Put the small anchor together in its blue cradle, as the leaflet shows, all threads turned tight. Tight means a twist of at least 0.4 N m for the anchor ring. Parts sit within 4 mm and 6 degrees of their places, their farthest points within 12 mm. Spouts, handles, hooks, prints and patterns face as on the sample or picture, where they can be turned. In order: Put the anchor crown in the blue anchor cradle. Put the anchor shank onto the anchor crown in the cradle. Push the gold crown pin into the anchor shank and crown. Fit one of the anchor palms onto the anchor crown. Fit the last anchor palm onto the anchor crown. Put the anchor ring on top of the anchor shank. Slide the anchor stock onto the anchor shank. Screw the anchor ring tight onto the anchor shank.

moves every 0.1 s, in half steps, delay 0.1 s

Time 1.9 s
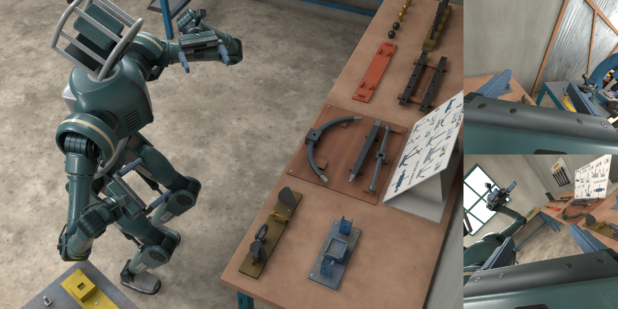C549 R430779479566507575565543438110e360839462 L469741548530506405405491469110e481796637

hold
R500494500 L500494500
R500482500e500482500 L500482500e500482500
R500466500e500464500 L500464500e500464500
R500452500e500454497 L498452501e500452500
R500448500e501452494 L500448500e500450497
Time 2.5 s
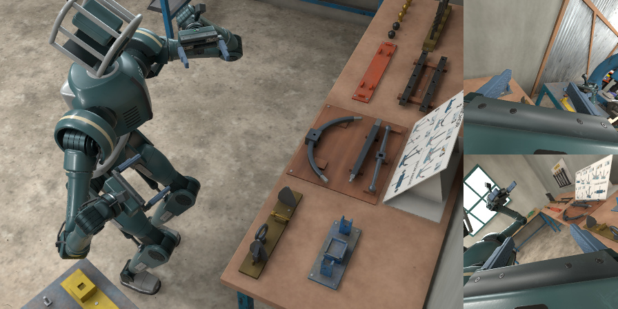C549 R430774479566507575565543438110e361835461 L469735548530506405405491469110e482792637

R500454500e500456497 L500454500e500456497
R500458500e500458500 L500458500e500458500
R500462500e500462503 L500464500e500462503
R500472500e497468510 L500472500e498470504
hold
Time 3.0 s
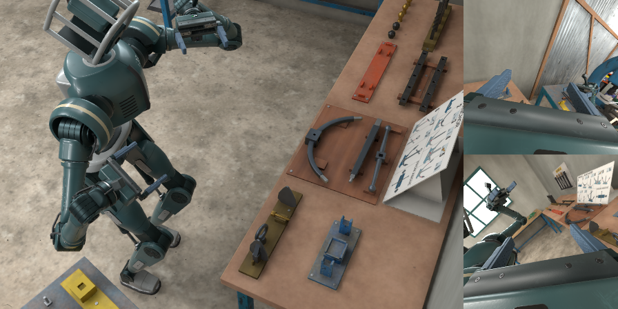C549 R430762479566507575565543438110e361823461 L469723548530506405405491469110e482779636

hold
hold
hold
hold
B501500500
B507499497
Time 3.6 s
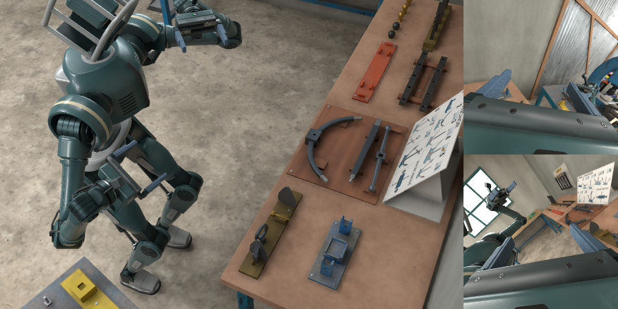C549 R430762479566507575565543438110e360821462 L469723548530506405405491469110e482778637

B518497493
B530496489
B541494485
B551493481
B558491479
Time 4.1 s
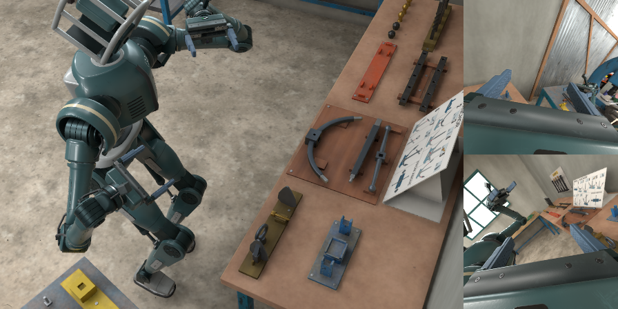C549 R438761472568507573564543436110e367821457 L478722540528506404404491472110e494778628

B563490477
L502500499 B566490476
B565490476
B562491477
B558491478
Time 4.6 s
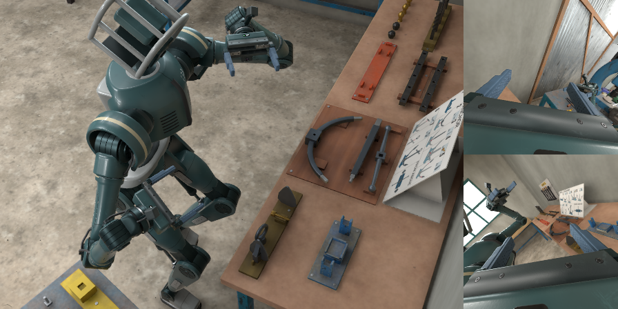C549 R459762452574507567558544431110e387821443 L506723516519506402402491480110e528778603

B551492481
B542494485
B532496488
B520497492
hold
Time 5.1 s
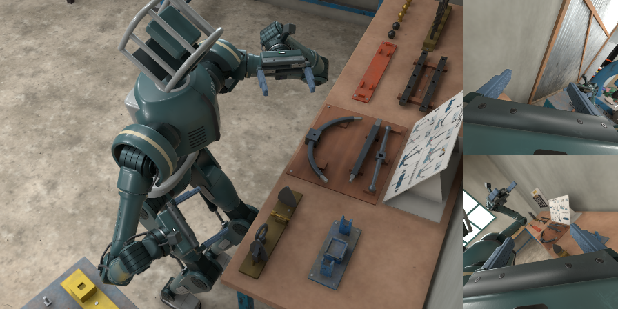C549 R474762435578507562553544427110e402821431 L525723496513506401401491487110e552778581

hold
hold
hold
hold
hold
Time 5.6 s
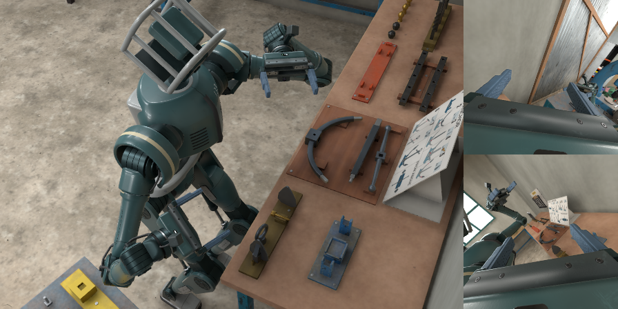C549 R474761434579507561553543427110e402821430 L525722495512506401401491487110e554778580

hold
hold
R504506502498500501460 L506514508505498504460
R508512504497500502460 L510530517510496507460
R510520507494500502460 L518548532517494510460
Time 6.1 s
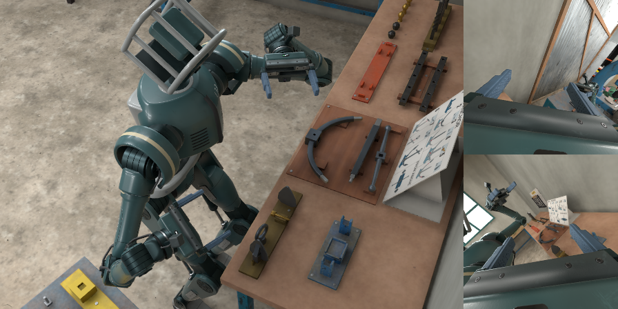C549 R475762434579508561553543427104e402821430 L526724496513509401402490486110e554778580

R513526508492500503460 L524566540522492514500
R518534512489500505460 L529584551530490518500
R522540514487500507460 L532596558534488520460
R525548514485500506460 L535600563535486522467
R527554517483500507468 L535602563535486522500
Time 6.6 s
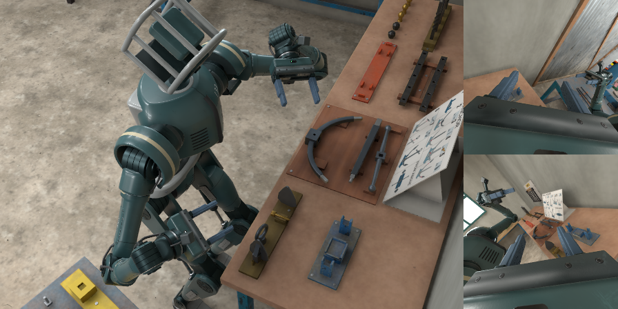C549 R480771437578516560551539423059e402822432 L533745508519535408406480473080e552783595

R530558518483502507500 L534600564535488522500
R530558518483502507500 L534600564535488522500
R530560518483500507500 L532600565535488522500
R530558518481500508500 L532600565535486522500
R532560517481500508500 L532598565536486523500
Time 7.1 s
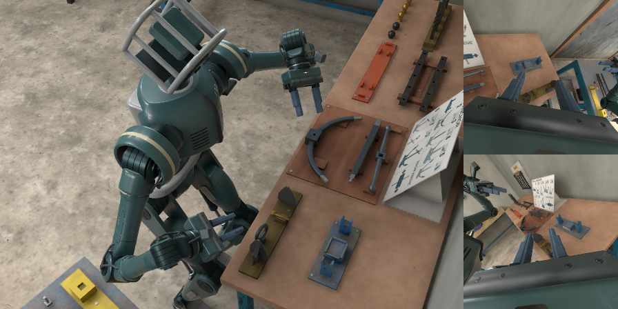C549 R488787441577531556548529417031e401825435 L542772526518565427415473455060e544790615

R532558517481500508500 L531596567536488523500e466508552
R530560518481500508500 L532598568537488520500e467506546
R530560518481502508500 L532598568537486520500
R530558518483502507500 L529596568535486522500
R530558518483500507500 L529596568535486522500
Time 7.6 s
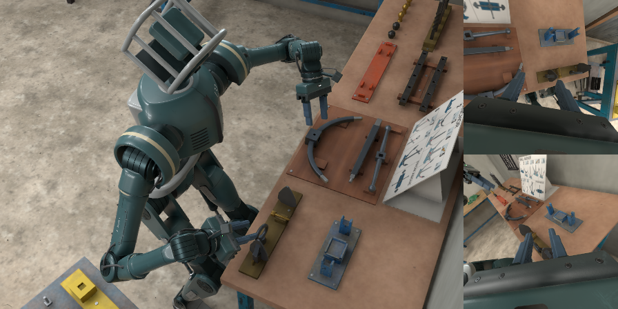C549 R496803446574546549546518413031e400825436 L551799544510588454427475437060e535792629

R532558517484500509500 L530596569535488522500
R532556517484502509500 L529594568535488522500
R529556516483502507500 L529592568535486522500
R526552516483500507500e517508503 L529592568537486520500
R524546512486500508500 L528590566535488522500e506504491
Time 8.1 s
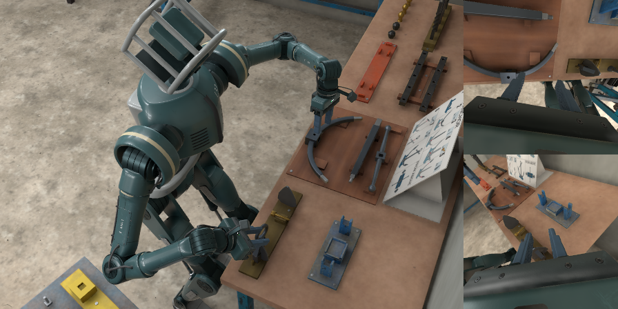C549 R504819451570559540545508411031e402826436 L559824562494599485440484422060e530792635

R523540511487500507500 L527588565535488522500e507504490
R519534509491500504500 L523578560532488517500e509508486
R513528508492500503500 L519564548525492514500e509506486
R509520506494500502500 L515544534517494510500e511502487
R506512505496500501500 L511528522512496506500
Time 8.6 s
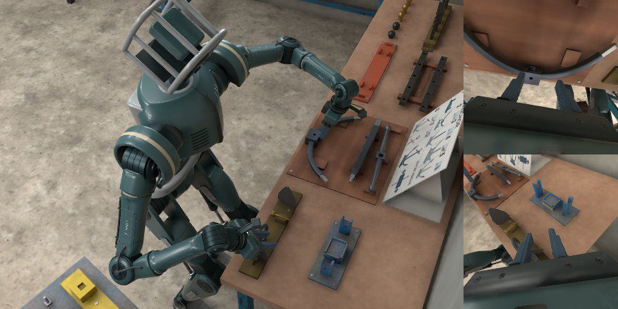C549 R509828454567566535545501411031e406828437 L565845577477597511450497414060e532794632

R504506502 L505516511507498503500
hold
hold
hold
L496510505501500502500
L493524510502498503500
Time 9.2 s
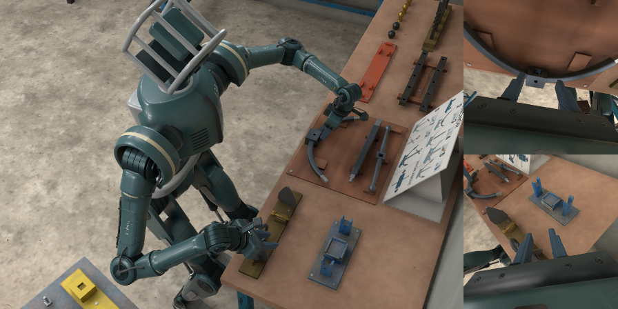C549 R510829454567566534545500411031e407829437 L566848579475596514451500413060e533794630

L488542514503498505500
L484552516503500505500
L485552513
L487546509
L487536507
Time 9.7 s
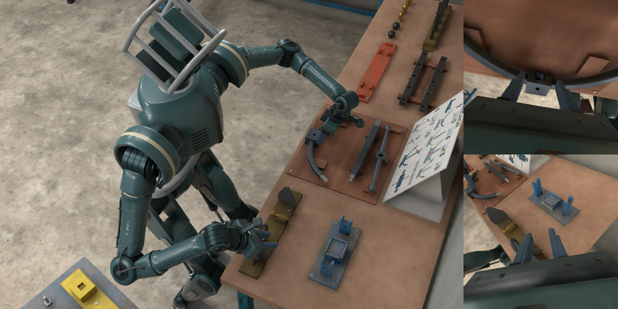C549 R510829454567566534545500411031e407829437 L563858583471594517451501413060e531797631

L491524504
L495512503
L497506502
hold
hold
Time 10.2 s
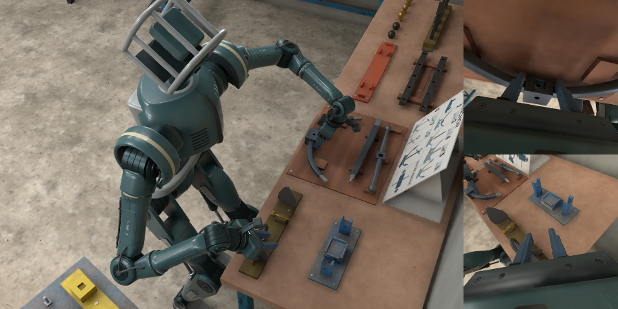C549 R510829454567566534545500411031e407828437 L561864584472594516451500413060e530798632

L498502501
hold
hold
L497502502
hold
hold
L498502501
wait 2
L498502501500500500460
L498502501500500500460
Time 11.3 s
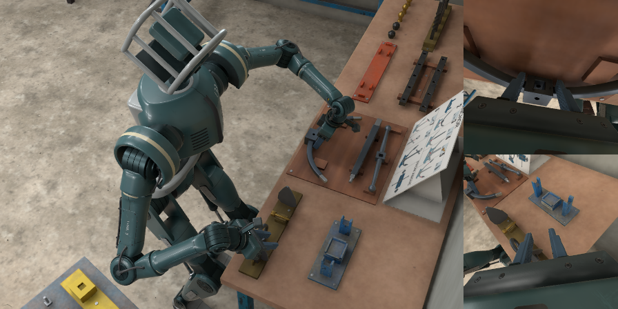C549 R510829454567566534545500411031e407829437 L561864584472594517451501413060e530798632

L498500501500500500460
L500500500500500500490
L500500500500500500490
L500500500500500500490
L500492500
L500480500
L502456499
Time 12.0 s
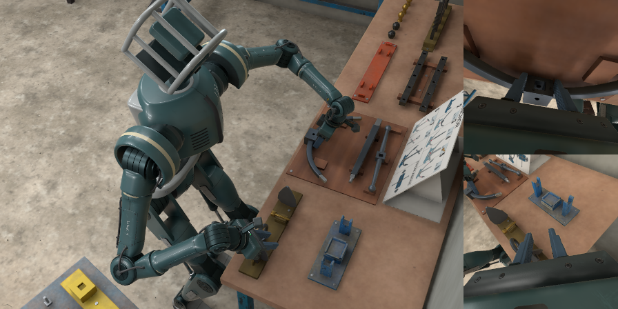C549 R510829454567566534545500411031e407829437 L560864584472594517451501413052e530798632

L502434496
L504416482494500492500
L511412457486498478500
L517416434482498464500
L519426417477498458500
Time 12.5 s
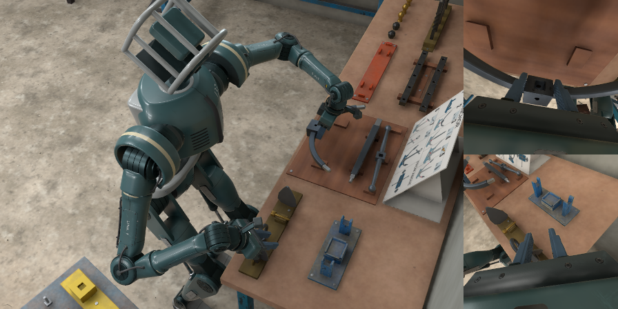C549 R510829454567566534545500411031e407828437 L562846578483598510452501412052e530792635

L520434407475498454500
L516440400473500453500
L511448391475500454500
L504460386475500459500
L500474384478500462500
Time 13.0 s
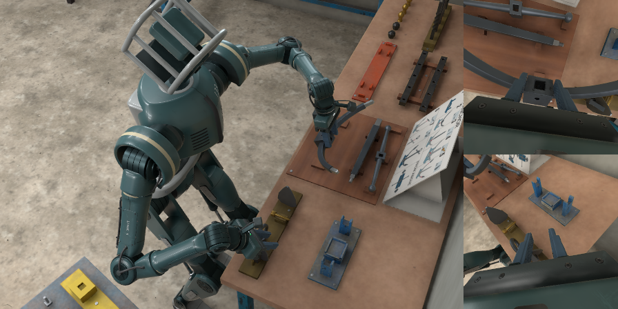C549 R510829454567566534545500411031e407829437 L566831552525596488454501411052e534793631

L494484381480500465500
L490490384482502468500
L489492382482502468500
L490494384482500468500
L489494382482500468500
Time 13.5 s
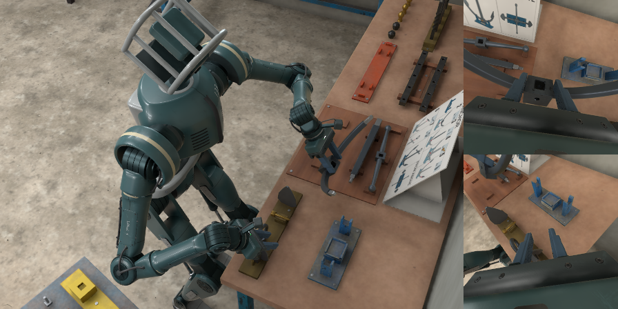C549 R510829454567566534545500411031e407829437 L565828520553580473454500411052e540806609

L488494391483502470500e522494418
L487492406486502473500e553426433
L492494420488502477500e565382429
L493496421489500478500e555366409
L494494413489500474500e533364378
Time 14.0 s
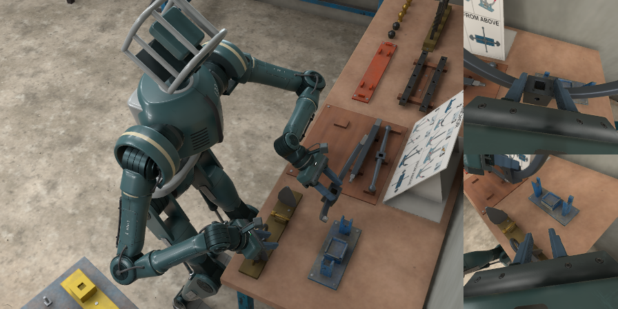C549 R510829454567566534545500411031e407828437 L562827494570560462454499411052e549798587

L494492406487500472500e505382363
L493492397485500469500e476404350
L494500406485500472500e457434361
Re501500502 L500522431490500480500e455470397
L508542463495498489500e465500434
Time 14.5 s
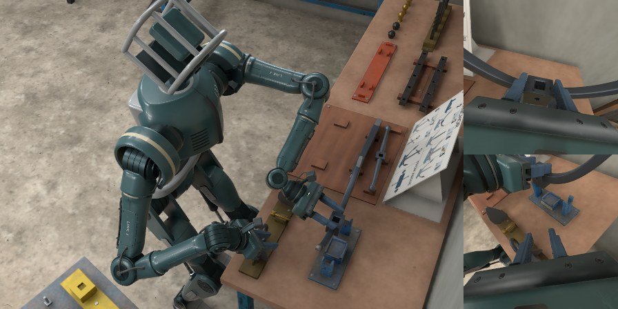C549 R510830454567566534545500411031e407829437 L560828468582536456453499412052e548771551

L511540485e478506462
L508532497e488512479
Re500498497 L506512501e497506495
hold
hold
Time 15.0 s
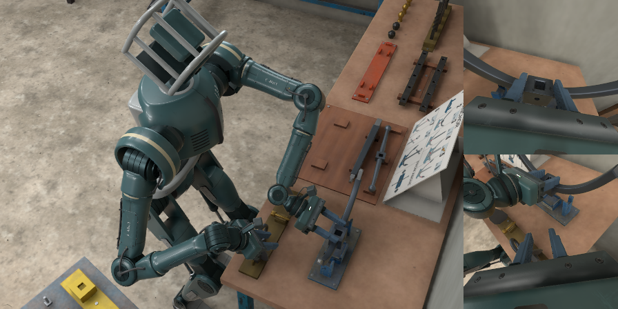C549 R510829454567566534545500411031e407829437 L562836465583534456454500411052e542772541

hold
hold
L498496501
hold
L498494501
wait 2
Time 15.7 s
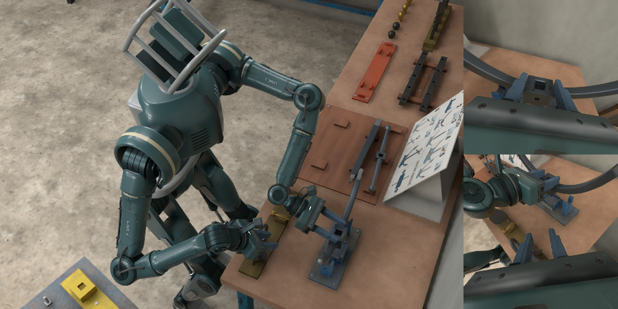C549 R510829454567566534545500411031e407828437 L562837465583534456454500411052e542772542

hold
L500502500499502498500
L500510500e497500495
L500518500e493502490
L497520500e492506489
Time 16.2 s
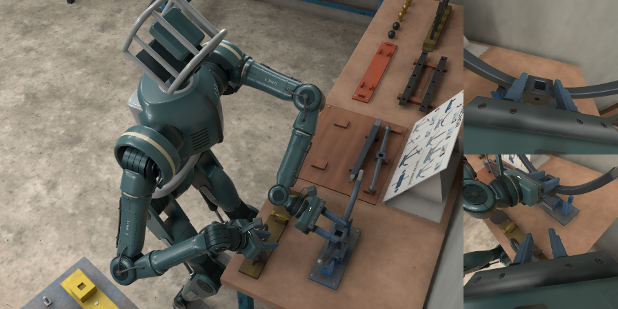C549 R510829454567566534545500411031e407828437 L562838465583533456453499412052e542772541

L498526501e491510487
L498526501e490510485
L498524501e491510491
Re501498502 L498522501e490510490
L498520501e491508491
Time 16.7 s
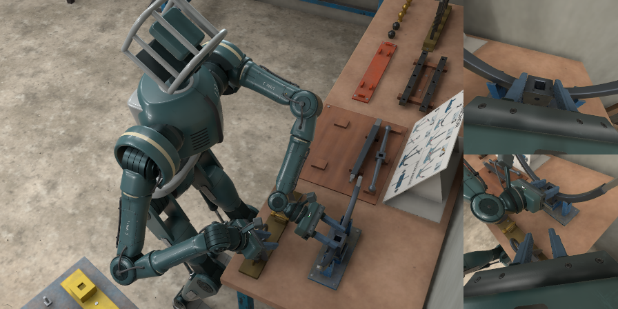C549 R510829454567566534545500411031e407828437 L562845465583534456453500412052e540775538

L497518500e494508495
Le497500495
L498502501
hold
hold
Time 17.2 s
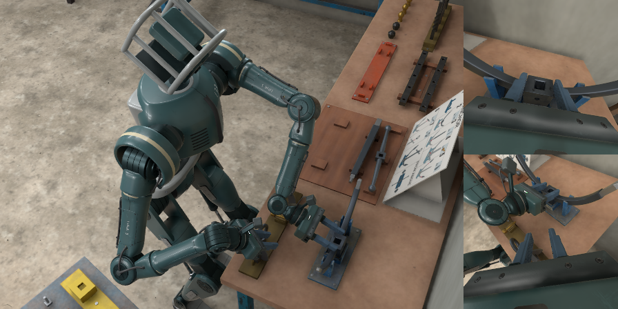C549 R510829454567566534545500411031e407829437 L562848465583533456453499412052e538776536

L498504501501502502510
L498504501501502502508
hold
hold
L498502501
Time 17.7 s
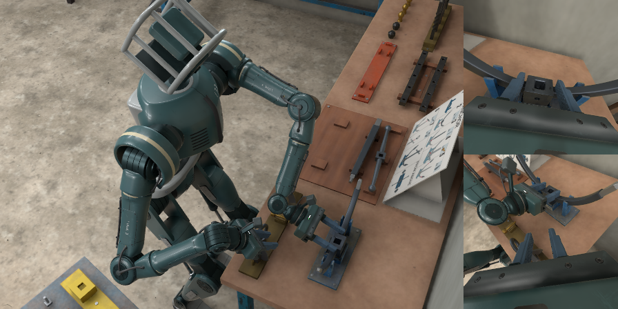C549 R510829454567566534545500411031e407829437 L562848465583534455452500412060e538776537

L497490502
L492474506
L491454514501500502500
L491444529506504505500
L498454556518514514500e536416560
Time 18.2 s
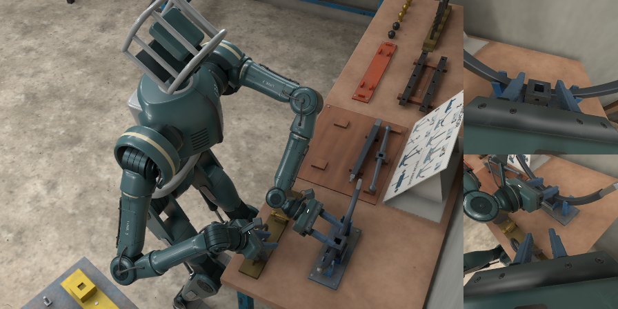C549 R510829454567566534545500411031e407829437 L560842467582535455452500412060e540771538

Re502498499 L505468583526522526500e541402588
L510478599532526531500e544414619
L509480602533528533500e541440646
L506482604533530533500e528458659
L506480604533530533500e511464659
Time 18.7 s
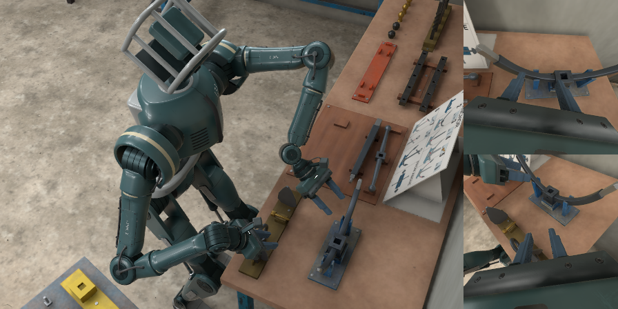C549 R510829454567566534545500411031e407828437 L561834490560564452433507426060e550751564

L505480603533530533500e493466641
R500500503498500501500 L508482600532530531500e479456611
R503502510498502504500 L513488597534530527500e471446573
R506504523497504507500 L518492590536528523500e476462552
R510506542497508512500 L525500586538530519500e488498545
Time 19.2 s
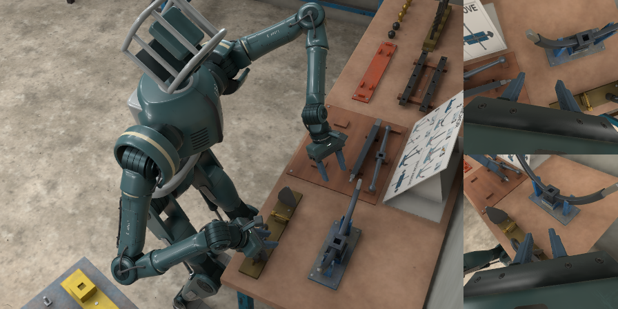C549 R510830456566568532544500410031e408828437 L563829516528589464414506449060e548739597

R515508558493510517500 L532508583540532515500e500530542
R519514575492514523500 L536516575543534511500e508540521
R521516588491516526500 L539522568543534506500e512540503
R520518594491520526500e610516537 L544526562543534501500e516538491
R517520596490526524500e606500527 L549528561543536501500e516540484
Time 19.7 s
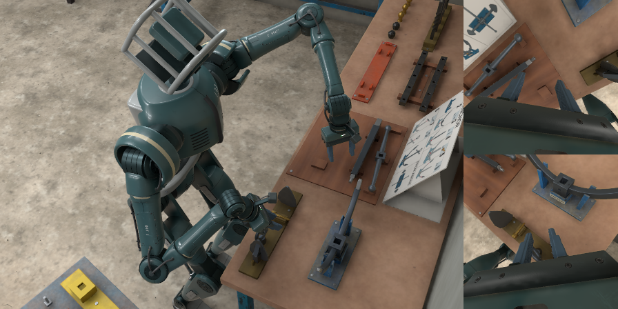C549 R515833475555581520533501406031e426833441 L573832537512599495403511479060e548745605

R509526587493536517500e587492519 L551528557542534500500e515540480
R500532579494546509500e570492519 L550528555542534500500e515540480
R491534563497548500500e551486505 L548526554540534498500e512536479
R487532547500546493500e560454464 L548522554539532499500
R482534533502546489500e584418439 L549522551539532499500e509524474
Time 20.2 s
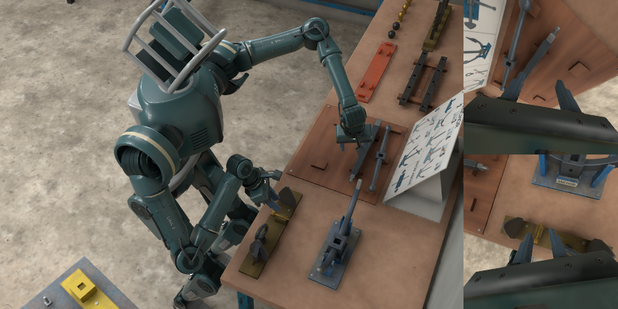C549 R516840495551586496496497400031e448832446 L586840552516595528402512515060e552755601

R479536525502546489500e602404456 L549524551539532499500e508528477
R480532520500542490500e591422493 L544522547536530499500e507530483
R481526518499536491500e572450517 L540516542530526498500e505528489
R485520513500528493500e547476525 L531512529523520498500e503522493
R490514510501520494500e530490521 L521510519514512499500
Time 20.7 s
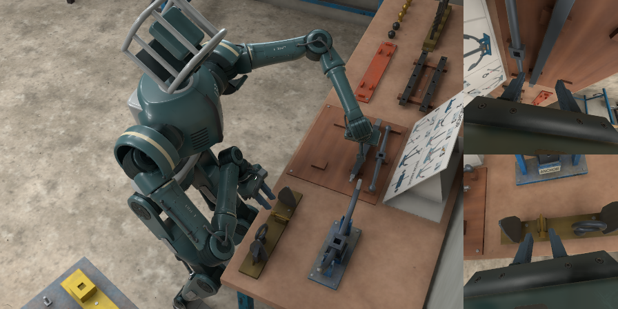C549 R512848501556579475460499408031e470813440 L598845564527582551410503543060e554763595

Re514496512 L510506510509508499500
L503502505
R498502501 L500498500500500500500
hold
L500500500
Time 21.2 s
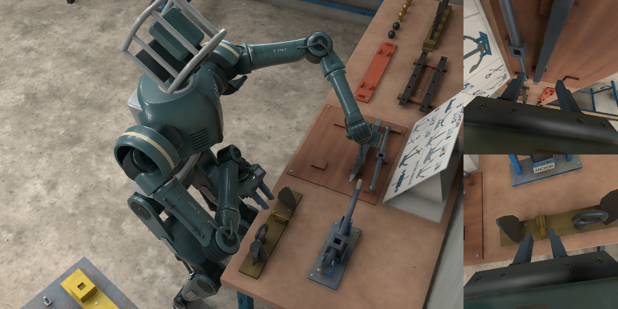C549 R511849502555578472454500411031e474811443 L599846566529579554412500547060e554764594

hold
hold
R500500500500502500500 L500504500
hold
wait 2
R502510496e502494496 L502510503500500500476
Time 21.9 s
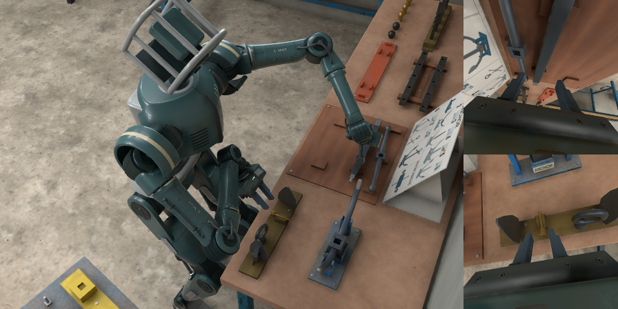C549 R511849502555578471453500412031e474812443 L599846566529579554412501547060e554765594

R504522495e503490493 L505524506500500497500
R508534494e504488492 L505542511e500534503
R508542494e508486494 L507550513e500544503
R508544494e508486497 L508552514
R506536498500498500500e507490500 L507544510
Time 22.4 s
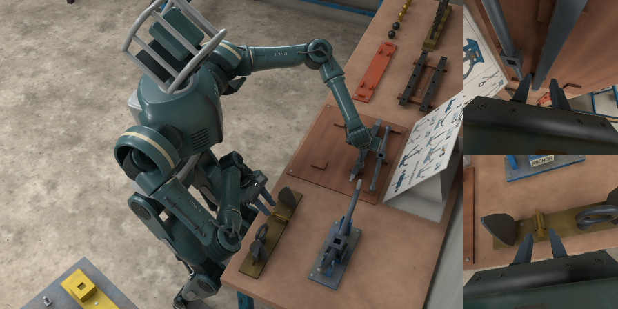C549 R512857501555578471453500412031e475809442 L601856569530578554412501547036e554771594

R506528498e507492503 L502534506
R503522498e506496501 L502524503
R502512499e503498500 L501512502
hold
L500500500
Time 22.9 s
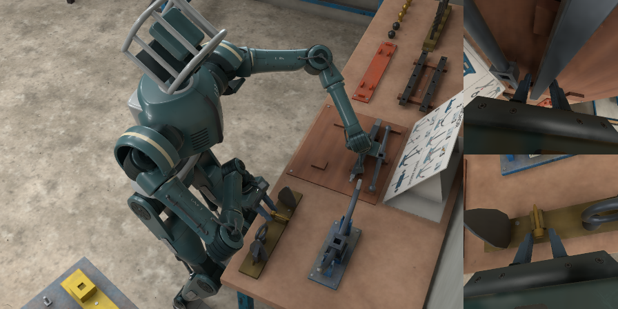C549 R514863500556578471454500411031e476808442 L602862570530578554412501547036e554776593

hold
R500500500500500500469 L500500500500500500464
hold
hold
hold
hold
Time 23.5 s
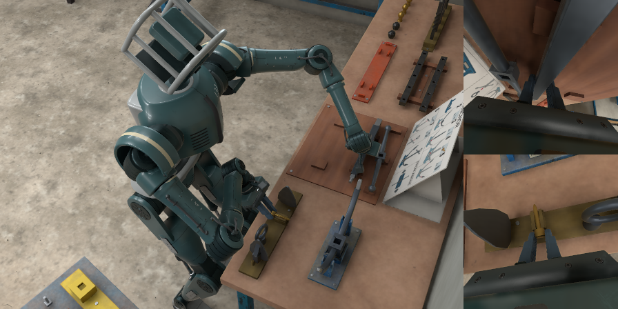C549 R514863500556578471454500411018e476808442 L602862570530578554412501547023e554775593

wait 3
L500498500
R499494498e506492501 L500486500
R499490498e511484502 L500472500
R499484498e516476501 L500446497499500498500
R498480501500500500500e517476503 L496422491497500500500
R498476501e516476501 L480404475487500507500
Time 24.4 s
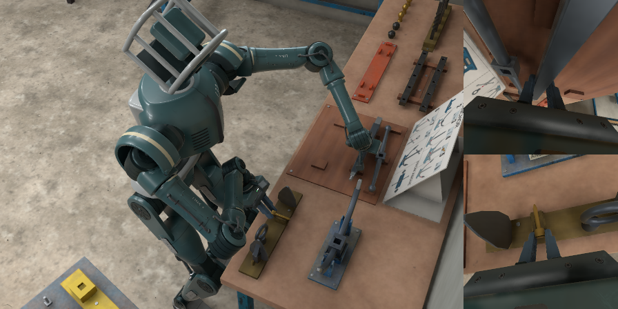C549 R514861500555578471454500411017e478805442 L602858570530579553412501547023e554773595

R499472498e514472499 L464400457473500514500
R506470491e518458494 L455404444464500518500
R514470485e519450492 L448410439462500520500
R522476476e514446485 L448412431461500521500
R528482470e502456479 L449414426461500521500
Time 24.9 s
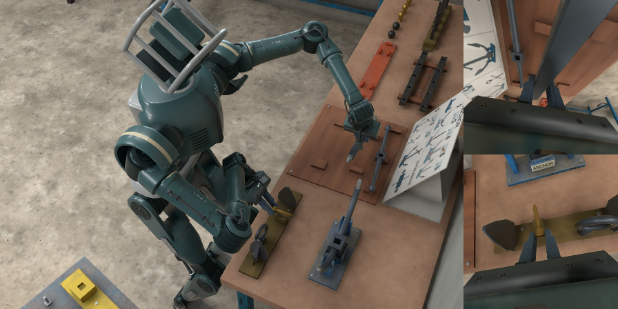C549 R515854499555578471454500411017e483795441 L592836560517594531412501547023e551761607

R532486465e493466473 L450416420462502520500
R536484464e489474474 L451418415462502520500
R538484463e486478473 L453420411464500518500
R536484464e486476473 L456422408464500518500
R534486466 L457422405464500518500
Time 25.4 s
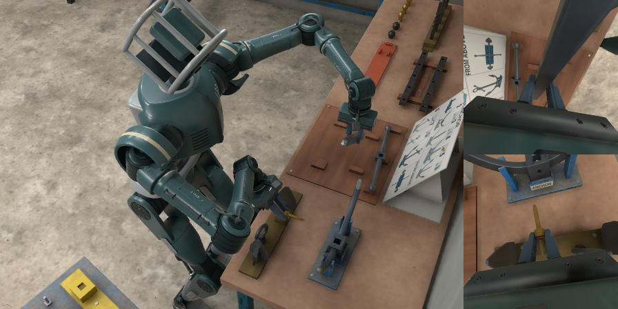C549 R525849490555578471454500411017e481786434 L580817539498600496411500546023e550757609

R533484467 L456422408464500518500
R529486469 L455422409463500517500
R527488473 L455422407463500517500
R524488475 L457424405464500518500
R521490478 L460432403464500518500e508502467
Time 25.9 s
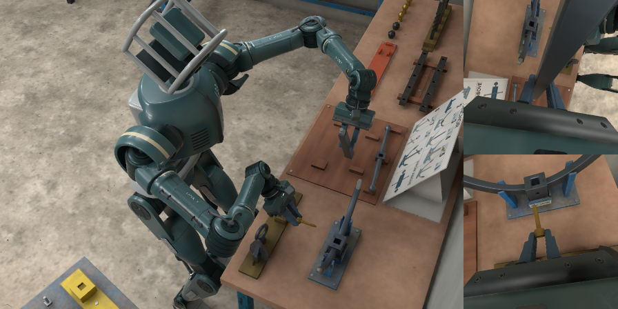C549 R533846481555578471454500411017e478781429 L568799515482591464411501546023e551757604

R516492484 L466452398466500517500e510508459
R512492486 L473472391469500515500e512518442
R510494490 L481498391473500514500e513530432
R507496493 L490516394477500512500e509536427
L496530399480500510500e503538429
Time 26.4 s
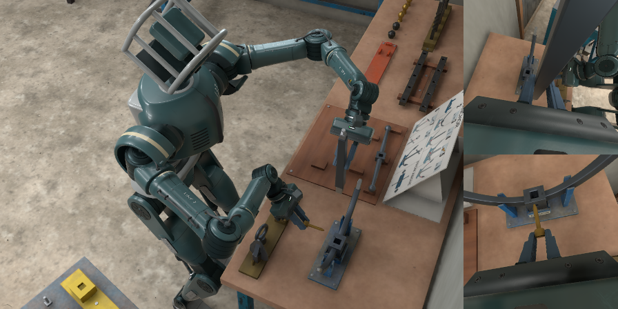C549 R538844476555578471454500411017e477779427 L560791487468573440412500547023e554761590

L498536405481500508500e501538426
L499540427487500507500
L501542453491498504500
L500536480
L499524496
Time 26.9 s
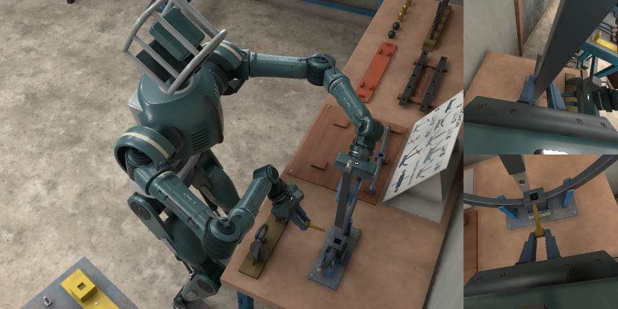C549 R538844476555578471454500411017e476778427 L560803465464563431412500547023e554771573

L500508503
hold
hold
hold
L500492503497500502500
hold
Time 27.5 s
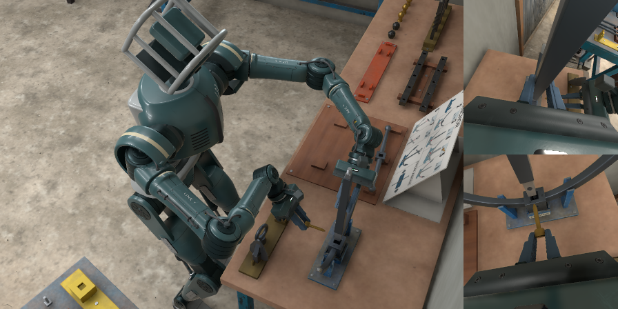C549 R538844476555578471454500411017e476778427 L560807464464563431411500546023e554773573

R498498501
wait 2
R498502501 L498496501497500500500
R501508502 L498504501
R503514500 L500512503
R502516499 L500518503
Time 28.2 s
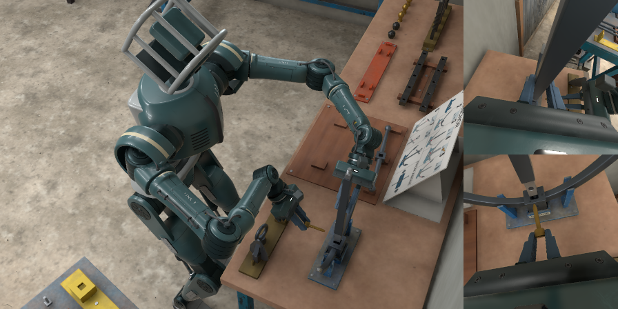C549 R538845476555578471454500411017e477779427 L560808464464562430411500546023e554775573

R503516498 L500520503
R504516499 L498522501
R503518500 L498522501
R504520499e505506506 L498522501
R503518498 L498522501
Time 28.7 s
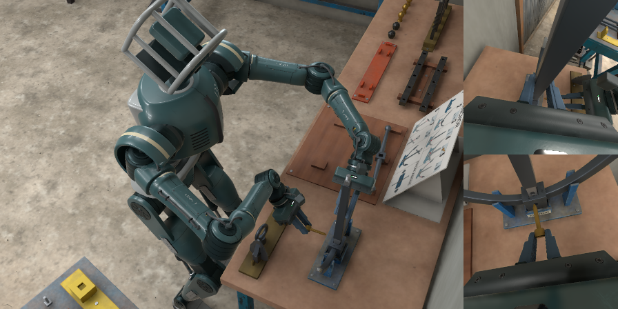C549 R539849476555578471454500411017e477782428 L560815464464562430411500546023e553778573

R504518499 L498518501
R503518498 L498516501
R502516499 L500512503
R503512500 L500512503
R503508500 L500516503
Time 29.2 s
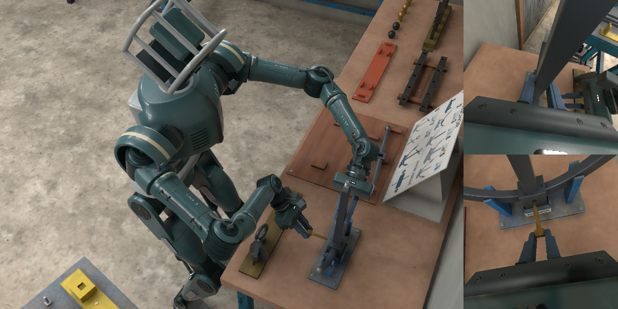C549 R540854475555578471454500411017e477784429 L560821464464562430411500546023e553781572

L498518501
R500502500
hold
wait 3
R502500499
R503500498
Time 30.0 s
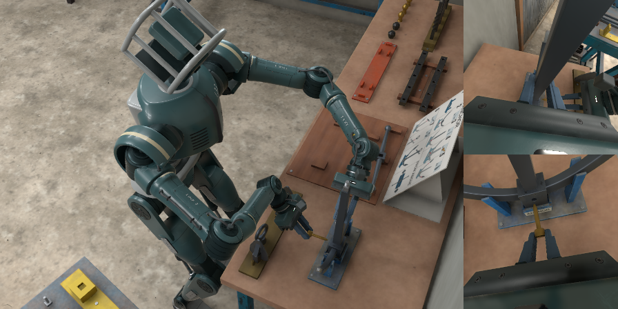C549 R541856475555578471454500411017e477785429 L560821464464561430411501546023e553782572

hold
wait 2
L500506503
L500496503
L500490503
L500486503
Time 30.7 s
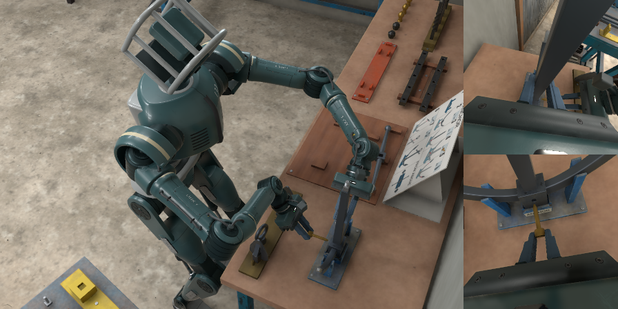C549 R541856475555578471454500411017e477785429 L560821464464561429411501546023e553782573

hold
hold
L499492498502500499516
hold
hold
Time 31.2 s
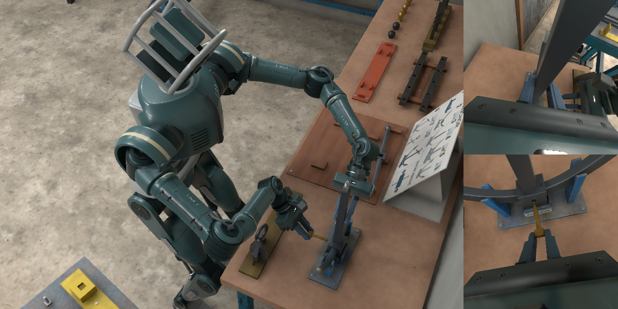C549 R541856475555578471454500411017e477785429 L560819464464561430411501546028e553781572

hold
L501504504
L505494514
L512484523
R506500498 L519474540498500501500
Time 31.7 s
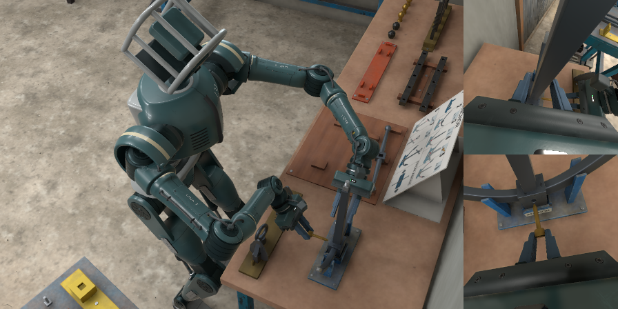C549 R541856475555578471454500411017e477785429 L560819465464562430411501546039e553780573

R511500495498502501500 L521468556498498501500
R519500492 L510472579500494500500
R523498488 L496482597500488500500e498480610
R527498486 L484492605500484500500
R532498482 L481496607500484500500
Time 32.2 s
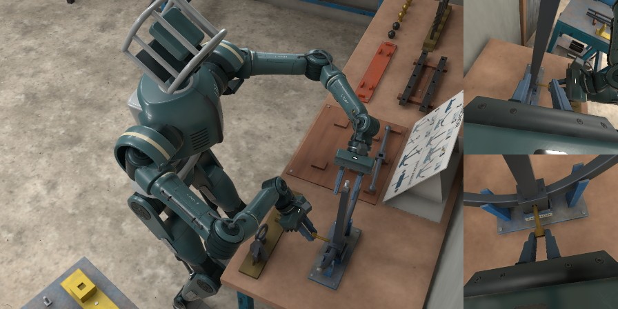C549 R544856473554579470453499412017e478785430 L563812483468562428409501542039e554777592

R538498478 L481500607501484502500
R546496475 L479506604501486502500
R547494473e508488504 L469518601503490500500
R547494473 L460532595
R543494474 L451554572504506499500
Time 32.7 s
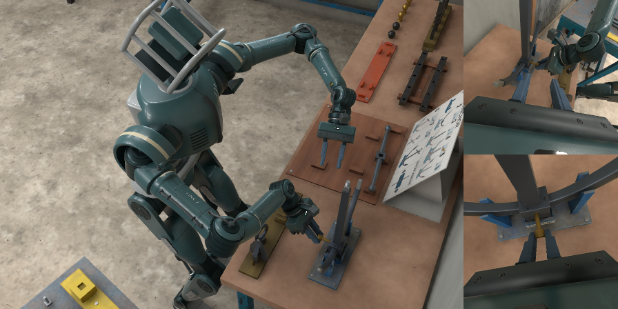C549 R549856471553580471453499412017e479784431 L556813511478562425404501529039e544774623

R540494476498500494500 L440574550506516498500
R538496478 L435586527508524497500
R536496479 L437588511508526497500e506518488
L444580504507524500500
R524496485 L455566503504520499500
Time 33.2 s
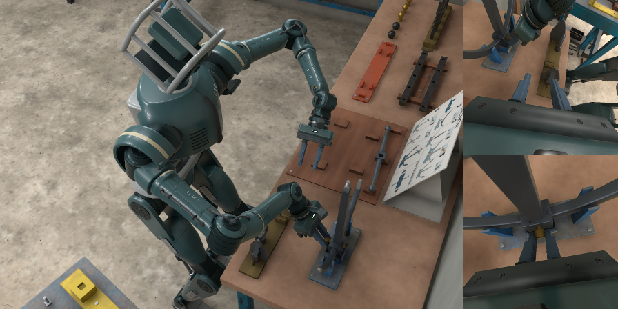C549 R554856468553580471453499412017e480783432 L540831523470566432409502542039e538778631

L470550502504516499500
L478534501504510499500
L492516499
L499506498500502500500
hold
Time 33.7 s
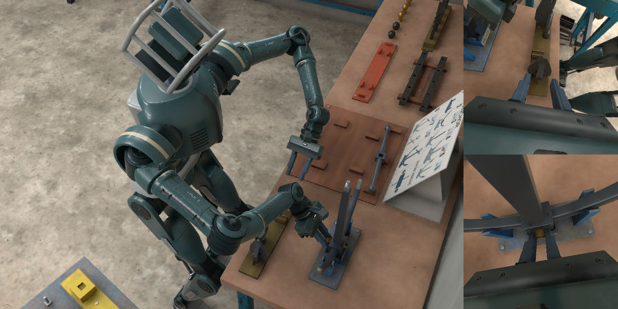C549 R555856468553580471453499412017e480783432 L532843524462569438415501553039e540781628

L503500500
R518496487
R511496492
R502496496
R497496500
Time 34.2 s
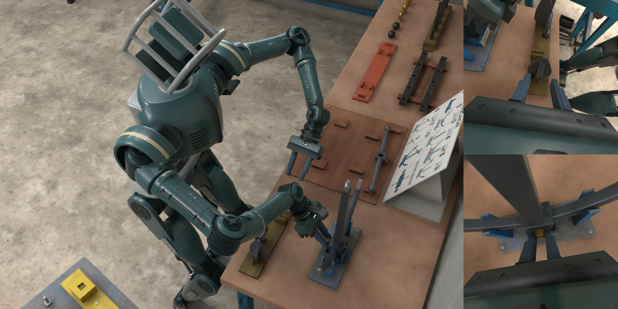C549 R555856468553580471453499412017e480783432 L532843524462569438415501553039e540782628

R494496502
hold
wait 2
R496496501500500500512
hold
hold
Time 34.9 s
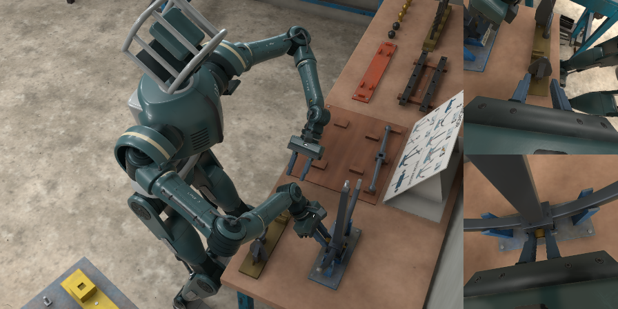C549 R554856468554579471454499411017e479783431 L532843524462569438415501553039e540781628

hold
hold
hold
R500500500
R497488502
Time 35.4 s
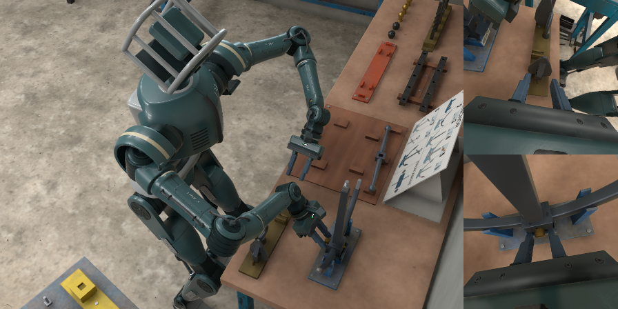C549 R554855468555579471453500412029e479783431 L532843524462569438415501553039e540781628

R491472504
R481452504500496500500
R473440500501488502500
R458442483501472504500e453446448
R446454465500456507500e424444432
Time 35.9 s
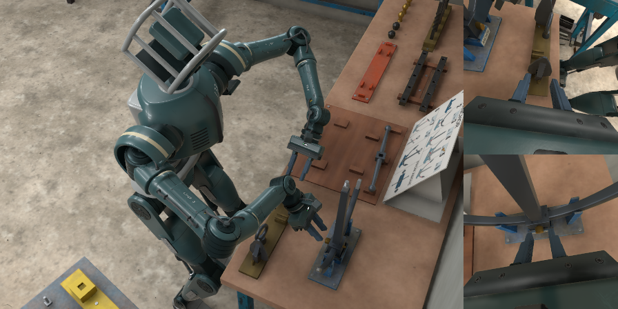C549 R549845468556579475459500409029e476778427 L532843524462569438415501553039e540782628

R440462457500450507500e408446430
R439464456501448509500
R437464457500446510500
R435466458501446509500
R432472460502446506500
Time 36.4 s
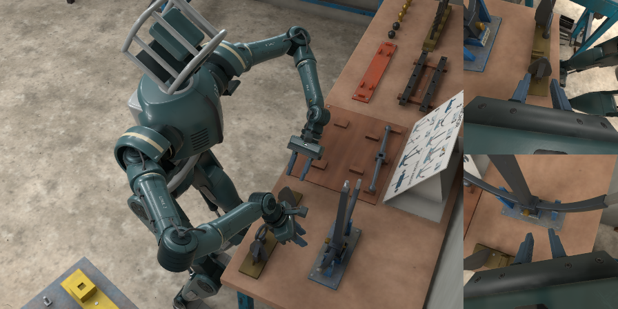C549 R532834457555584501505498400029e452764411 L532843524462569438415501553039e540782628

R429478467503446500500e390478478
R426484476505446494500e392492487
R425492485509450491500
R421500493511452487500
R417506498513450483500e389550506
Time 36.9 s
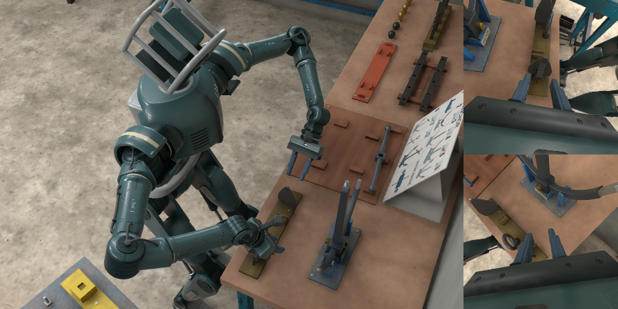C549 R513830450550581530550501413029e423760405 L532843524462569438415501553039e540782628

R414512503513450481500e397548515
R414518503513452481500
R440532509511464485500
R472552513507480490500
R494554512
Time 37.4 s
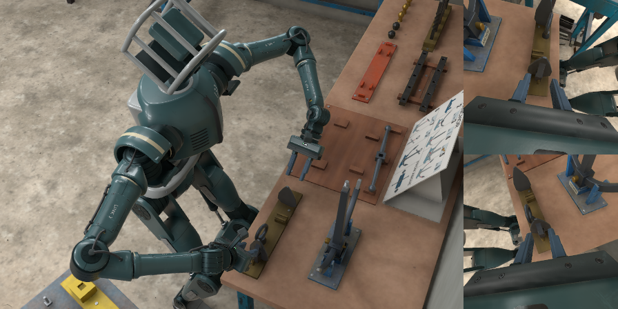C549 R493836451545569557578500438029e400770409 L532843524462569438415501553039e540782628

R501540509500496500500
R503522505
hold
hold
hold
R503508505 L495508494500500500491
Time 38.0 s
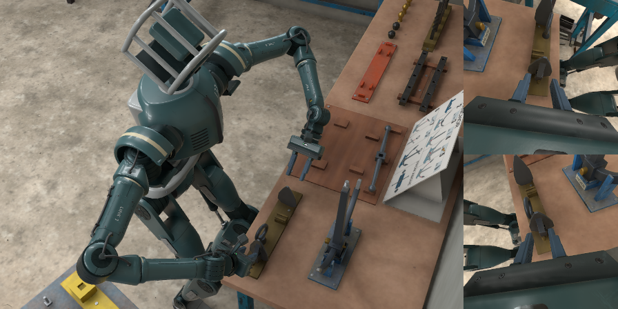C549 R493844453544569558580500440029e404771407 L532843524462569438415501553039e540782628

R508516511 L492518486501500502500
R512528521 L488530479
R517534524499502498500 L485536476
R516536523 L484536474
R514530519 L486530478e512512472
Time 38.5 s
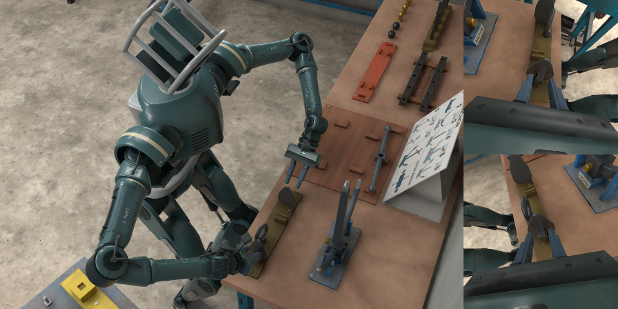C549 R496850457545569558580499440029e409773406 L529849519461569439415500553030e542785624

R510522515 L491522484500500500500
R508516511 L493516490
R505510506 L495510494
hold
hold
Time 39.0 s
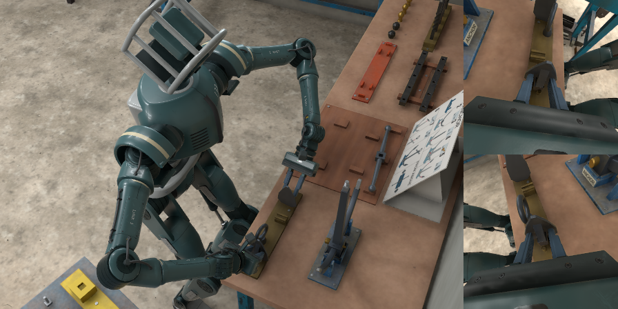C549 R499855460545569557580499440029e416775406 L527854516461569439416500553030e544788619

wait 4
L501498502
hold
hold
hold
R500500500500500500470 L500500500500500500470
hold
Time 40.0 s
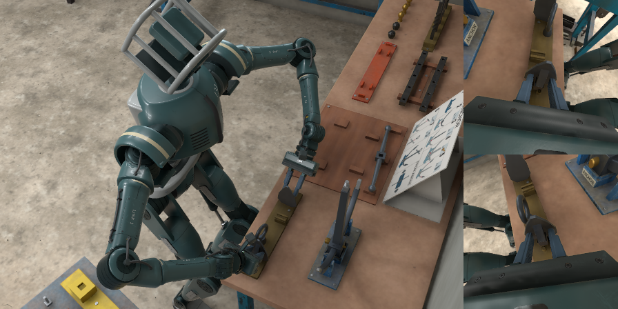C549 R499854460545569557580499440029e416775406 L527854516461569439415500553030e543788619

hold
hold
hold
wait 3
R500494500 L500494500
R500484500 L500480500
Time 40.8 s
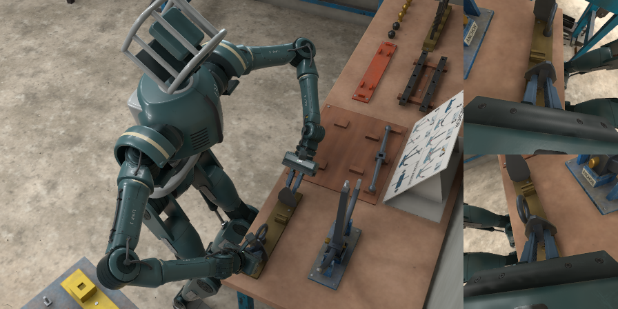C549 R499854460545569557580499440014e416775406 L527854516461569439415500553015e543788619

R500466500 L499458498
R498450501 L499438498
R504432495502500499500 L512420499496500501500
R509418489505498497500 L534410500491500504500
R523420474510496493500 L560416498484498509500
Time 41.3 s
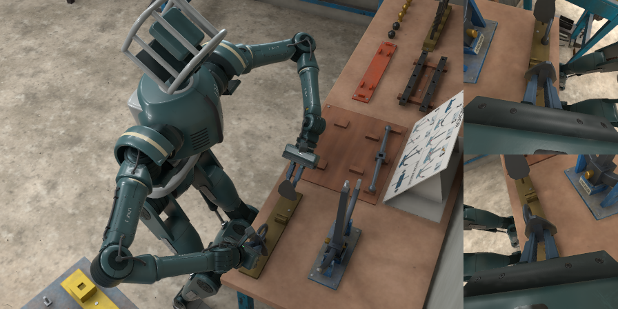C549 R499845460545569557580499440014e412772406 L528842516461568438415500553015e543783621

R539432452516494491500 L584428497479496512500
R552442438519494489500 L595438496476494515500
R557444435522494486500 L599442498476494515500
R557444435521494485500 L598440499475494513500e508504484
R554444434521494485500 L598440499477496512500e514500475
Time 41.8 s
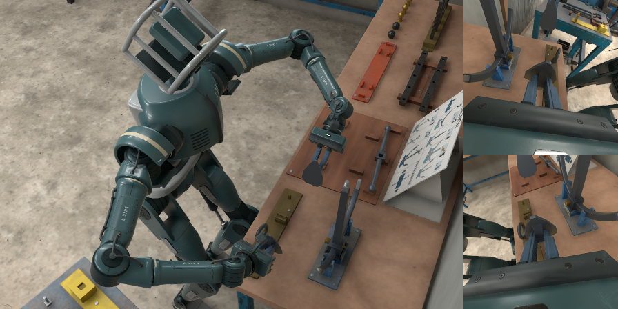C549 R509827447546556569583500444014e413771406 L550823516457552426414500550015e542782623

R554446434521494488500 L599440498478496514500
R555446433521494488500 L596440497478494514500
R555446433521494488500e574506501 L589454493479494512500
R552448435521494488500 L573480482486496508500
R552462445516496488500 L553502474491498504500
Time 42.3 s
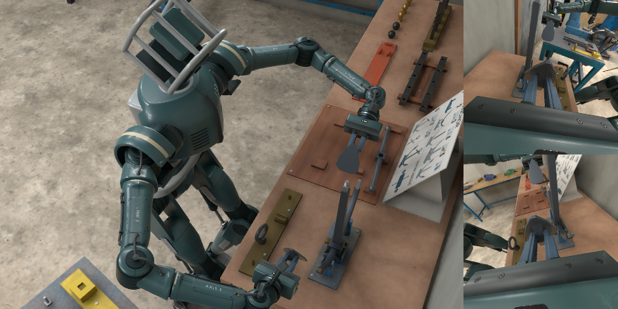C549 R524812429547536581586501450014e428773405 L576808515455531416412500547015e547784614

R552490463510498493500 L531510475
R546510482505498497500 L516512484
R533516494 L505506494
R517512500
R506504501
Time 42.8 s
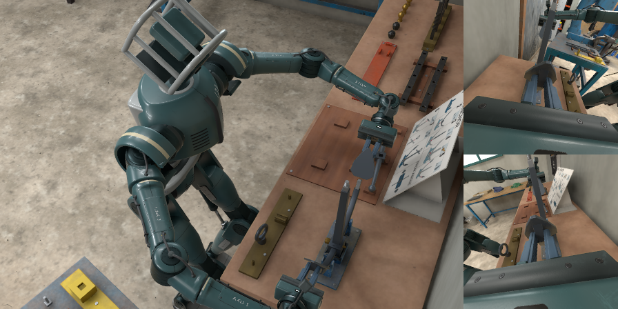C549 R536810421546526585588500453014e446777409 L584810510455527415411500546015e550787603

hold
L500498500
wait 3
R497498500502500499500 L497496500
hold
hold
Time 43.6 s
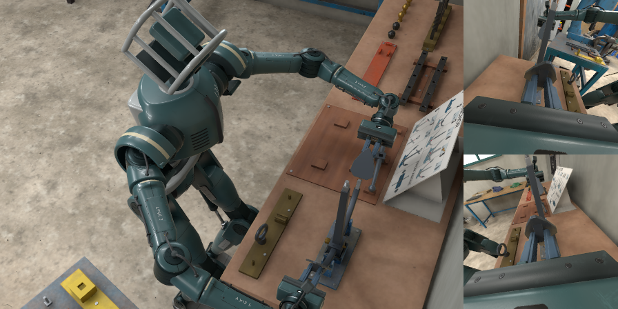C549 R536810421546526585588500452014e447778409 L584810510455527415411500546015e550787603

L500498500498500501500
hold
L498498501
R500502503 L497502500
R502508506 L496508498500500500500
R504516509 L495516494
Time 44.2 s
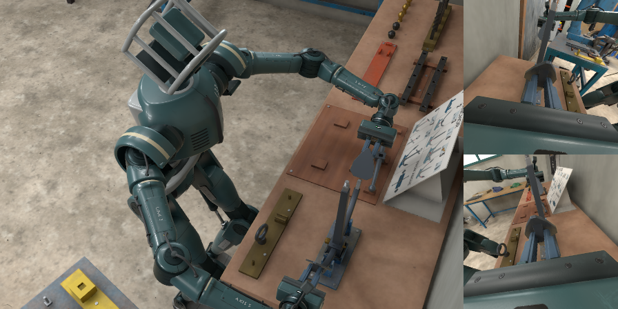C549 R536811421546526585588500452014e447778409 L584811510455527415411500546015e550787603

R504520512 L493522490
R504524512 L492524489
R505524514 L493524490
R505526514501500502500 L492526489500502500500
R505526514 L492526489
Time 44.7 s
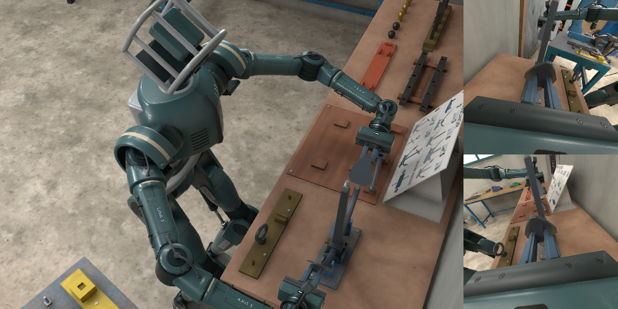C549 R538816423546526585588499452014e448781410 L582816508456527414411500546015e550789602

R504522512 L492522489
R504520512 L494518492
R504518509 L494516492
R505520511 L493520490
hold
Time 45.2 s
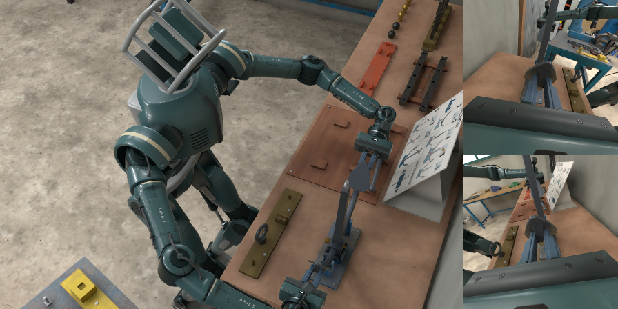C549 R539820425547525585588499452014e450783411 L581820506455526415411500546015e549792599

hold
R503512508 L495512494
R500502503 L498502497
R500496500 L498498501
R499494498 L500494503
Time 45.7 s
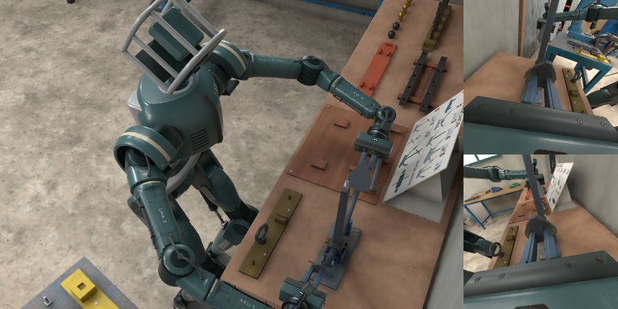C549 R539820425547525585588500452014e449783411 L582820506455526415411500547015e549792600

hold
R496492498
hold
hold
R498494497500500500515 L500494503500500500533
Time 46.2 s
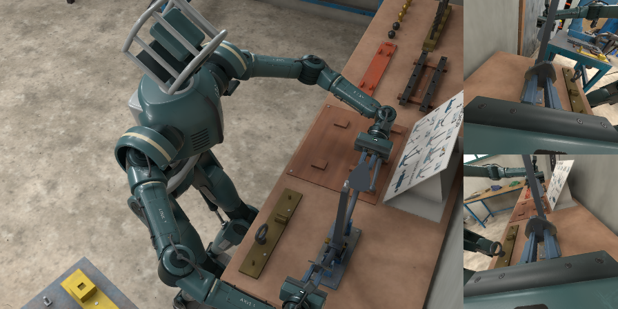C549 R539820425546526585588500452014e449783411 L582820506455527415412499547015e549791600

hold
hold
hold
hold
L500502500
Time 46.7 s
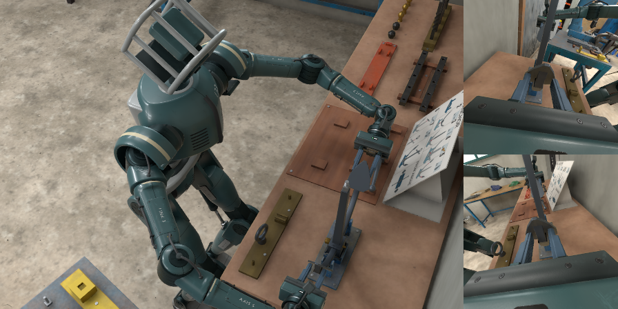C549 R538819425546526585588500452029e449782411 L581819506455527415412500547044e549791600

L501500502
R495498489e500492500 L507498513
R485494476 L515492528
R468490466496500501500 L528490549505500497500
R454490467489500505500 L534492562514500492500
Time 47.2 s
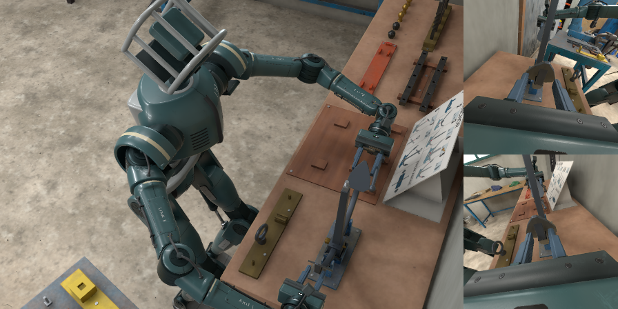C549 R537818422546526585588500452029e449781411 L583818509455527415412499547048e549790601

R442494495479500512500 L533502560525500487500e506460518
R434500528470500517500 L530512555534500483500
R427504550464500518500 L528516556539500479500
R422508559459500522500 L530518562544500476500
R423514570457500526500e420454498 L535520566547500473500e501478509
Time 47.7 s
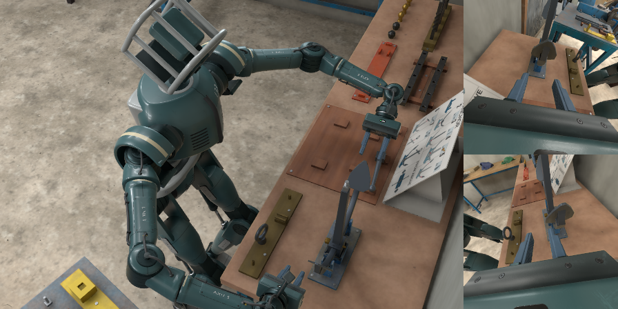C549 R522817424542548577587500452029e430772405 L591820525460552424411500546048e550781606

R434522579455502527500e446460504 L539518571550500474500e503456505
R450532585455504527500 L537520569550500474500
R467540588458506528500 L537520565549498472500
R478544592458508528500 L533524560550498474500
R487548591460510526500 L531528554551498475500
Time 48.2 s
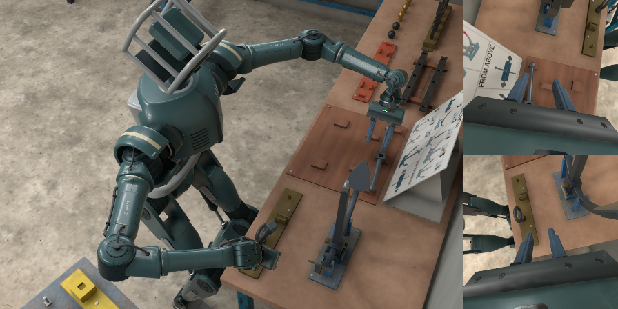C549 R507824444529583548585501448029e419762405 L601825543478587456411500546048e551771608

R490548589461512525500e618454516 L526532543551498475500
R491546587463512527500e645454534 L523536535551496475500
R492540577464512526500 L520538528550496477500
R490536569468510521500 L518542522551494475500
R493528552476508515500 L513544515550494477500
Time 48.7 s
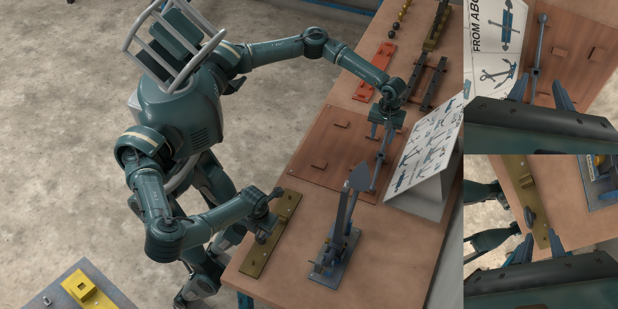C549 R504836468510599514580500440029e451752412 L608833554500600501410499543048e553766602

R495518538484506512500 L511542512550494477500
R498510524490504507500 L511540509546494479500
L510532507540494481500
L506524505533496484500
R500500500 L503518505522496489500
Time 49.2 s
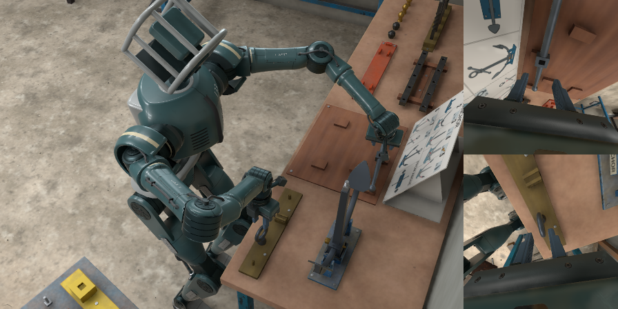C549 R503841477501600499577499436029e468751421 L611844557518588543407500538048e555769586

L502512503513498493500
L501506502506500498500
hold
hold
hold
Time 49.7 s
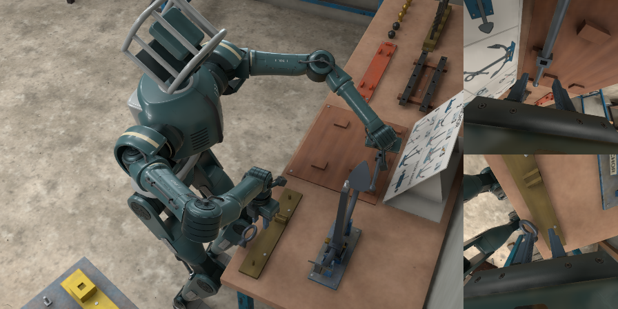C549 R503841477501600500577499436029e468751421 L612847558522582553407501536048e555772580

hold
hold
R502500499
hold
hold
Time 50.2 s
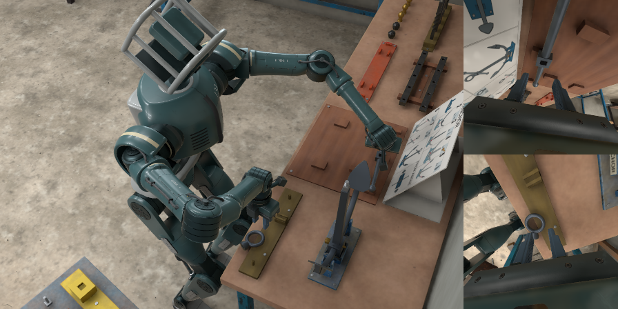C549 R503841477501600500577499436029e468751421 L612847558522582553407501536048e555772580

hold
R497504502500506500540
R492508503500512500540
R488512504500520500540
R485516503500528500540
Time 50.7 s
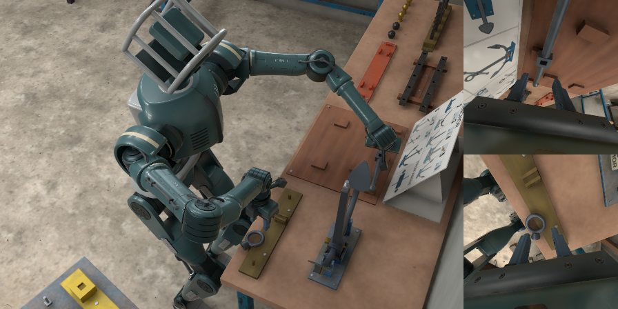C549 R503842478501600500573499432045e468751421 L612847558522582553407501536048e555772580

R482518503500530500532
R482516503501528502500
R488512504501522502500
R492508503500514500500
R496504501
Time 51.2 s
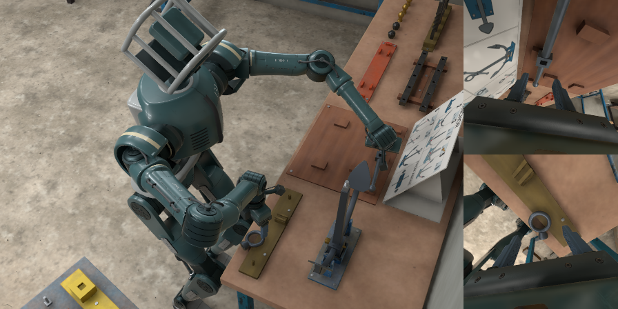C549 R499846479501600500555500416082e468754420 L612847558522582553407501536048e555772580

R497502500500502500500
hold
hold
R500514503497500500500
R498530504493500497500e522510514
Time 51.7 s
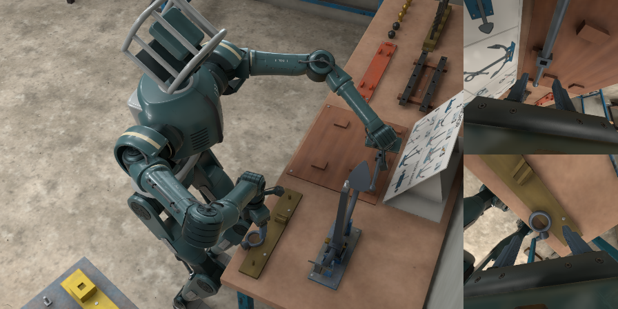C549 R498847479501600500553499415082e468755420 L612847558522582553407501536048e555772580

R498550504492498496500e530520518
R498562501492498496500
R500562500
R502556499e507552503
R502542499e497546492 Le500496497
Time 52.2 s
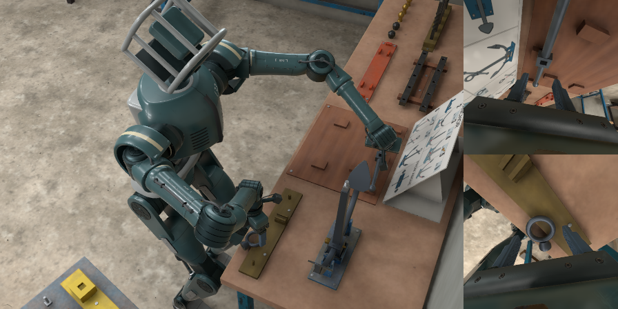C549 R498861479503600494554493416082e474762424 L612847558522582553407501536048e555772580

R500528497e493536493
R500514497
hold
hold
hold
R500500500500500500460
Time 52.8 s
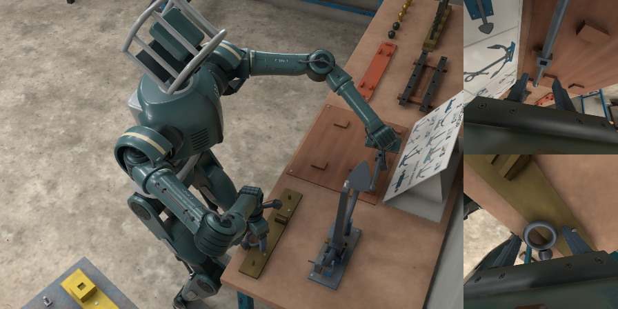C549 R498866479504600494554493416082e474770423 L612847558522582553407501536048e555771580

R500500500500500500460
R500500500500500500460
R500500500500500500460
R500500500500500500460
R500500500500500500490
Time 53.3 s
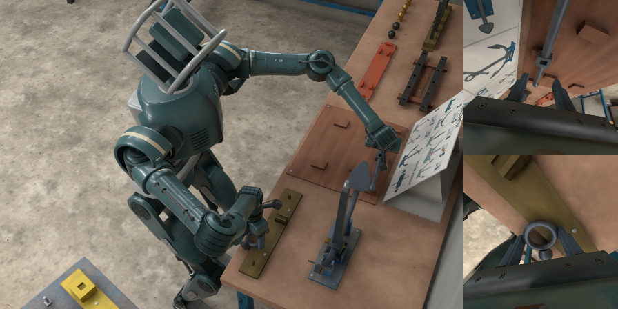C549 R498866479504600494554493416064e474770423 L612847558522582553407501536048e555771580

R500500500500500500490
R500500500500500500490
R500496500
R500486500
R501470502
R501448502
R500434500503498498500
R506440501517488493500
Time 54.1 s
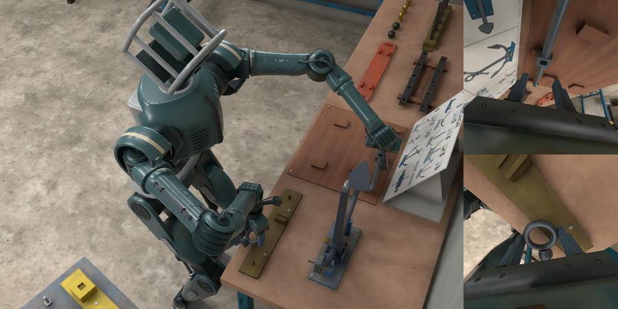C549 R498860479504600494554493416064e473766423 L612847558521582553407501536048e555772580

R508458501532478489500
R511480502539472489500
R512490503543470488500e428510461
R512494503545470487500
R510494500546470485500
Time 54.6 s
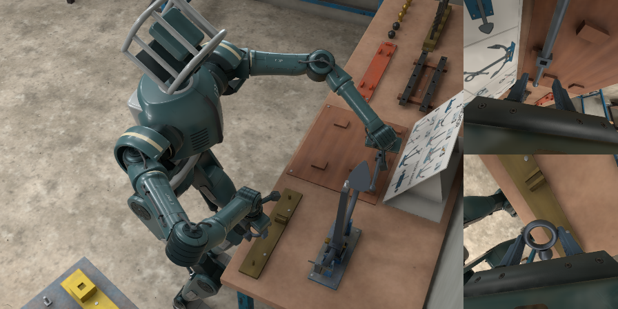C549 R500851479510597523569510429064e456763412 L612847558521582553407501536048e555771580

R510494500544470483500
R510490500544468483500
R510490500543468484500
R509490499543468484500
R506490498546468485500
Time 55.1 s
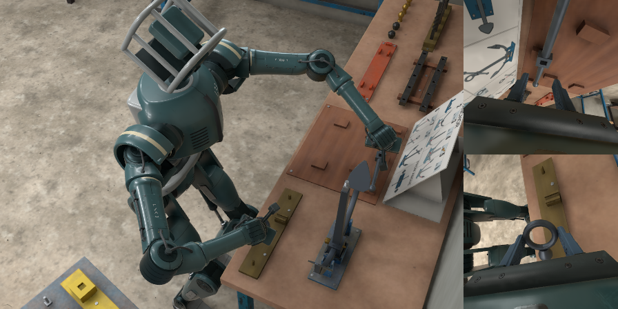C549 R503849479510578562588522458064e441774407 L612847558522582553407501536048e555771580

R506488498546468485500
R505488497546468485500
R505486497544470486500
R504488495544470486500
R504486495544470483500
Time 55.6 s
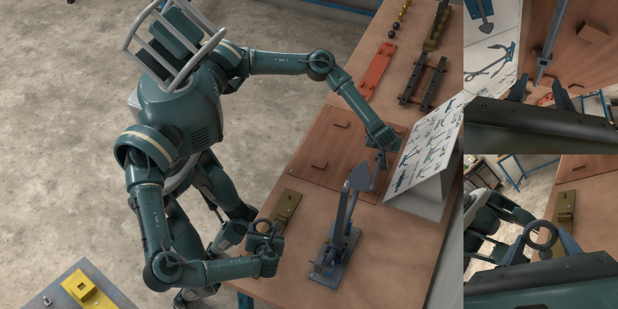C549 R504846478496546589598520494064e441789410 L612847558522582553407501536048e555771580

R503488493544470483500
R501492492541470485500
R500506493535476490500
R501522494524482492500
R500532497512490496500e535526529
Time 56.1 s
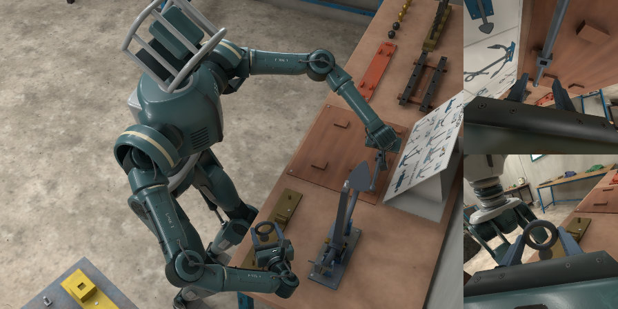C549 R505845476475512596597503525064e453801420 L612847558522582553407501536048e555771580

R500530500
R500518500
R499506498500500500500
hold
hold
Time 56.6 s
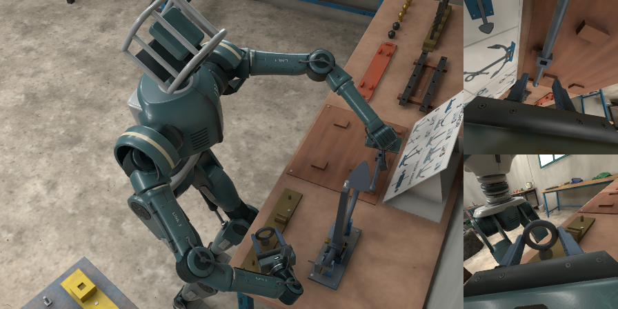C549 R505851476471507595596500529064e458806424 L612847558522582553407501536048e555771580

R500508503
R500518503
R498522501499500498500
R498520501
hold
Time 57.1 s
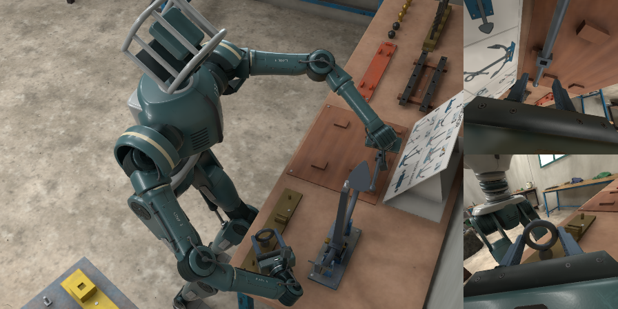C549 R504854476471507595596500529064e458807426 L612847558521582553407501536048e555771580

R500504500
R500504500498500501500
hold
hold
R498504501499500498518
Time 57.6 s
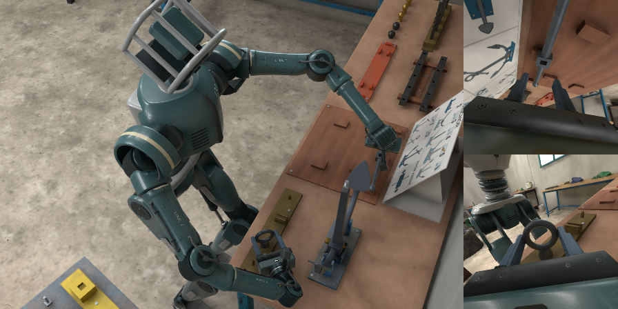C549 R504854476471507595596500529064e459808427 L612847558522582553407501536048e555771580

hold
hold
hold
hold
hold
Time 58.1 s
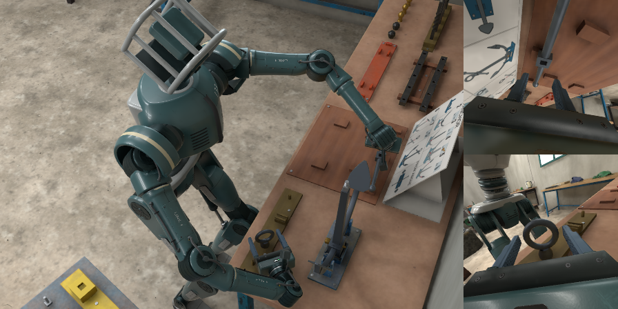C549 R504855476471507595596500529082e459808426 L612847558522582553407501536048e555771580

R502498499
R503490490
R506480481498502501500
R510468476494506505500
R510466476486512508500
R509474489475520513500
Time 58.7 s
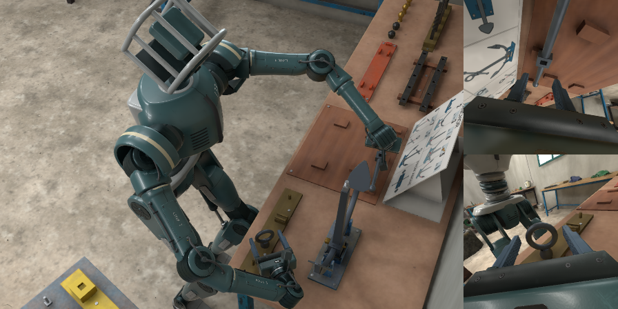C549 R505851473473509596596502527082e457805424 L612847558522582553407501536048e555771580

R506488501468528518500
R504494509465532520500
R503496508462532520500e452446461
R503496508462532520500e459444468
R502496506462534520500e463444472
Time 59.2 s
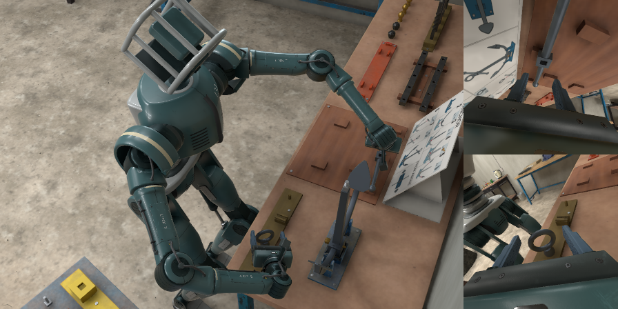C549 R507847472493534594598521500082e445793413 L612847558522582553407501536048e555771580

R502496506462532520500
R501496504462532520500
R501496504464532521500
R500496503464534521500
R500494503462534520500
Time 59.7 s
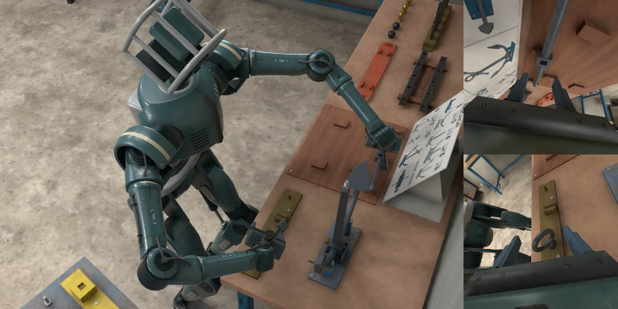C549 R508846474510565576587531462082e439779407 L612847558522582553407501536048e555771580

R498494504461532521500
R497494502462532522500
R497494500462534522500e545438515
R496494498464534521500
R494494499464534521500
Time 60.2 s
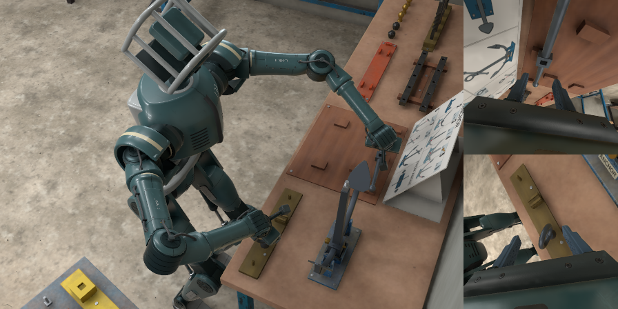C549 R507844474515588545565526428082e447761409 L612847558521582553407501536048e555771580

R493492497461532521500
R493490497462532520500
R496490498467530516500
R494492499473524514500
R496494501481516511500
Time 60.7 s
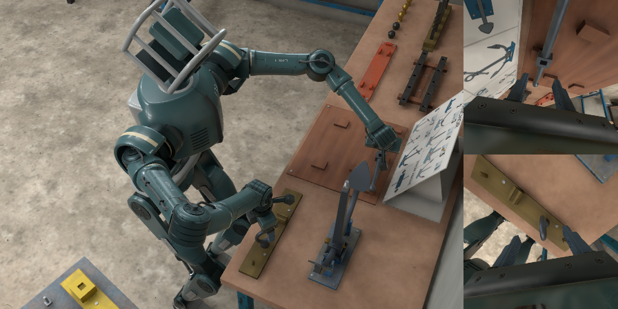C549 R506842474507599510537507407082e462749418 L612847558522582553407501536048e555771580

R497496500487512507500
R500498500494506505500
R500500500
R500500500500500500500
hold
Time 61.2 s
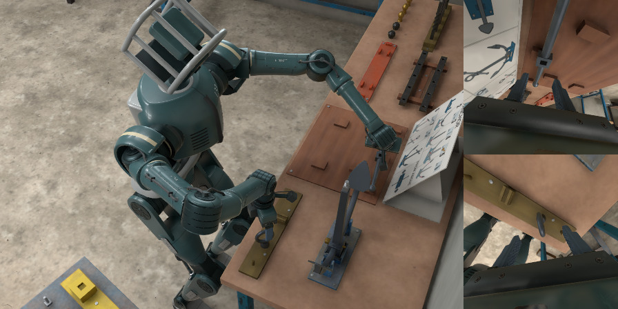C549 R506841474501600499528499404082e468746423 L612847558522582553407501536048e555771580

hold
R500516500500502500460 L501510502
R500532500501504502460 L501522502
R502550499501504502460e512542496 L501536504
R503560498500504500460e511562492 L502544506
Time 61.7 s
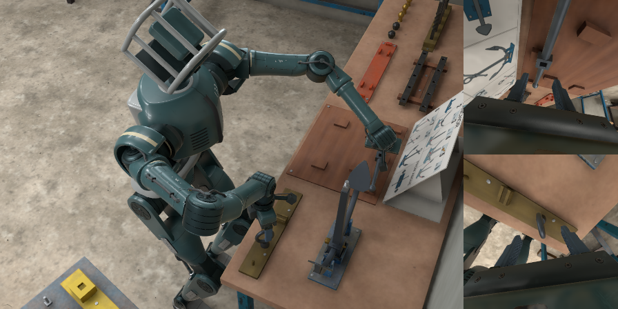C549 R505844474501600499527499404072e469748423 L612849558521582553407501536048e555773579

R502562499500502500466e511560495 L503544508
R500556500 L503538505
R500542500 L502530506
R500528500e500526497 L501520504
Re498518497 L500512503
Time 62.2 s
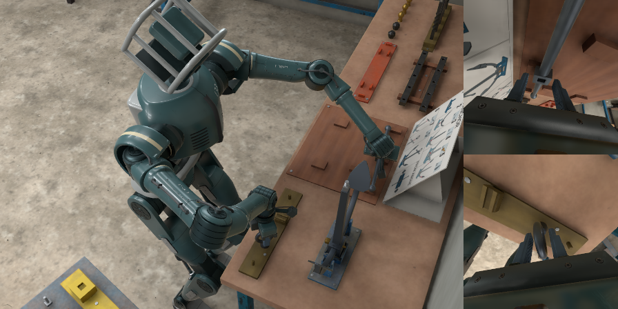C549 R506859474500600500525499403029e472761422 L613859560521582553407501536048e554779577

R500504500 L500504500
R500500500
hold
R500500500500500500471 L500500500500498500460
L500500500500498500460
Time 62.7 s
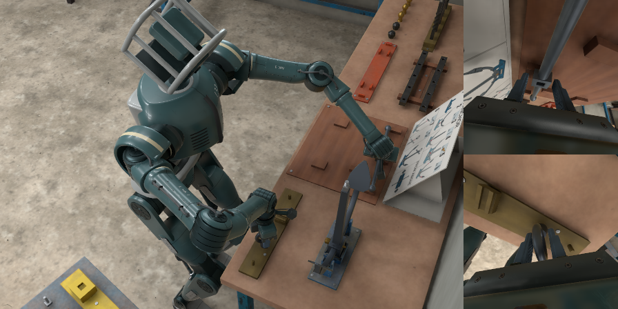C549 R506861474501600499525499403029e472763422 L613861560521582553407501536048e554780577

L500500500500500500460
L500500500500500500462
hold
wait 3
L500498500
R500492500 L498486501
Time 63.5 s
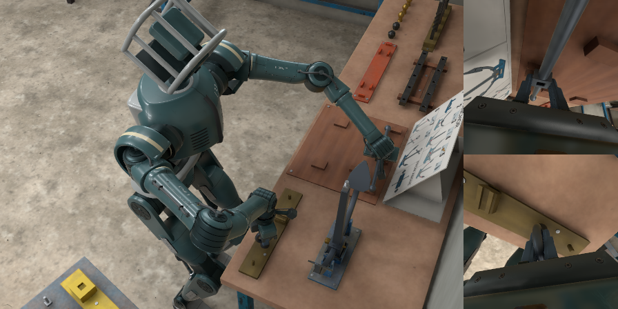C549 R506861474501600499525499403012e472763422 L613861560521582554407501536032e553780577

R500480500 L495470503
R500464500 L492444506
R498452501 L485424506
R499436498500500497500 L481404508
R499424496504500495500 L477394509500502500500
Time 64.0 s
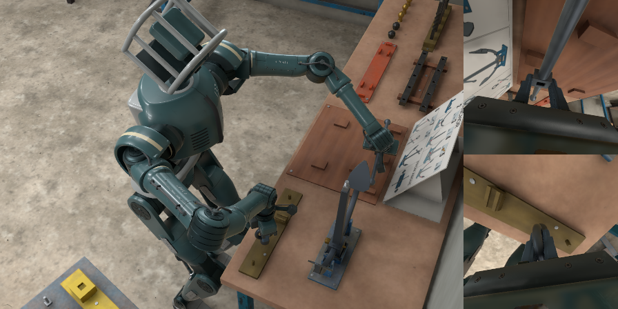C549 R506854474501600499525499403012e470759421 L611851561521582553407501536032e555773583

R503416488505498487500 L475386503500506500500
R505414479508494477500 L473386493500514500500
R507414473512492472500e405466460 L467392472500530500500
R508414470514492468500e394478463 L466398453503542500500
R507414468514492465500e385488467 L465402444503548500500
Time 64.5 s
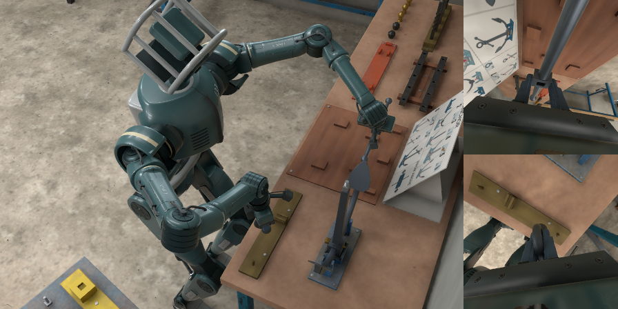C549 R507832470516599506529501404012e453749413 L604823560528582550412502547032e553756595

R507414468514492465500 L465404441500550500500
R508412470514490465500 L464404442500550500500
R508412470514490465500 L464404442500550500500
R507412468514492465500 L462404441500550500500
R507410468514492465500 L461404439500550500500e483454500
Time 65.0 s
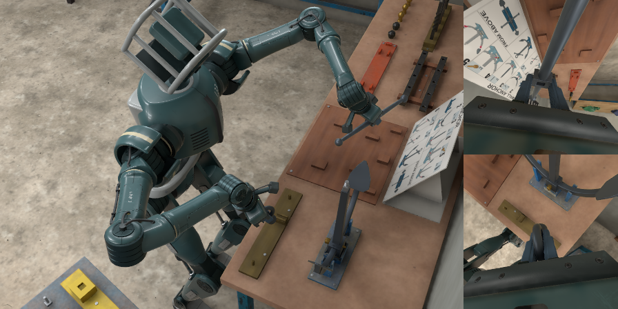C549 R508808461545587521538503407012e423751407 L594797544548582532443501582032e549743599

R505410469513492466500 L461408435500550500500e483454493
R507410468513492466500 L461414429500550500500
R506414471514492468500 L459424419500548500500
R505418472512492469500 L457434410500544500500
R502430476510494473500 L456448398499542498500
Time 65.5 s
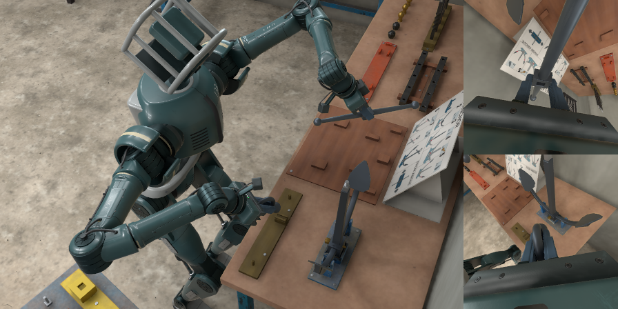C549 R510785453567566535545502411012e403759408 L584774526557582507486501599032e546733596

R503444480509496479500 L459462394499538498500
R502460486507496485500 L461478390499534498500
R500472490505498489500 L460488386500530500500e490486418
R499488496 L460492386500528500500e487490416
L461492388499528498500e485496417
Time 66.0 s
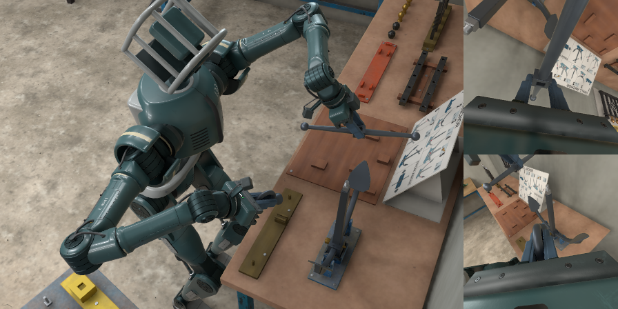C549 R510771448576550542549499413012e397762410 L573765497556582488520501598032e544728578

L461494388499530498500
L464496395499528498500
L469510416499522498500
L478526439499514498500
L491534470
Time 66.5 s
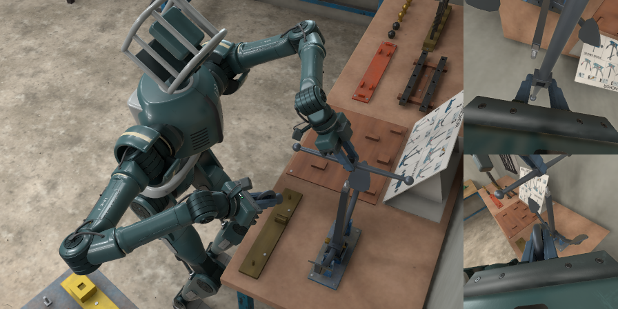C549 R510771448576549542549499413012e397762410 L563765469552582474544500590032e540729557

L498530494500502500500
L500516503
hold
hold
hold
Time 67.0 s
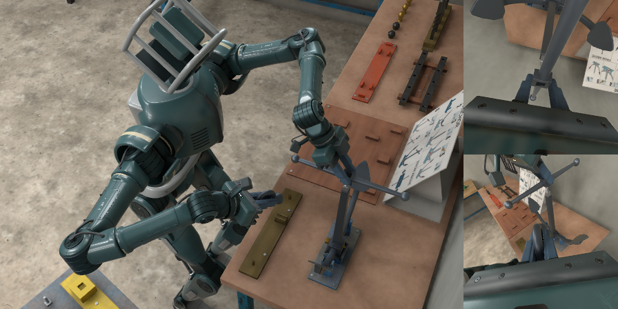C549 R510771448576549542549499413012e397762410 L562772465551582473547500588032e540732555

L501504502
L501510502499500498500
L501518502
L498522501
L497524500
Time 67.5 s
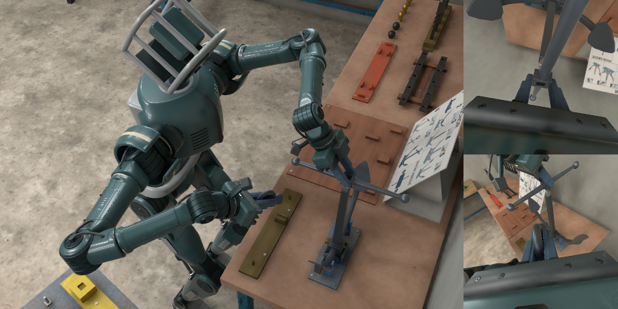C549 R510771448576549542549499413012e397762410 L562775465551581472547500588032e541733555

L498526501
L498526501
L498524501
L500518500
L501514502
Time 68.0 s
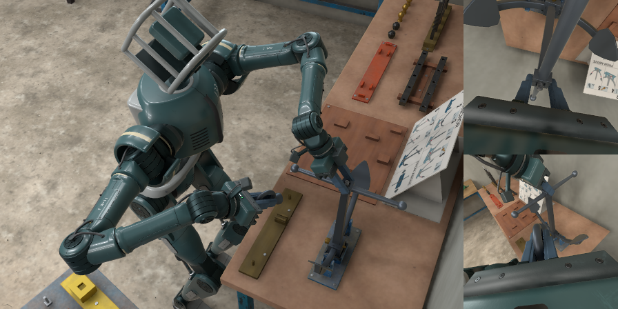C549 R510771448576549542549499413012e397762410 L562782465551581472547501588032e542736555

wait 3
L500512500
L500514500
L500516500
L501518502
hold
hold
L502520499
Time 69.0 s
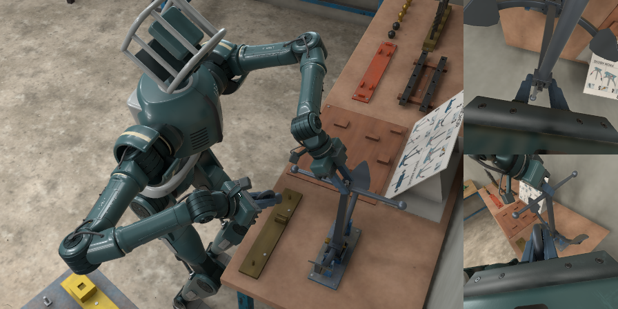C549 R510770448576549542549499413012e397762410 L562782465552580472547501588032e542736555

L502522499
L501524502
hold
L503526500
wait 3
L500528500
L500530500
L503532500
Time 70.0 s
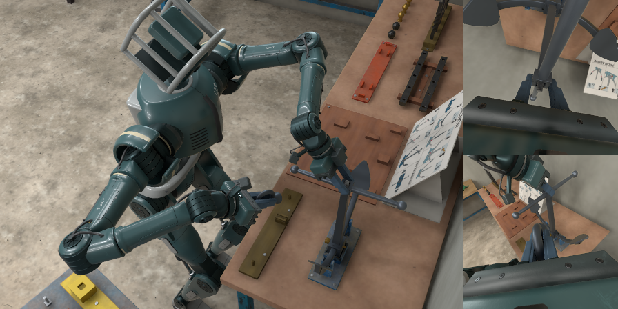C549 R510770448576549542549499413012e397762410 L562782465553580471547501588032e542737555

hold
hold
L501524502
L501516502
L500508500
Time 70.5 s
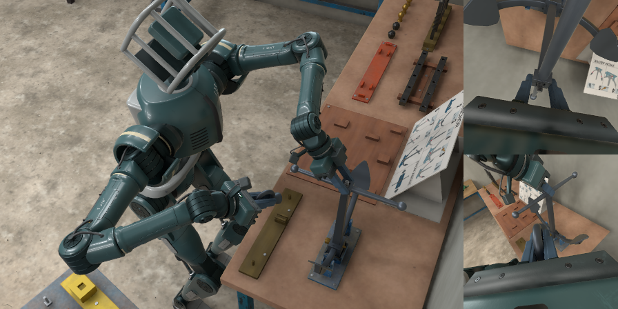C549 R510771448576549542549499413012e397762410 L562782465553580471547501588032e543737555

L500502500
hold
R500498500
hold
hold
L501502502500500500516
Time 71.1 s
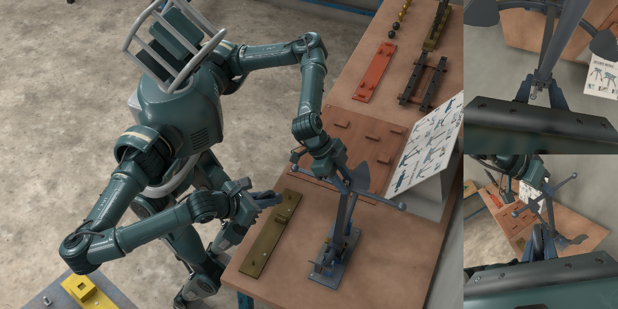C549 R510770448576549542549499413012e397762410 L562782465552581472547501588032e542737555

L501500502
hold
hold
hold
hold
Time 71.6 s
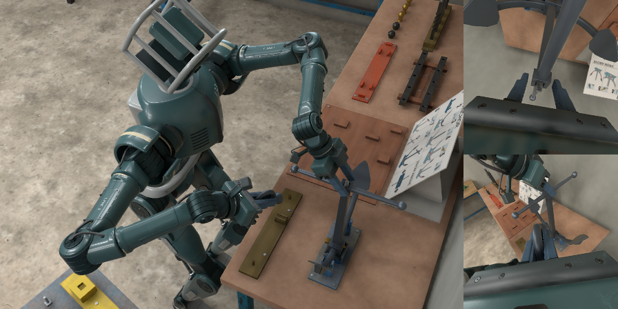C549 R510770448576549542549499413012e397762410 L562782465552581472547501588048e543737555

hold
hold
hold
hold
L502502499
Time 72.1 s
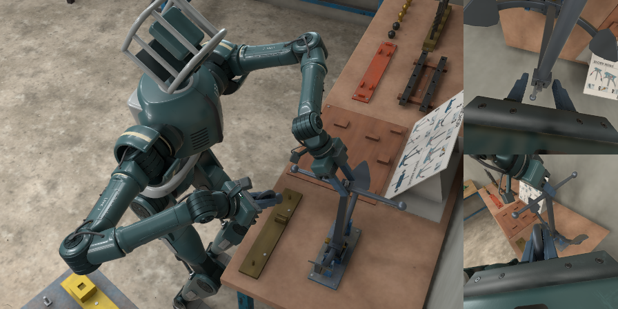C549 R510770448576549542549499413012e397762410 L562782465552581472547501588048e542736555

hold
hold
hold
hold
hold
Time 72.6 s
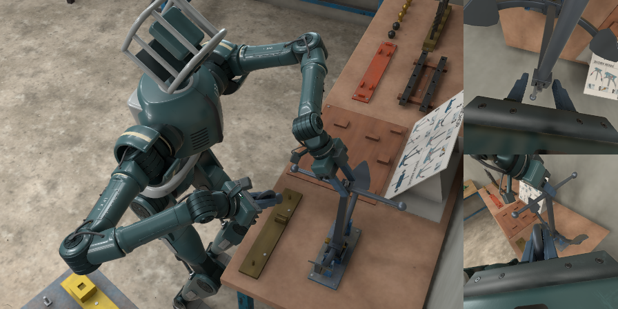C549 R510770448576549542549499413012e397762410 L562782465552581472547501588048e542737555

R500492500 L498492501e497488500
R500478500e498476501 L498478501e497474500
R500460500e500462500 L500460500e499462498
R500448500e500454500 L500450500e499454498
R500448500e500454500 L500448500e499452498
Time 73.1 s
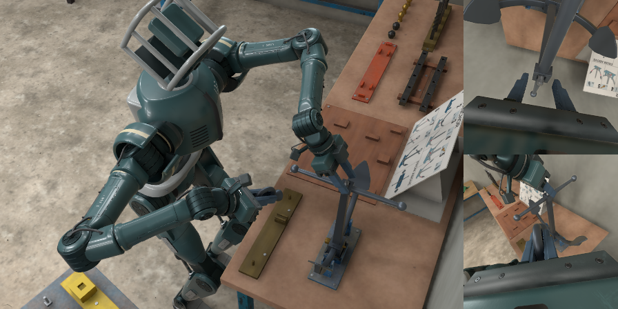C549 R510766448576549542549499413012e397757410 L562778465552581472547501588048e542732555

R500450500e500454500 L500450500e499454498
R500456500e500456500 L500454500e499456498
R500464500e498462501 L500466500e502462499
R500480500e496472501 L500482500e502472499
Le502490499
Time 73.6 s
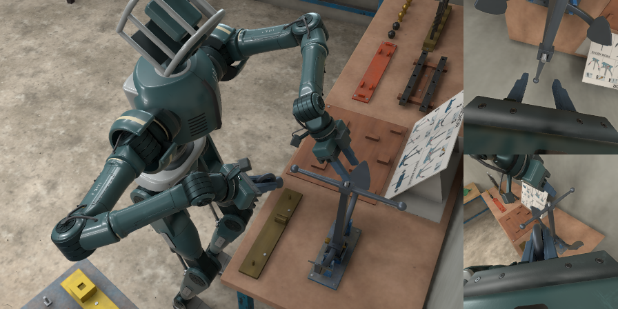C549 R510753448576549542549499413012e397745410 L562765465552581472547501588048e542720555

hold
hold
hold
L500482500
L500466500501498502500
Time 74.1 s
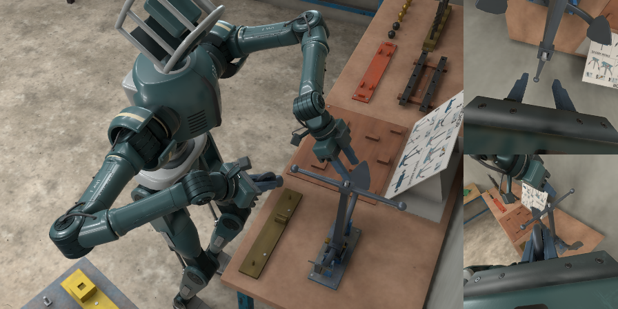C549 R510753448576549542549499413012e397744410 L562765465552581472547501588048e542719555

L499450506501496504500
L499450513500490510500
L503478525499478523500
R500500500500498500500 L506514535502468533500
R502502503496494501500 L509534540501462539500
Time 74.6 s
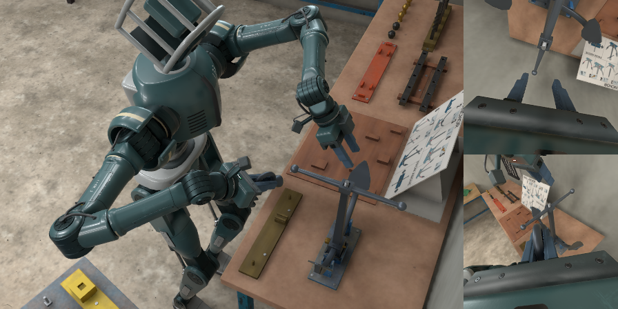C549 R510753448576549542549499413012e397744410 L562755468547585476539505592048e541715555

R506502505492488503500 L506536540501462539500
R509502509489480508500 L505536541501462539500
R513504511484472512500 L504534539501462539500
R517506513478466514500 L505534538499462540500
R518508514473462514500 L505532538499462540500
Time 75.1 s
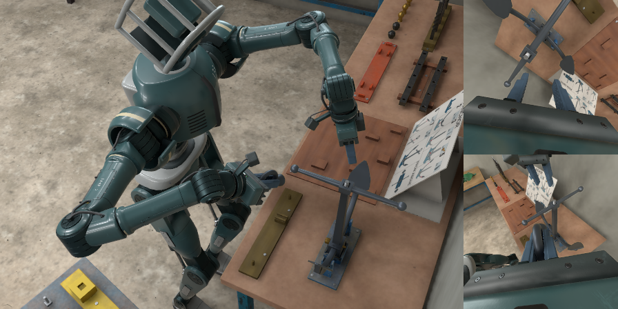C549 R512753450566557548561495421012e404739408 L564764478519597488502511599048e545722558

R519508516472458515500 L504532536499462540500
R519508513471458518500 L503532532499462540500
R519508513471458518500 L502532523494464539500
R520506510473458517500e586454517 L502532516489466540500
R520506510474458516500 L500530507484468539500
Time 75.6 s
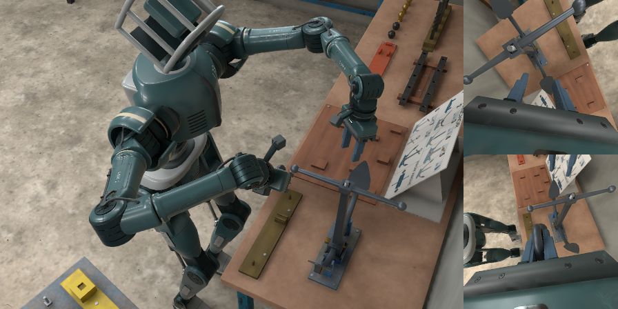C549 R517756453536578550587491452012e426729408 L565773487486598487464507593048e550731565

R520504510473456514500 L500528497478468541500
R524506510474454511500 L499528488474470539500
R526506509476454508500 L500526483471472535500
R529506509480452502500 L501524477467472533500
R533504508482450498500 L500524476466472534500
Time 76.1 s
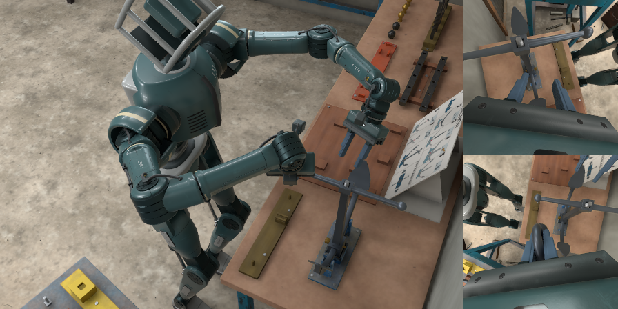C549 R523758456507592539600496493012e448720415 L565781486460583460437507577048e554745575

R536504509485450496500 L500524476466472534500
R539504509488448494500e554494535 L502524476466472534500e497560537
R539504509491448491500e549496534 L504522475466474532500
R539504509490448490500e549500534 L500520473466474532500
R539504509490448490500e544502535 L490520458468480528500
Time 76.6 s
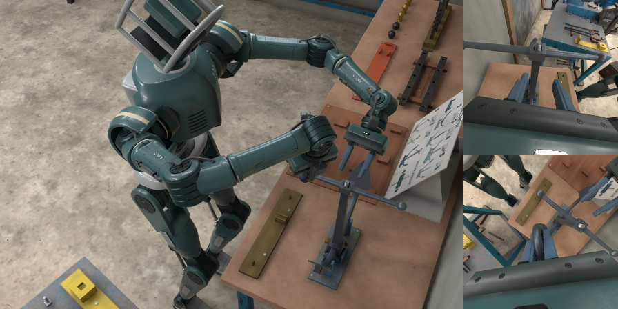C549 R533759459495596526591494540012e464719424 L565787479454551427417505556048e554762584

R540504511491448491500e544502537 L479520444474486521500
R541504510491448491500e544504537 L475514444481494514500
R540504508493448490500e538502536 L479508456489498508500
R541504510492448489500 L482504468492500506500
R541504510490448490500 L485504476494500502500
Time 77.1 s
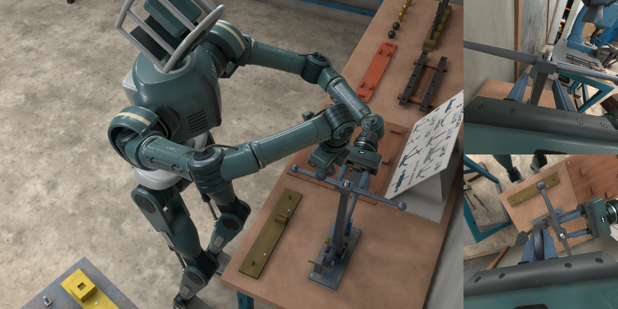C549 R544760461493599515562492578012e476720434 L561792467455526414411500546048e551775580

R541502510491448491500 L492502486
R541504510491448491500
R541504510490448490500
R540504511490450490500
R533512508493458493500
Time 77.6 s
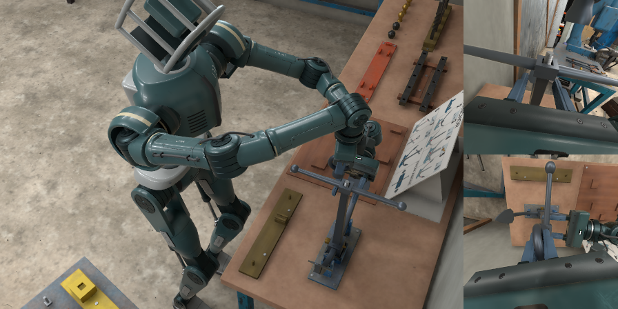C549 R555762464497600504518497598012e485721445 L559792464455523414411501546048e550777578

R525524504495468494500
R514530502498482497500
R504526502
R498516501
hold
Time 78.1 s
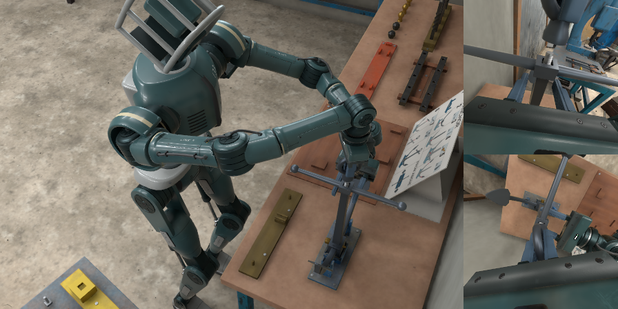C549 R560768465500600499493501600012e488725448 L559792464455523414411501546048e550777578

hold
R500498500
R500500500
R500506500
R502510499502502499500
R502514499
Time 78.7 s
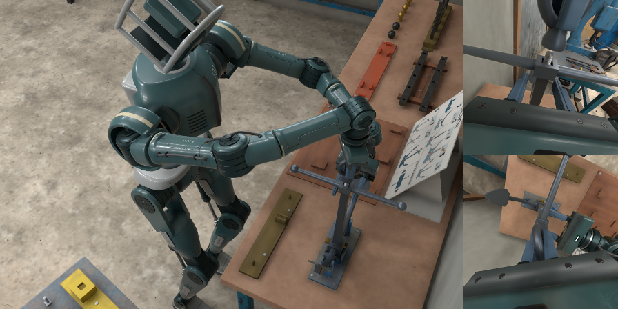C549 R560769465500600499494501600012e488725447 L559792464455523414411501546048e550777578

R500514500
R500514500
R500512500
R500508500
hold
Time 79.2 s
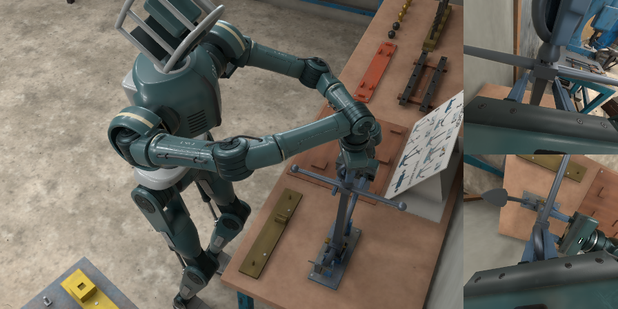C549 R560772465501600500495500600012e488727446 L559792464455523414411501546048e550777578

hold
hold
hold
R500504500500526500500 L500500500498500501460
R500504500500556500500 L500500500498500501460
R500504500501582502500 L500500500500500500460
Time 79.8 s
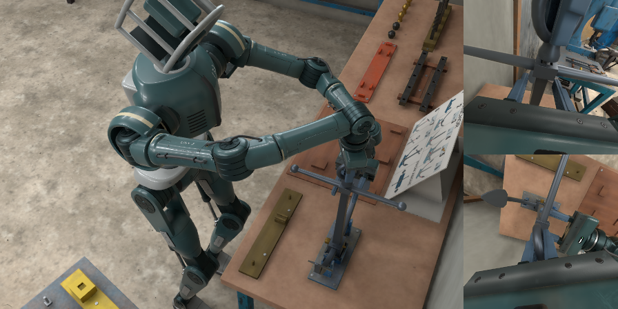C549 R560772465501600500501500600012e488727446 L559792464455523414411501546045e550777578

R500504500501596502500e499490506 L502500499500500500464
R498504501501604502500
R498504501501606502500
R498504501501604502500
R498504501501604502500
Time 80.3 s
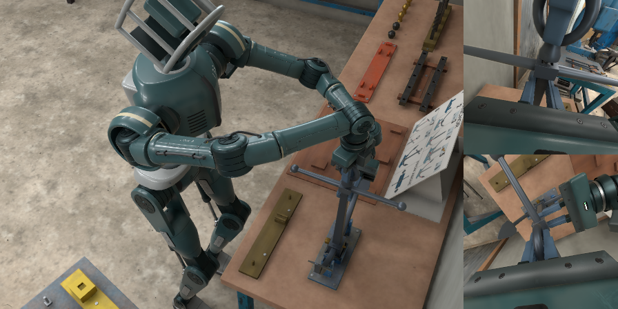C549 R560772465501600499576500565012e487724447 L559792464455522413411501546020e550777578

R498504501501606502500
R498504501501606502500
R500504503501604502500
R500504503501604502500e497488507
R500504503500588500500
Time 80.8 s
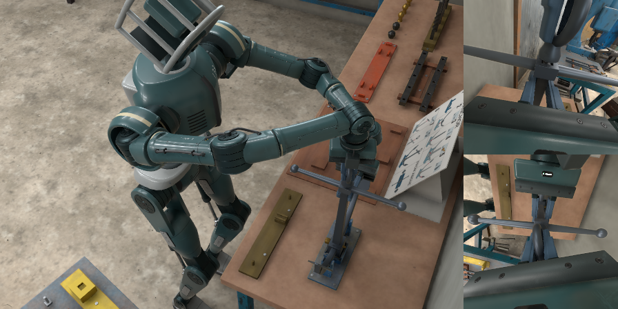C549 R560772465501600499597499475012e487723448 L559792464455522413411501546020e550777578

R500504503500568500500
R500504503501538502500
hold
hold
R501500502
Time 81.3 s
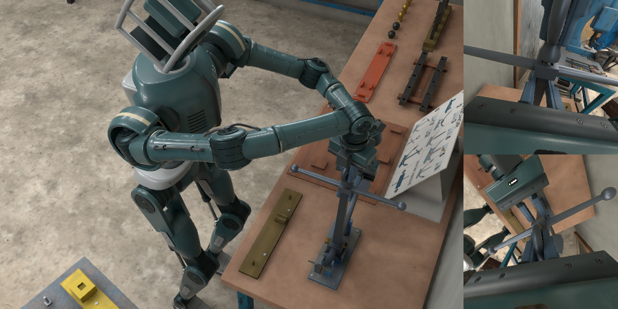C549 R560772465501600499573499431012e487721448 L559792464455522413411501546020e550777578

R501498502
R500496503
R498494501
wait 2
R500494503500500500540
R500494503500500500540
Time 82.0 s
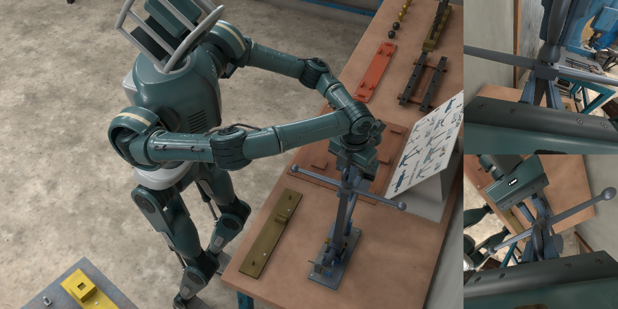C549 R560772465500600499573499431012e487721448 L559792464455522413411501546020e550777578

R498496501501500502540
R499502498501500502540
R502504499500500500538
R500502500
hold
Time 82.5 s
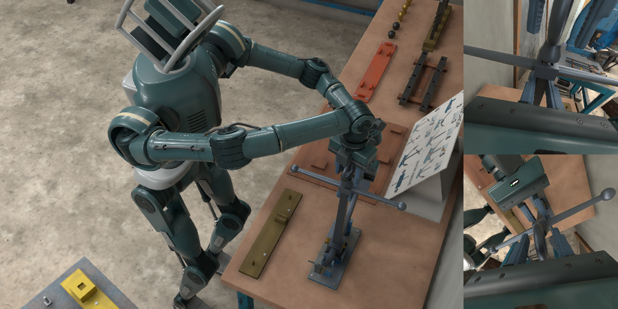C549 R560771465501600500573499431050e487721449 L559792464455522414411501546020e550777578

hold
hold
hold
R492496499500498500500
R476488498500494500500
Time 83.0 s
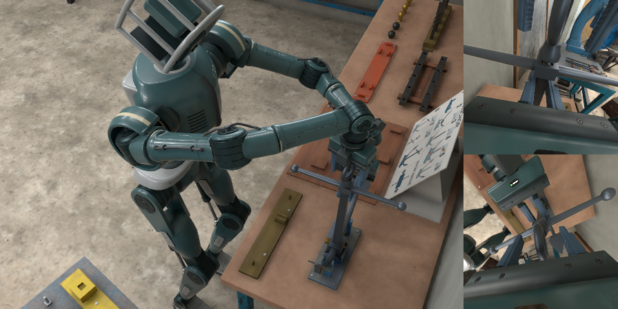C549 R560772465501600499573499431070e487720449 L559792464455522414411501546020e550777578

R460480496500490500500
R450478496500488500500
R445482502500490500500
R446492517501490502500
R459498532501490502500
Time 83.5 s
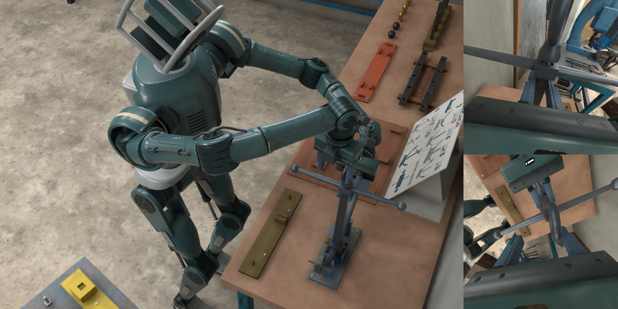C549 R550767465501600499578498437071e478715440 L559792464455522414412501547020e550777578

R483500544501490502500
R511500546500488500500
R533502543500488500500
R551502533500488500500
R562502514500488500500
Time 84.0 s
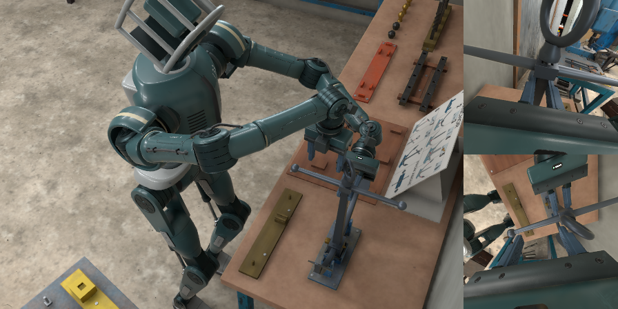C549 R548767474501600499583499445070e479714442 L560792464455522413411500546020e550777578

R556502489500488500500
R540502464500488500500
R513502449500490500500
R489502444500490500500
R465500448500490500500e462486451
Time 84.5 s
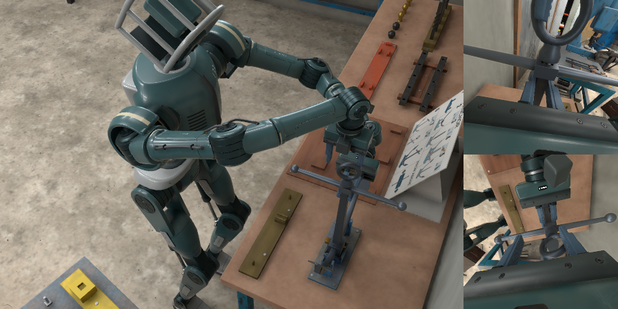C549 R558767471500600500589500454070e486719449 L559792464455523414411500546020e550777578

R445500454500490500500
R438500476500490500500
R444500504500490500500
R462500530500490500500
R484500546501490502500
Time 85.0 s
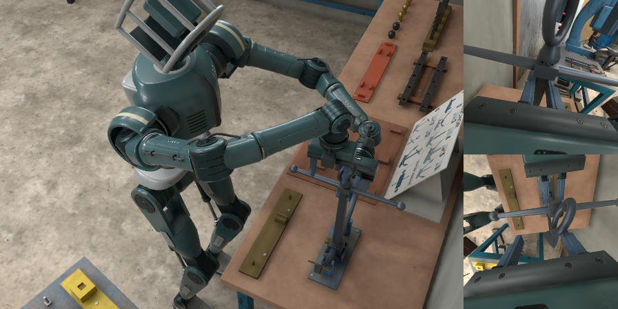C549 R546768463501600500593499463070e476716436 L559792464455522414412501547020e550777578

R509500550501490502500
R532500551500488500500
R548500539500486500500
R558502515500488500500
R553504489500490500500
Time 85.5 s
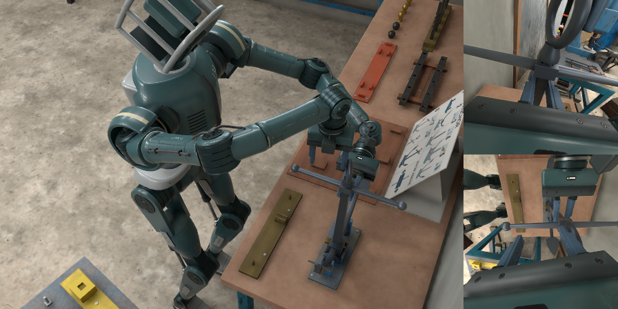C549 R549767474500600499596499472069e481716443 L560792464455522413411500546020e550777578

R538502463500490500500
R514502448500488500500
R492500441499490498500
R469500443499490498500
R451500449500490500500e452486443
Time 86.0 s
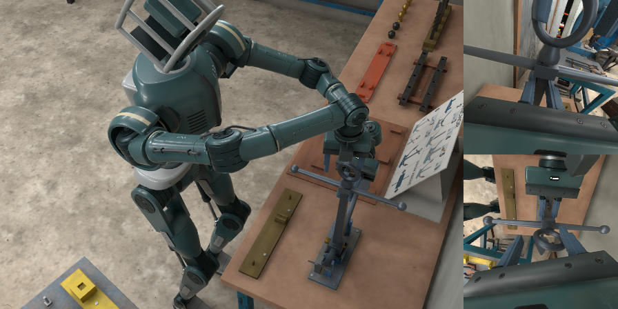C549 R556768466500600499598500482070e484720445 L559792464455523414411501546020e550777578

R445500471500490500500 L501502502500500500500
R448500503500490500500
R463500531501490502500
R484500546500490503500
R509500553498490501500
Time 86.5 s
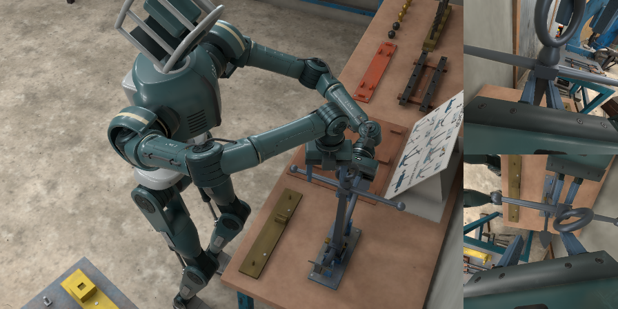C549 R544768462501600500600499491070e474717434 L559792464454522414412501547020e550777578

R528502559500488500500
R544502545503488500500
R554502518503488500500
R552502487500488500500 L495502496
R535502463500488500500
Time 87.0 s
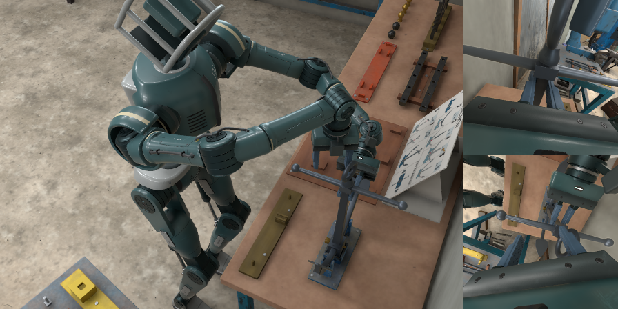C549 R552768472500600500600500501070e482718443 L559792464455522414411500546020e550777578

R515502445499488498500
R496502436499490498500
R476500439500492500500
R458500449500492500500
R450500475500490500500e456486455
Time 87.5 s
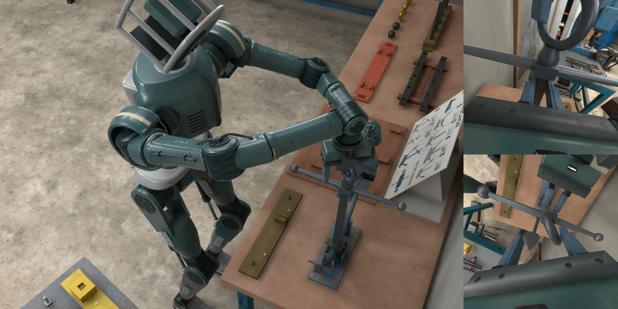C549 R554768459500600500599500511070e482721440 L559792464455523414411501546020e550776578

R450500506500490500500
R466500532500490500500
R485500548500488503500
R504500556501488502500
R524502564500488500500
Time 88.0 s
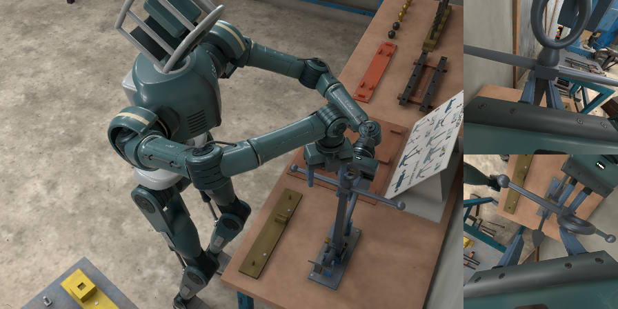C549 R545768461501600499598500520070e475718434 L559792464454522414412501547020e550777578

R540502545500488500500
R553502519501488502500
R553502484500488500500
R538502460502488499500
R521502450500490500500
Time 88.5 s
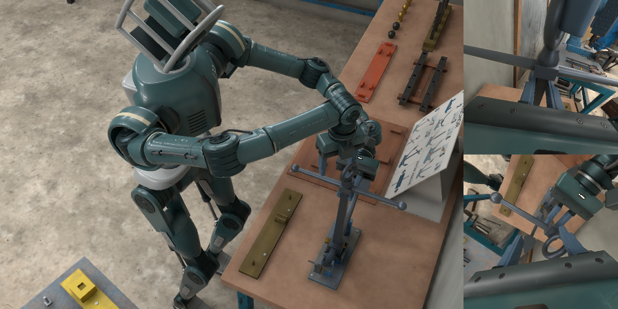C549 R554768468500600499595500530070e484720444 L559792464455523414411500546020e550777578

R508500450499492498500
R502500459499490498500
R498500467500490500500
R500504483500492500500
R507508503
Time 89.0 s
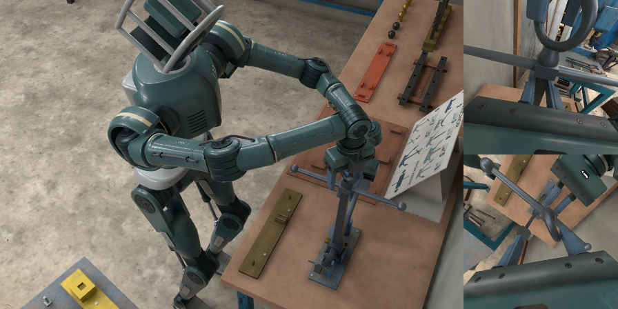C549 R557768458500600500592500540070e483723442 L559792464455523414411501546020e550777578

R511514522
R516520536
R514522537
R511518529
R507510517
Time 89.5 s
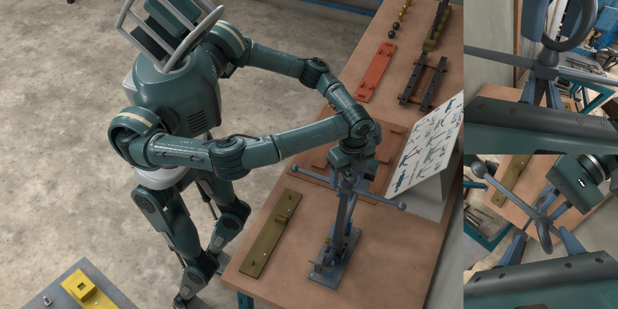C549 R559772463501600499591500541070e486725445 L559792464455523414411501546020e550777578

hold
hold
hold
R500500500500500500460
R500500500500500500460
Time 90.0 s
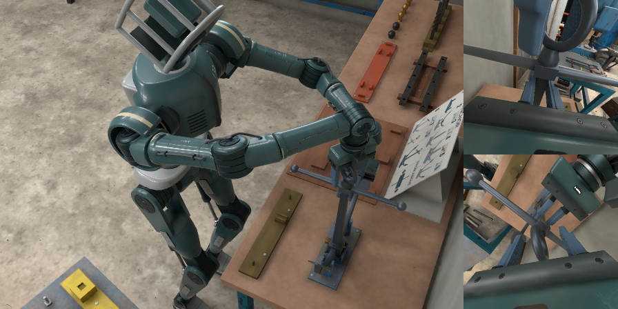C549 R560774465501600499591500541070e488725446 L559792464455523414411501546020e550777578

R500500500500500500460
R500500500500500500460
R500500500500500500460
R500500500500500500461
hold
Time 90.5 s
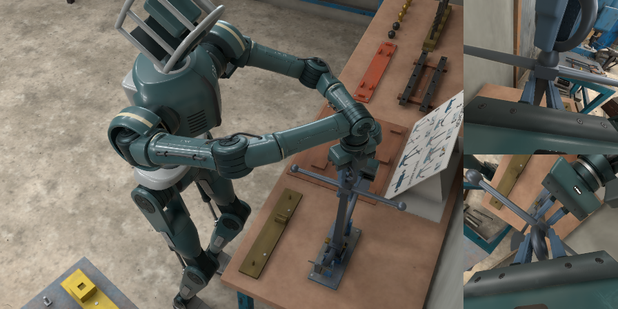C549 R560774465501600499591500541025e488725446 L559792464455523414411501546020e550777578

hold
hold
hold
R500500500500514500500
R500502500500540500500
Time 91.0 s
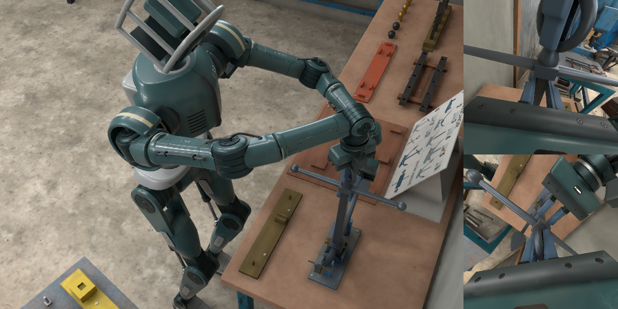C549 R560774465501600499592500540012e487725446 L559792464455523414411501546020e550777578

R500502500500566500500e501490504
R500502500500586500500
R500504500500596500500
R500504500500598500500
R502504499501602502500
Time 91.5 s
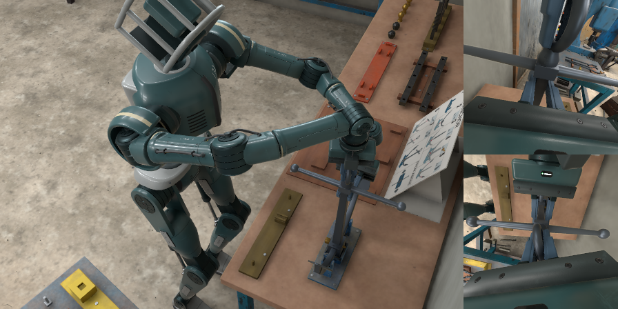C549 R560774465501600499597499474012e487723447 L559792464454523414412501548020e550777578

R502504499501606502500
R502504499501600502500
R500504500500588503500e503492510
R501504502500566503500
R501504502501540502500
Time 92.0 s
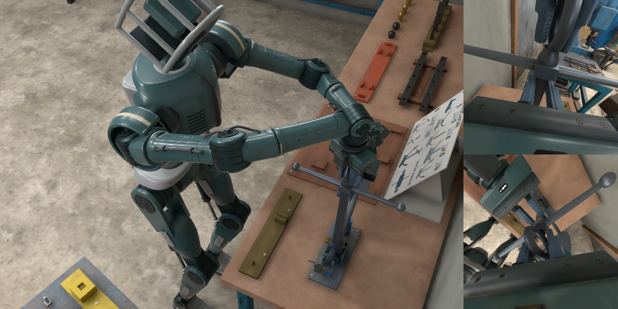C549 R560774465501600499553499415024e487722448 L559792464453522415413501549020e550777577

hold
hold
hold
R502504503501478502514
R502504503501446502500
R500502500498456501500
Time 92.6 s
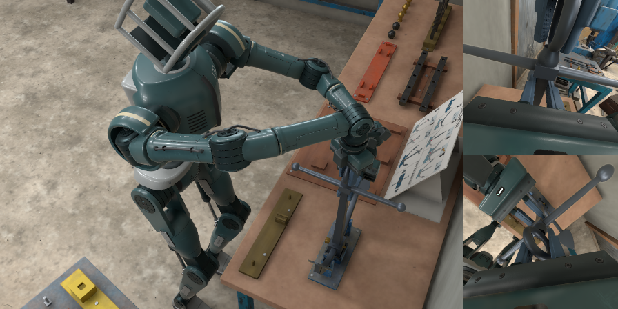C549 R560774465501600500555499417032e487722448 L559792464454523414412501548020e550777577

hold
R500500500500500500500
hold
R500500500
hold
hold
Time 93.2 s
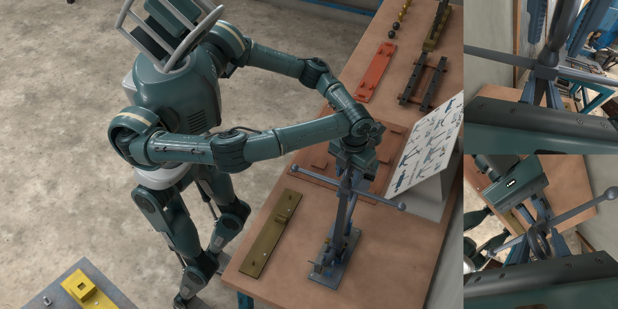C549 R560774465500600499571499429040e487722448 L559792464455523414412501547020e550777578

R502484499 L500500500500500500528
R502464499 L501500502
R501440502 L505496511
R500422500 L513492525
R500414500 L524482544
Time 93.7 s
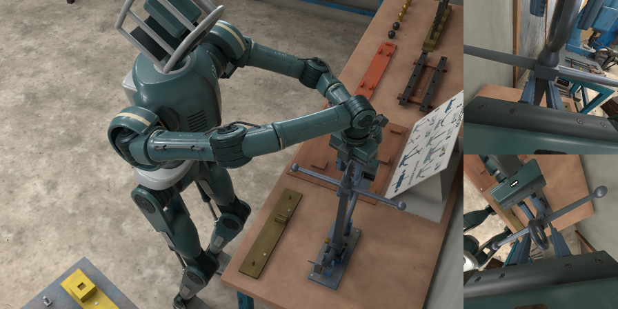C549 R560765465500600499571499429040e487720450 L560792465454522414412501547022e550777578

R501418502 L531476557
R501438502 L530476559
R500458500 L531480557
R500480500 L524484544
L517488530
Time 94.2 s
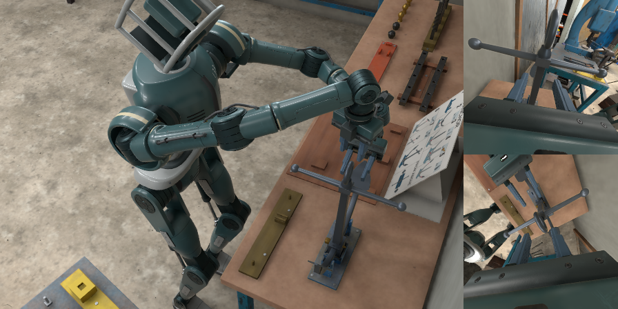C549 R560748465500600500570499429040e488715458 L567786479455523414411501546048e551774588

L507494513
L502498503
hold
hold
hold
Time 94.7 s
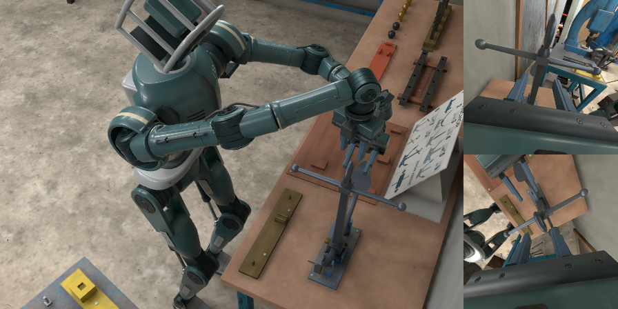C549 R560748465500600500571499429040e488715459 L569785482455523414412501547048e551773591

hold
hold
hold
hold
hold
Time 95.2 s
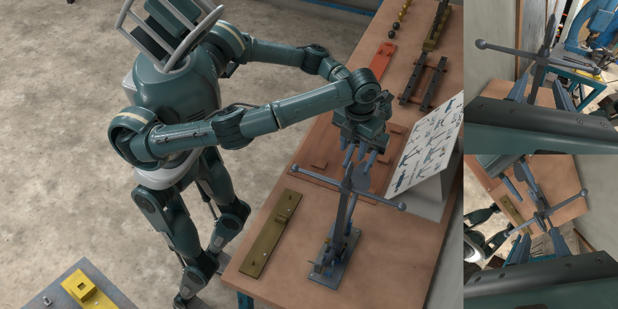C549 R560748465500600500571499429040e488715459 L569785482455523414412501547048e551773591

done
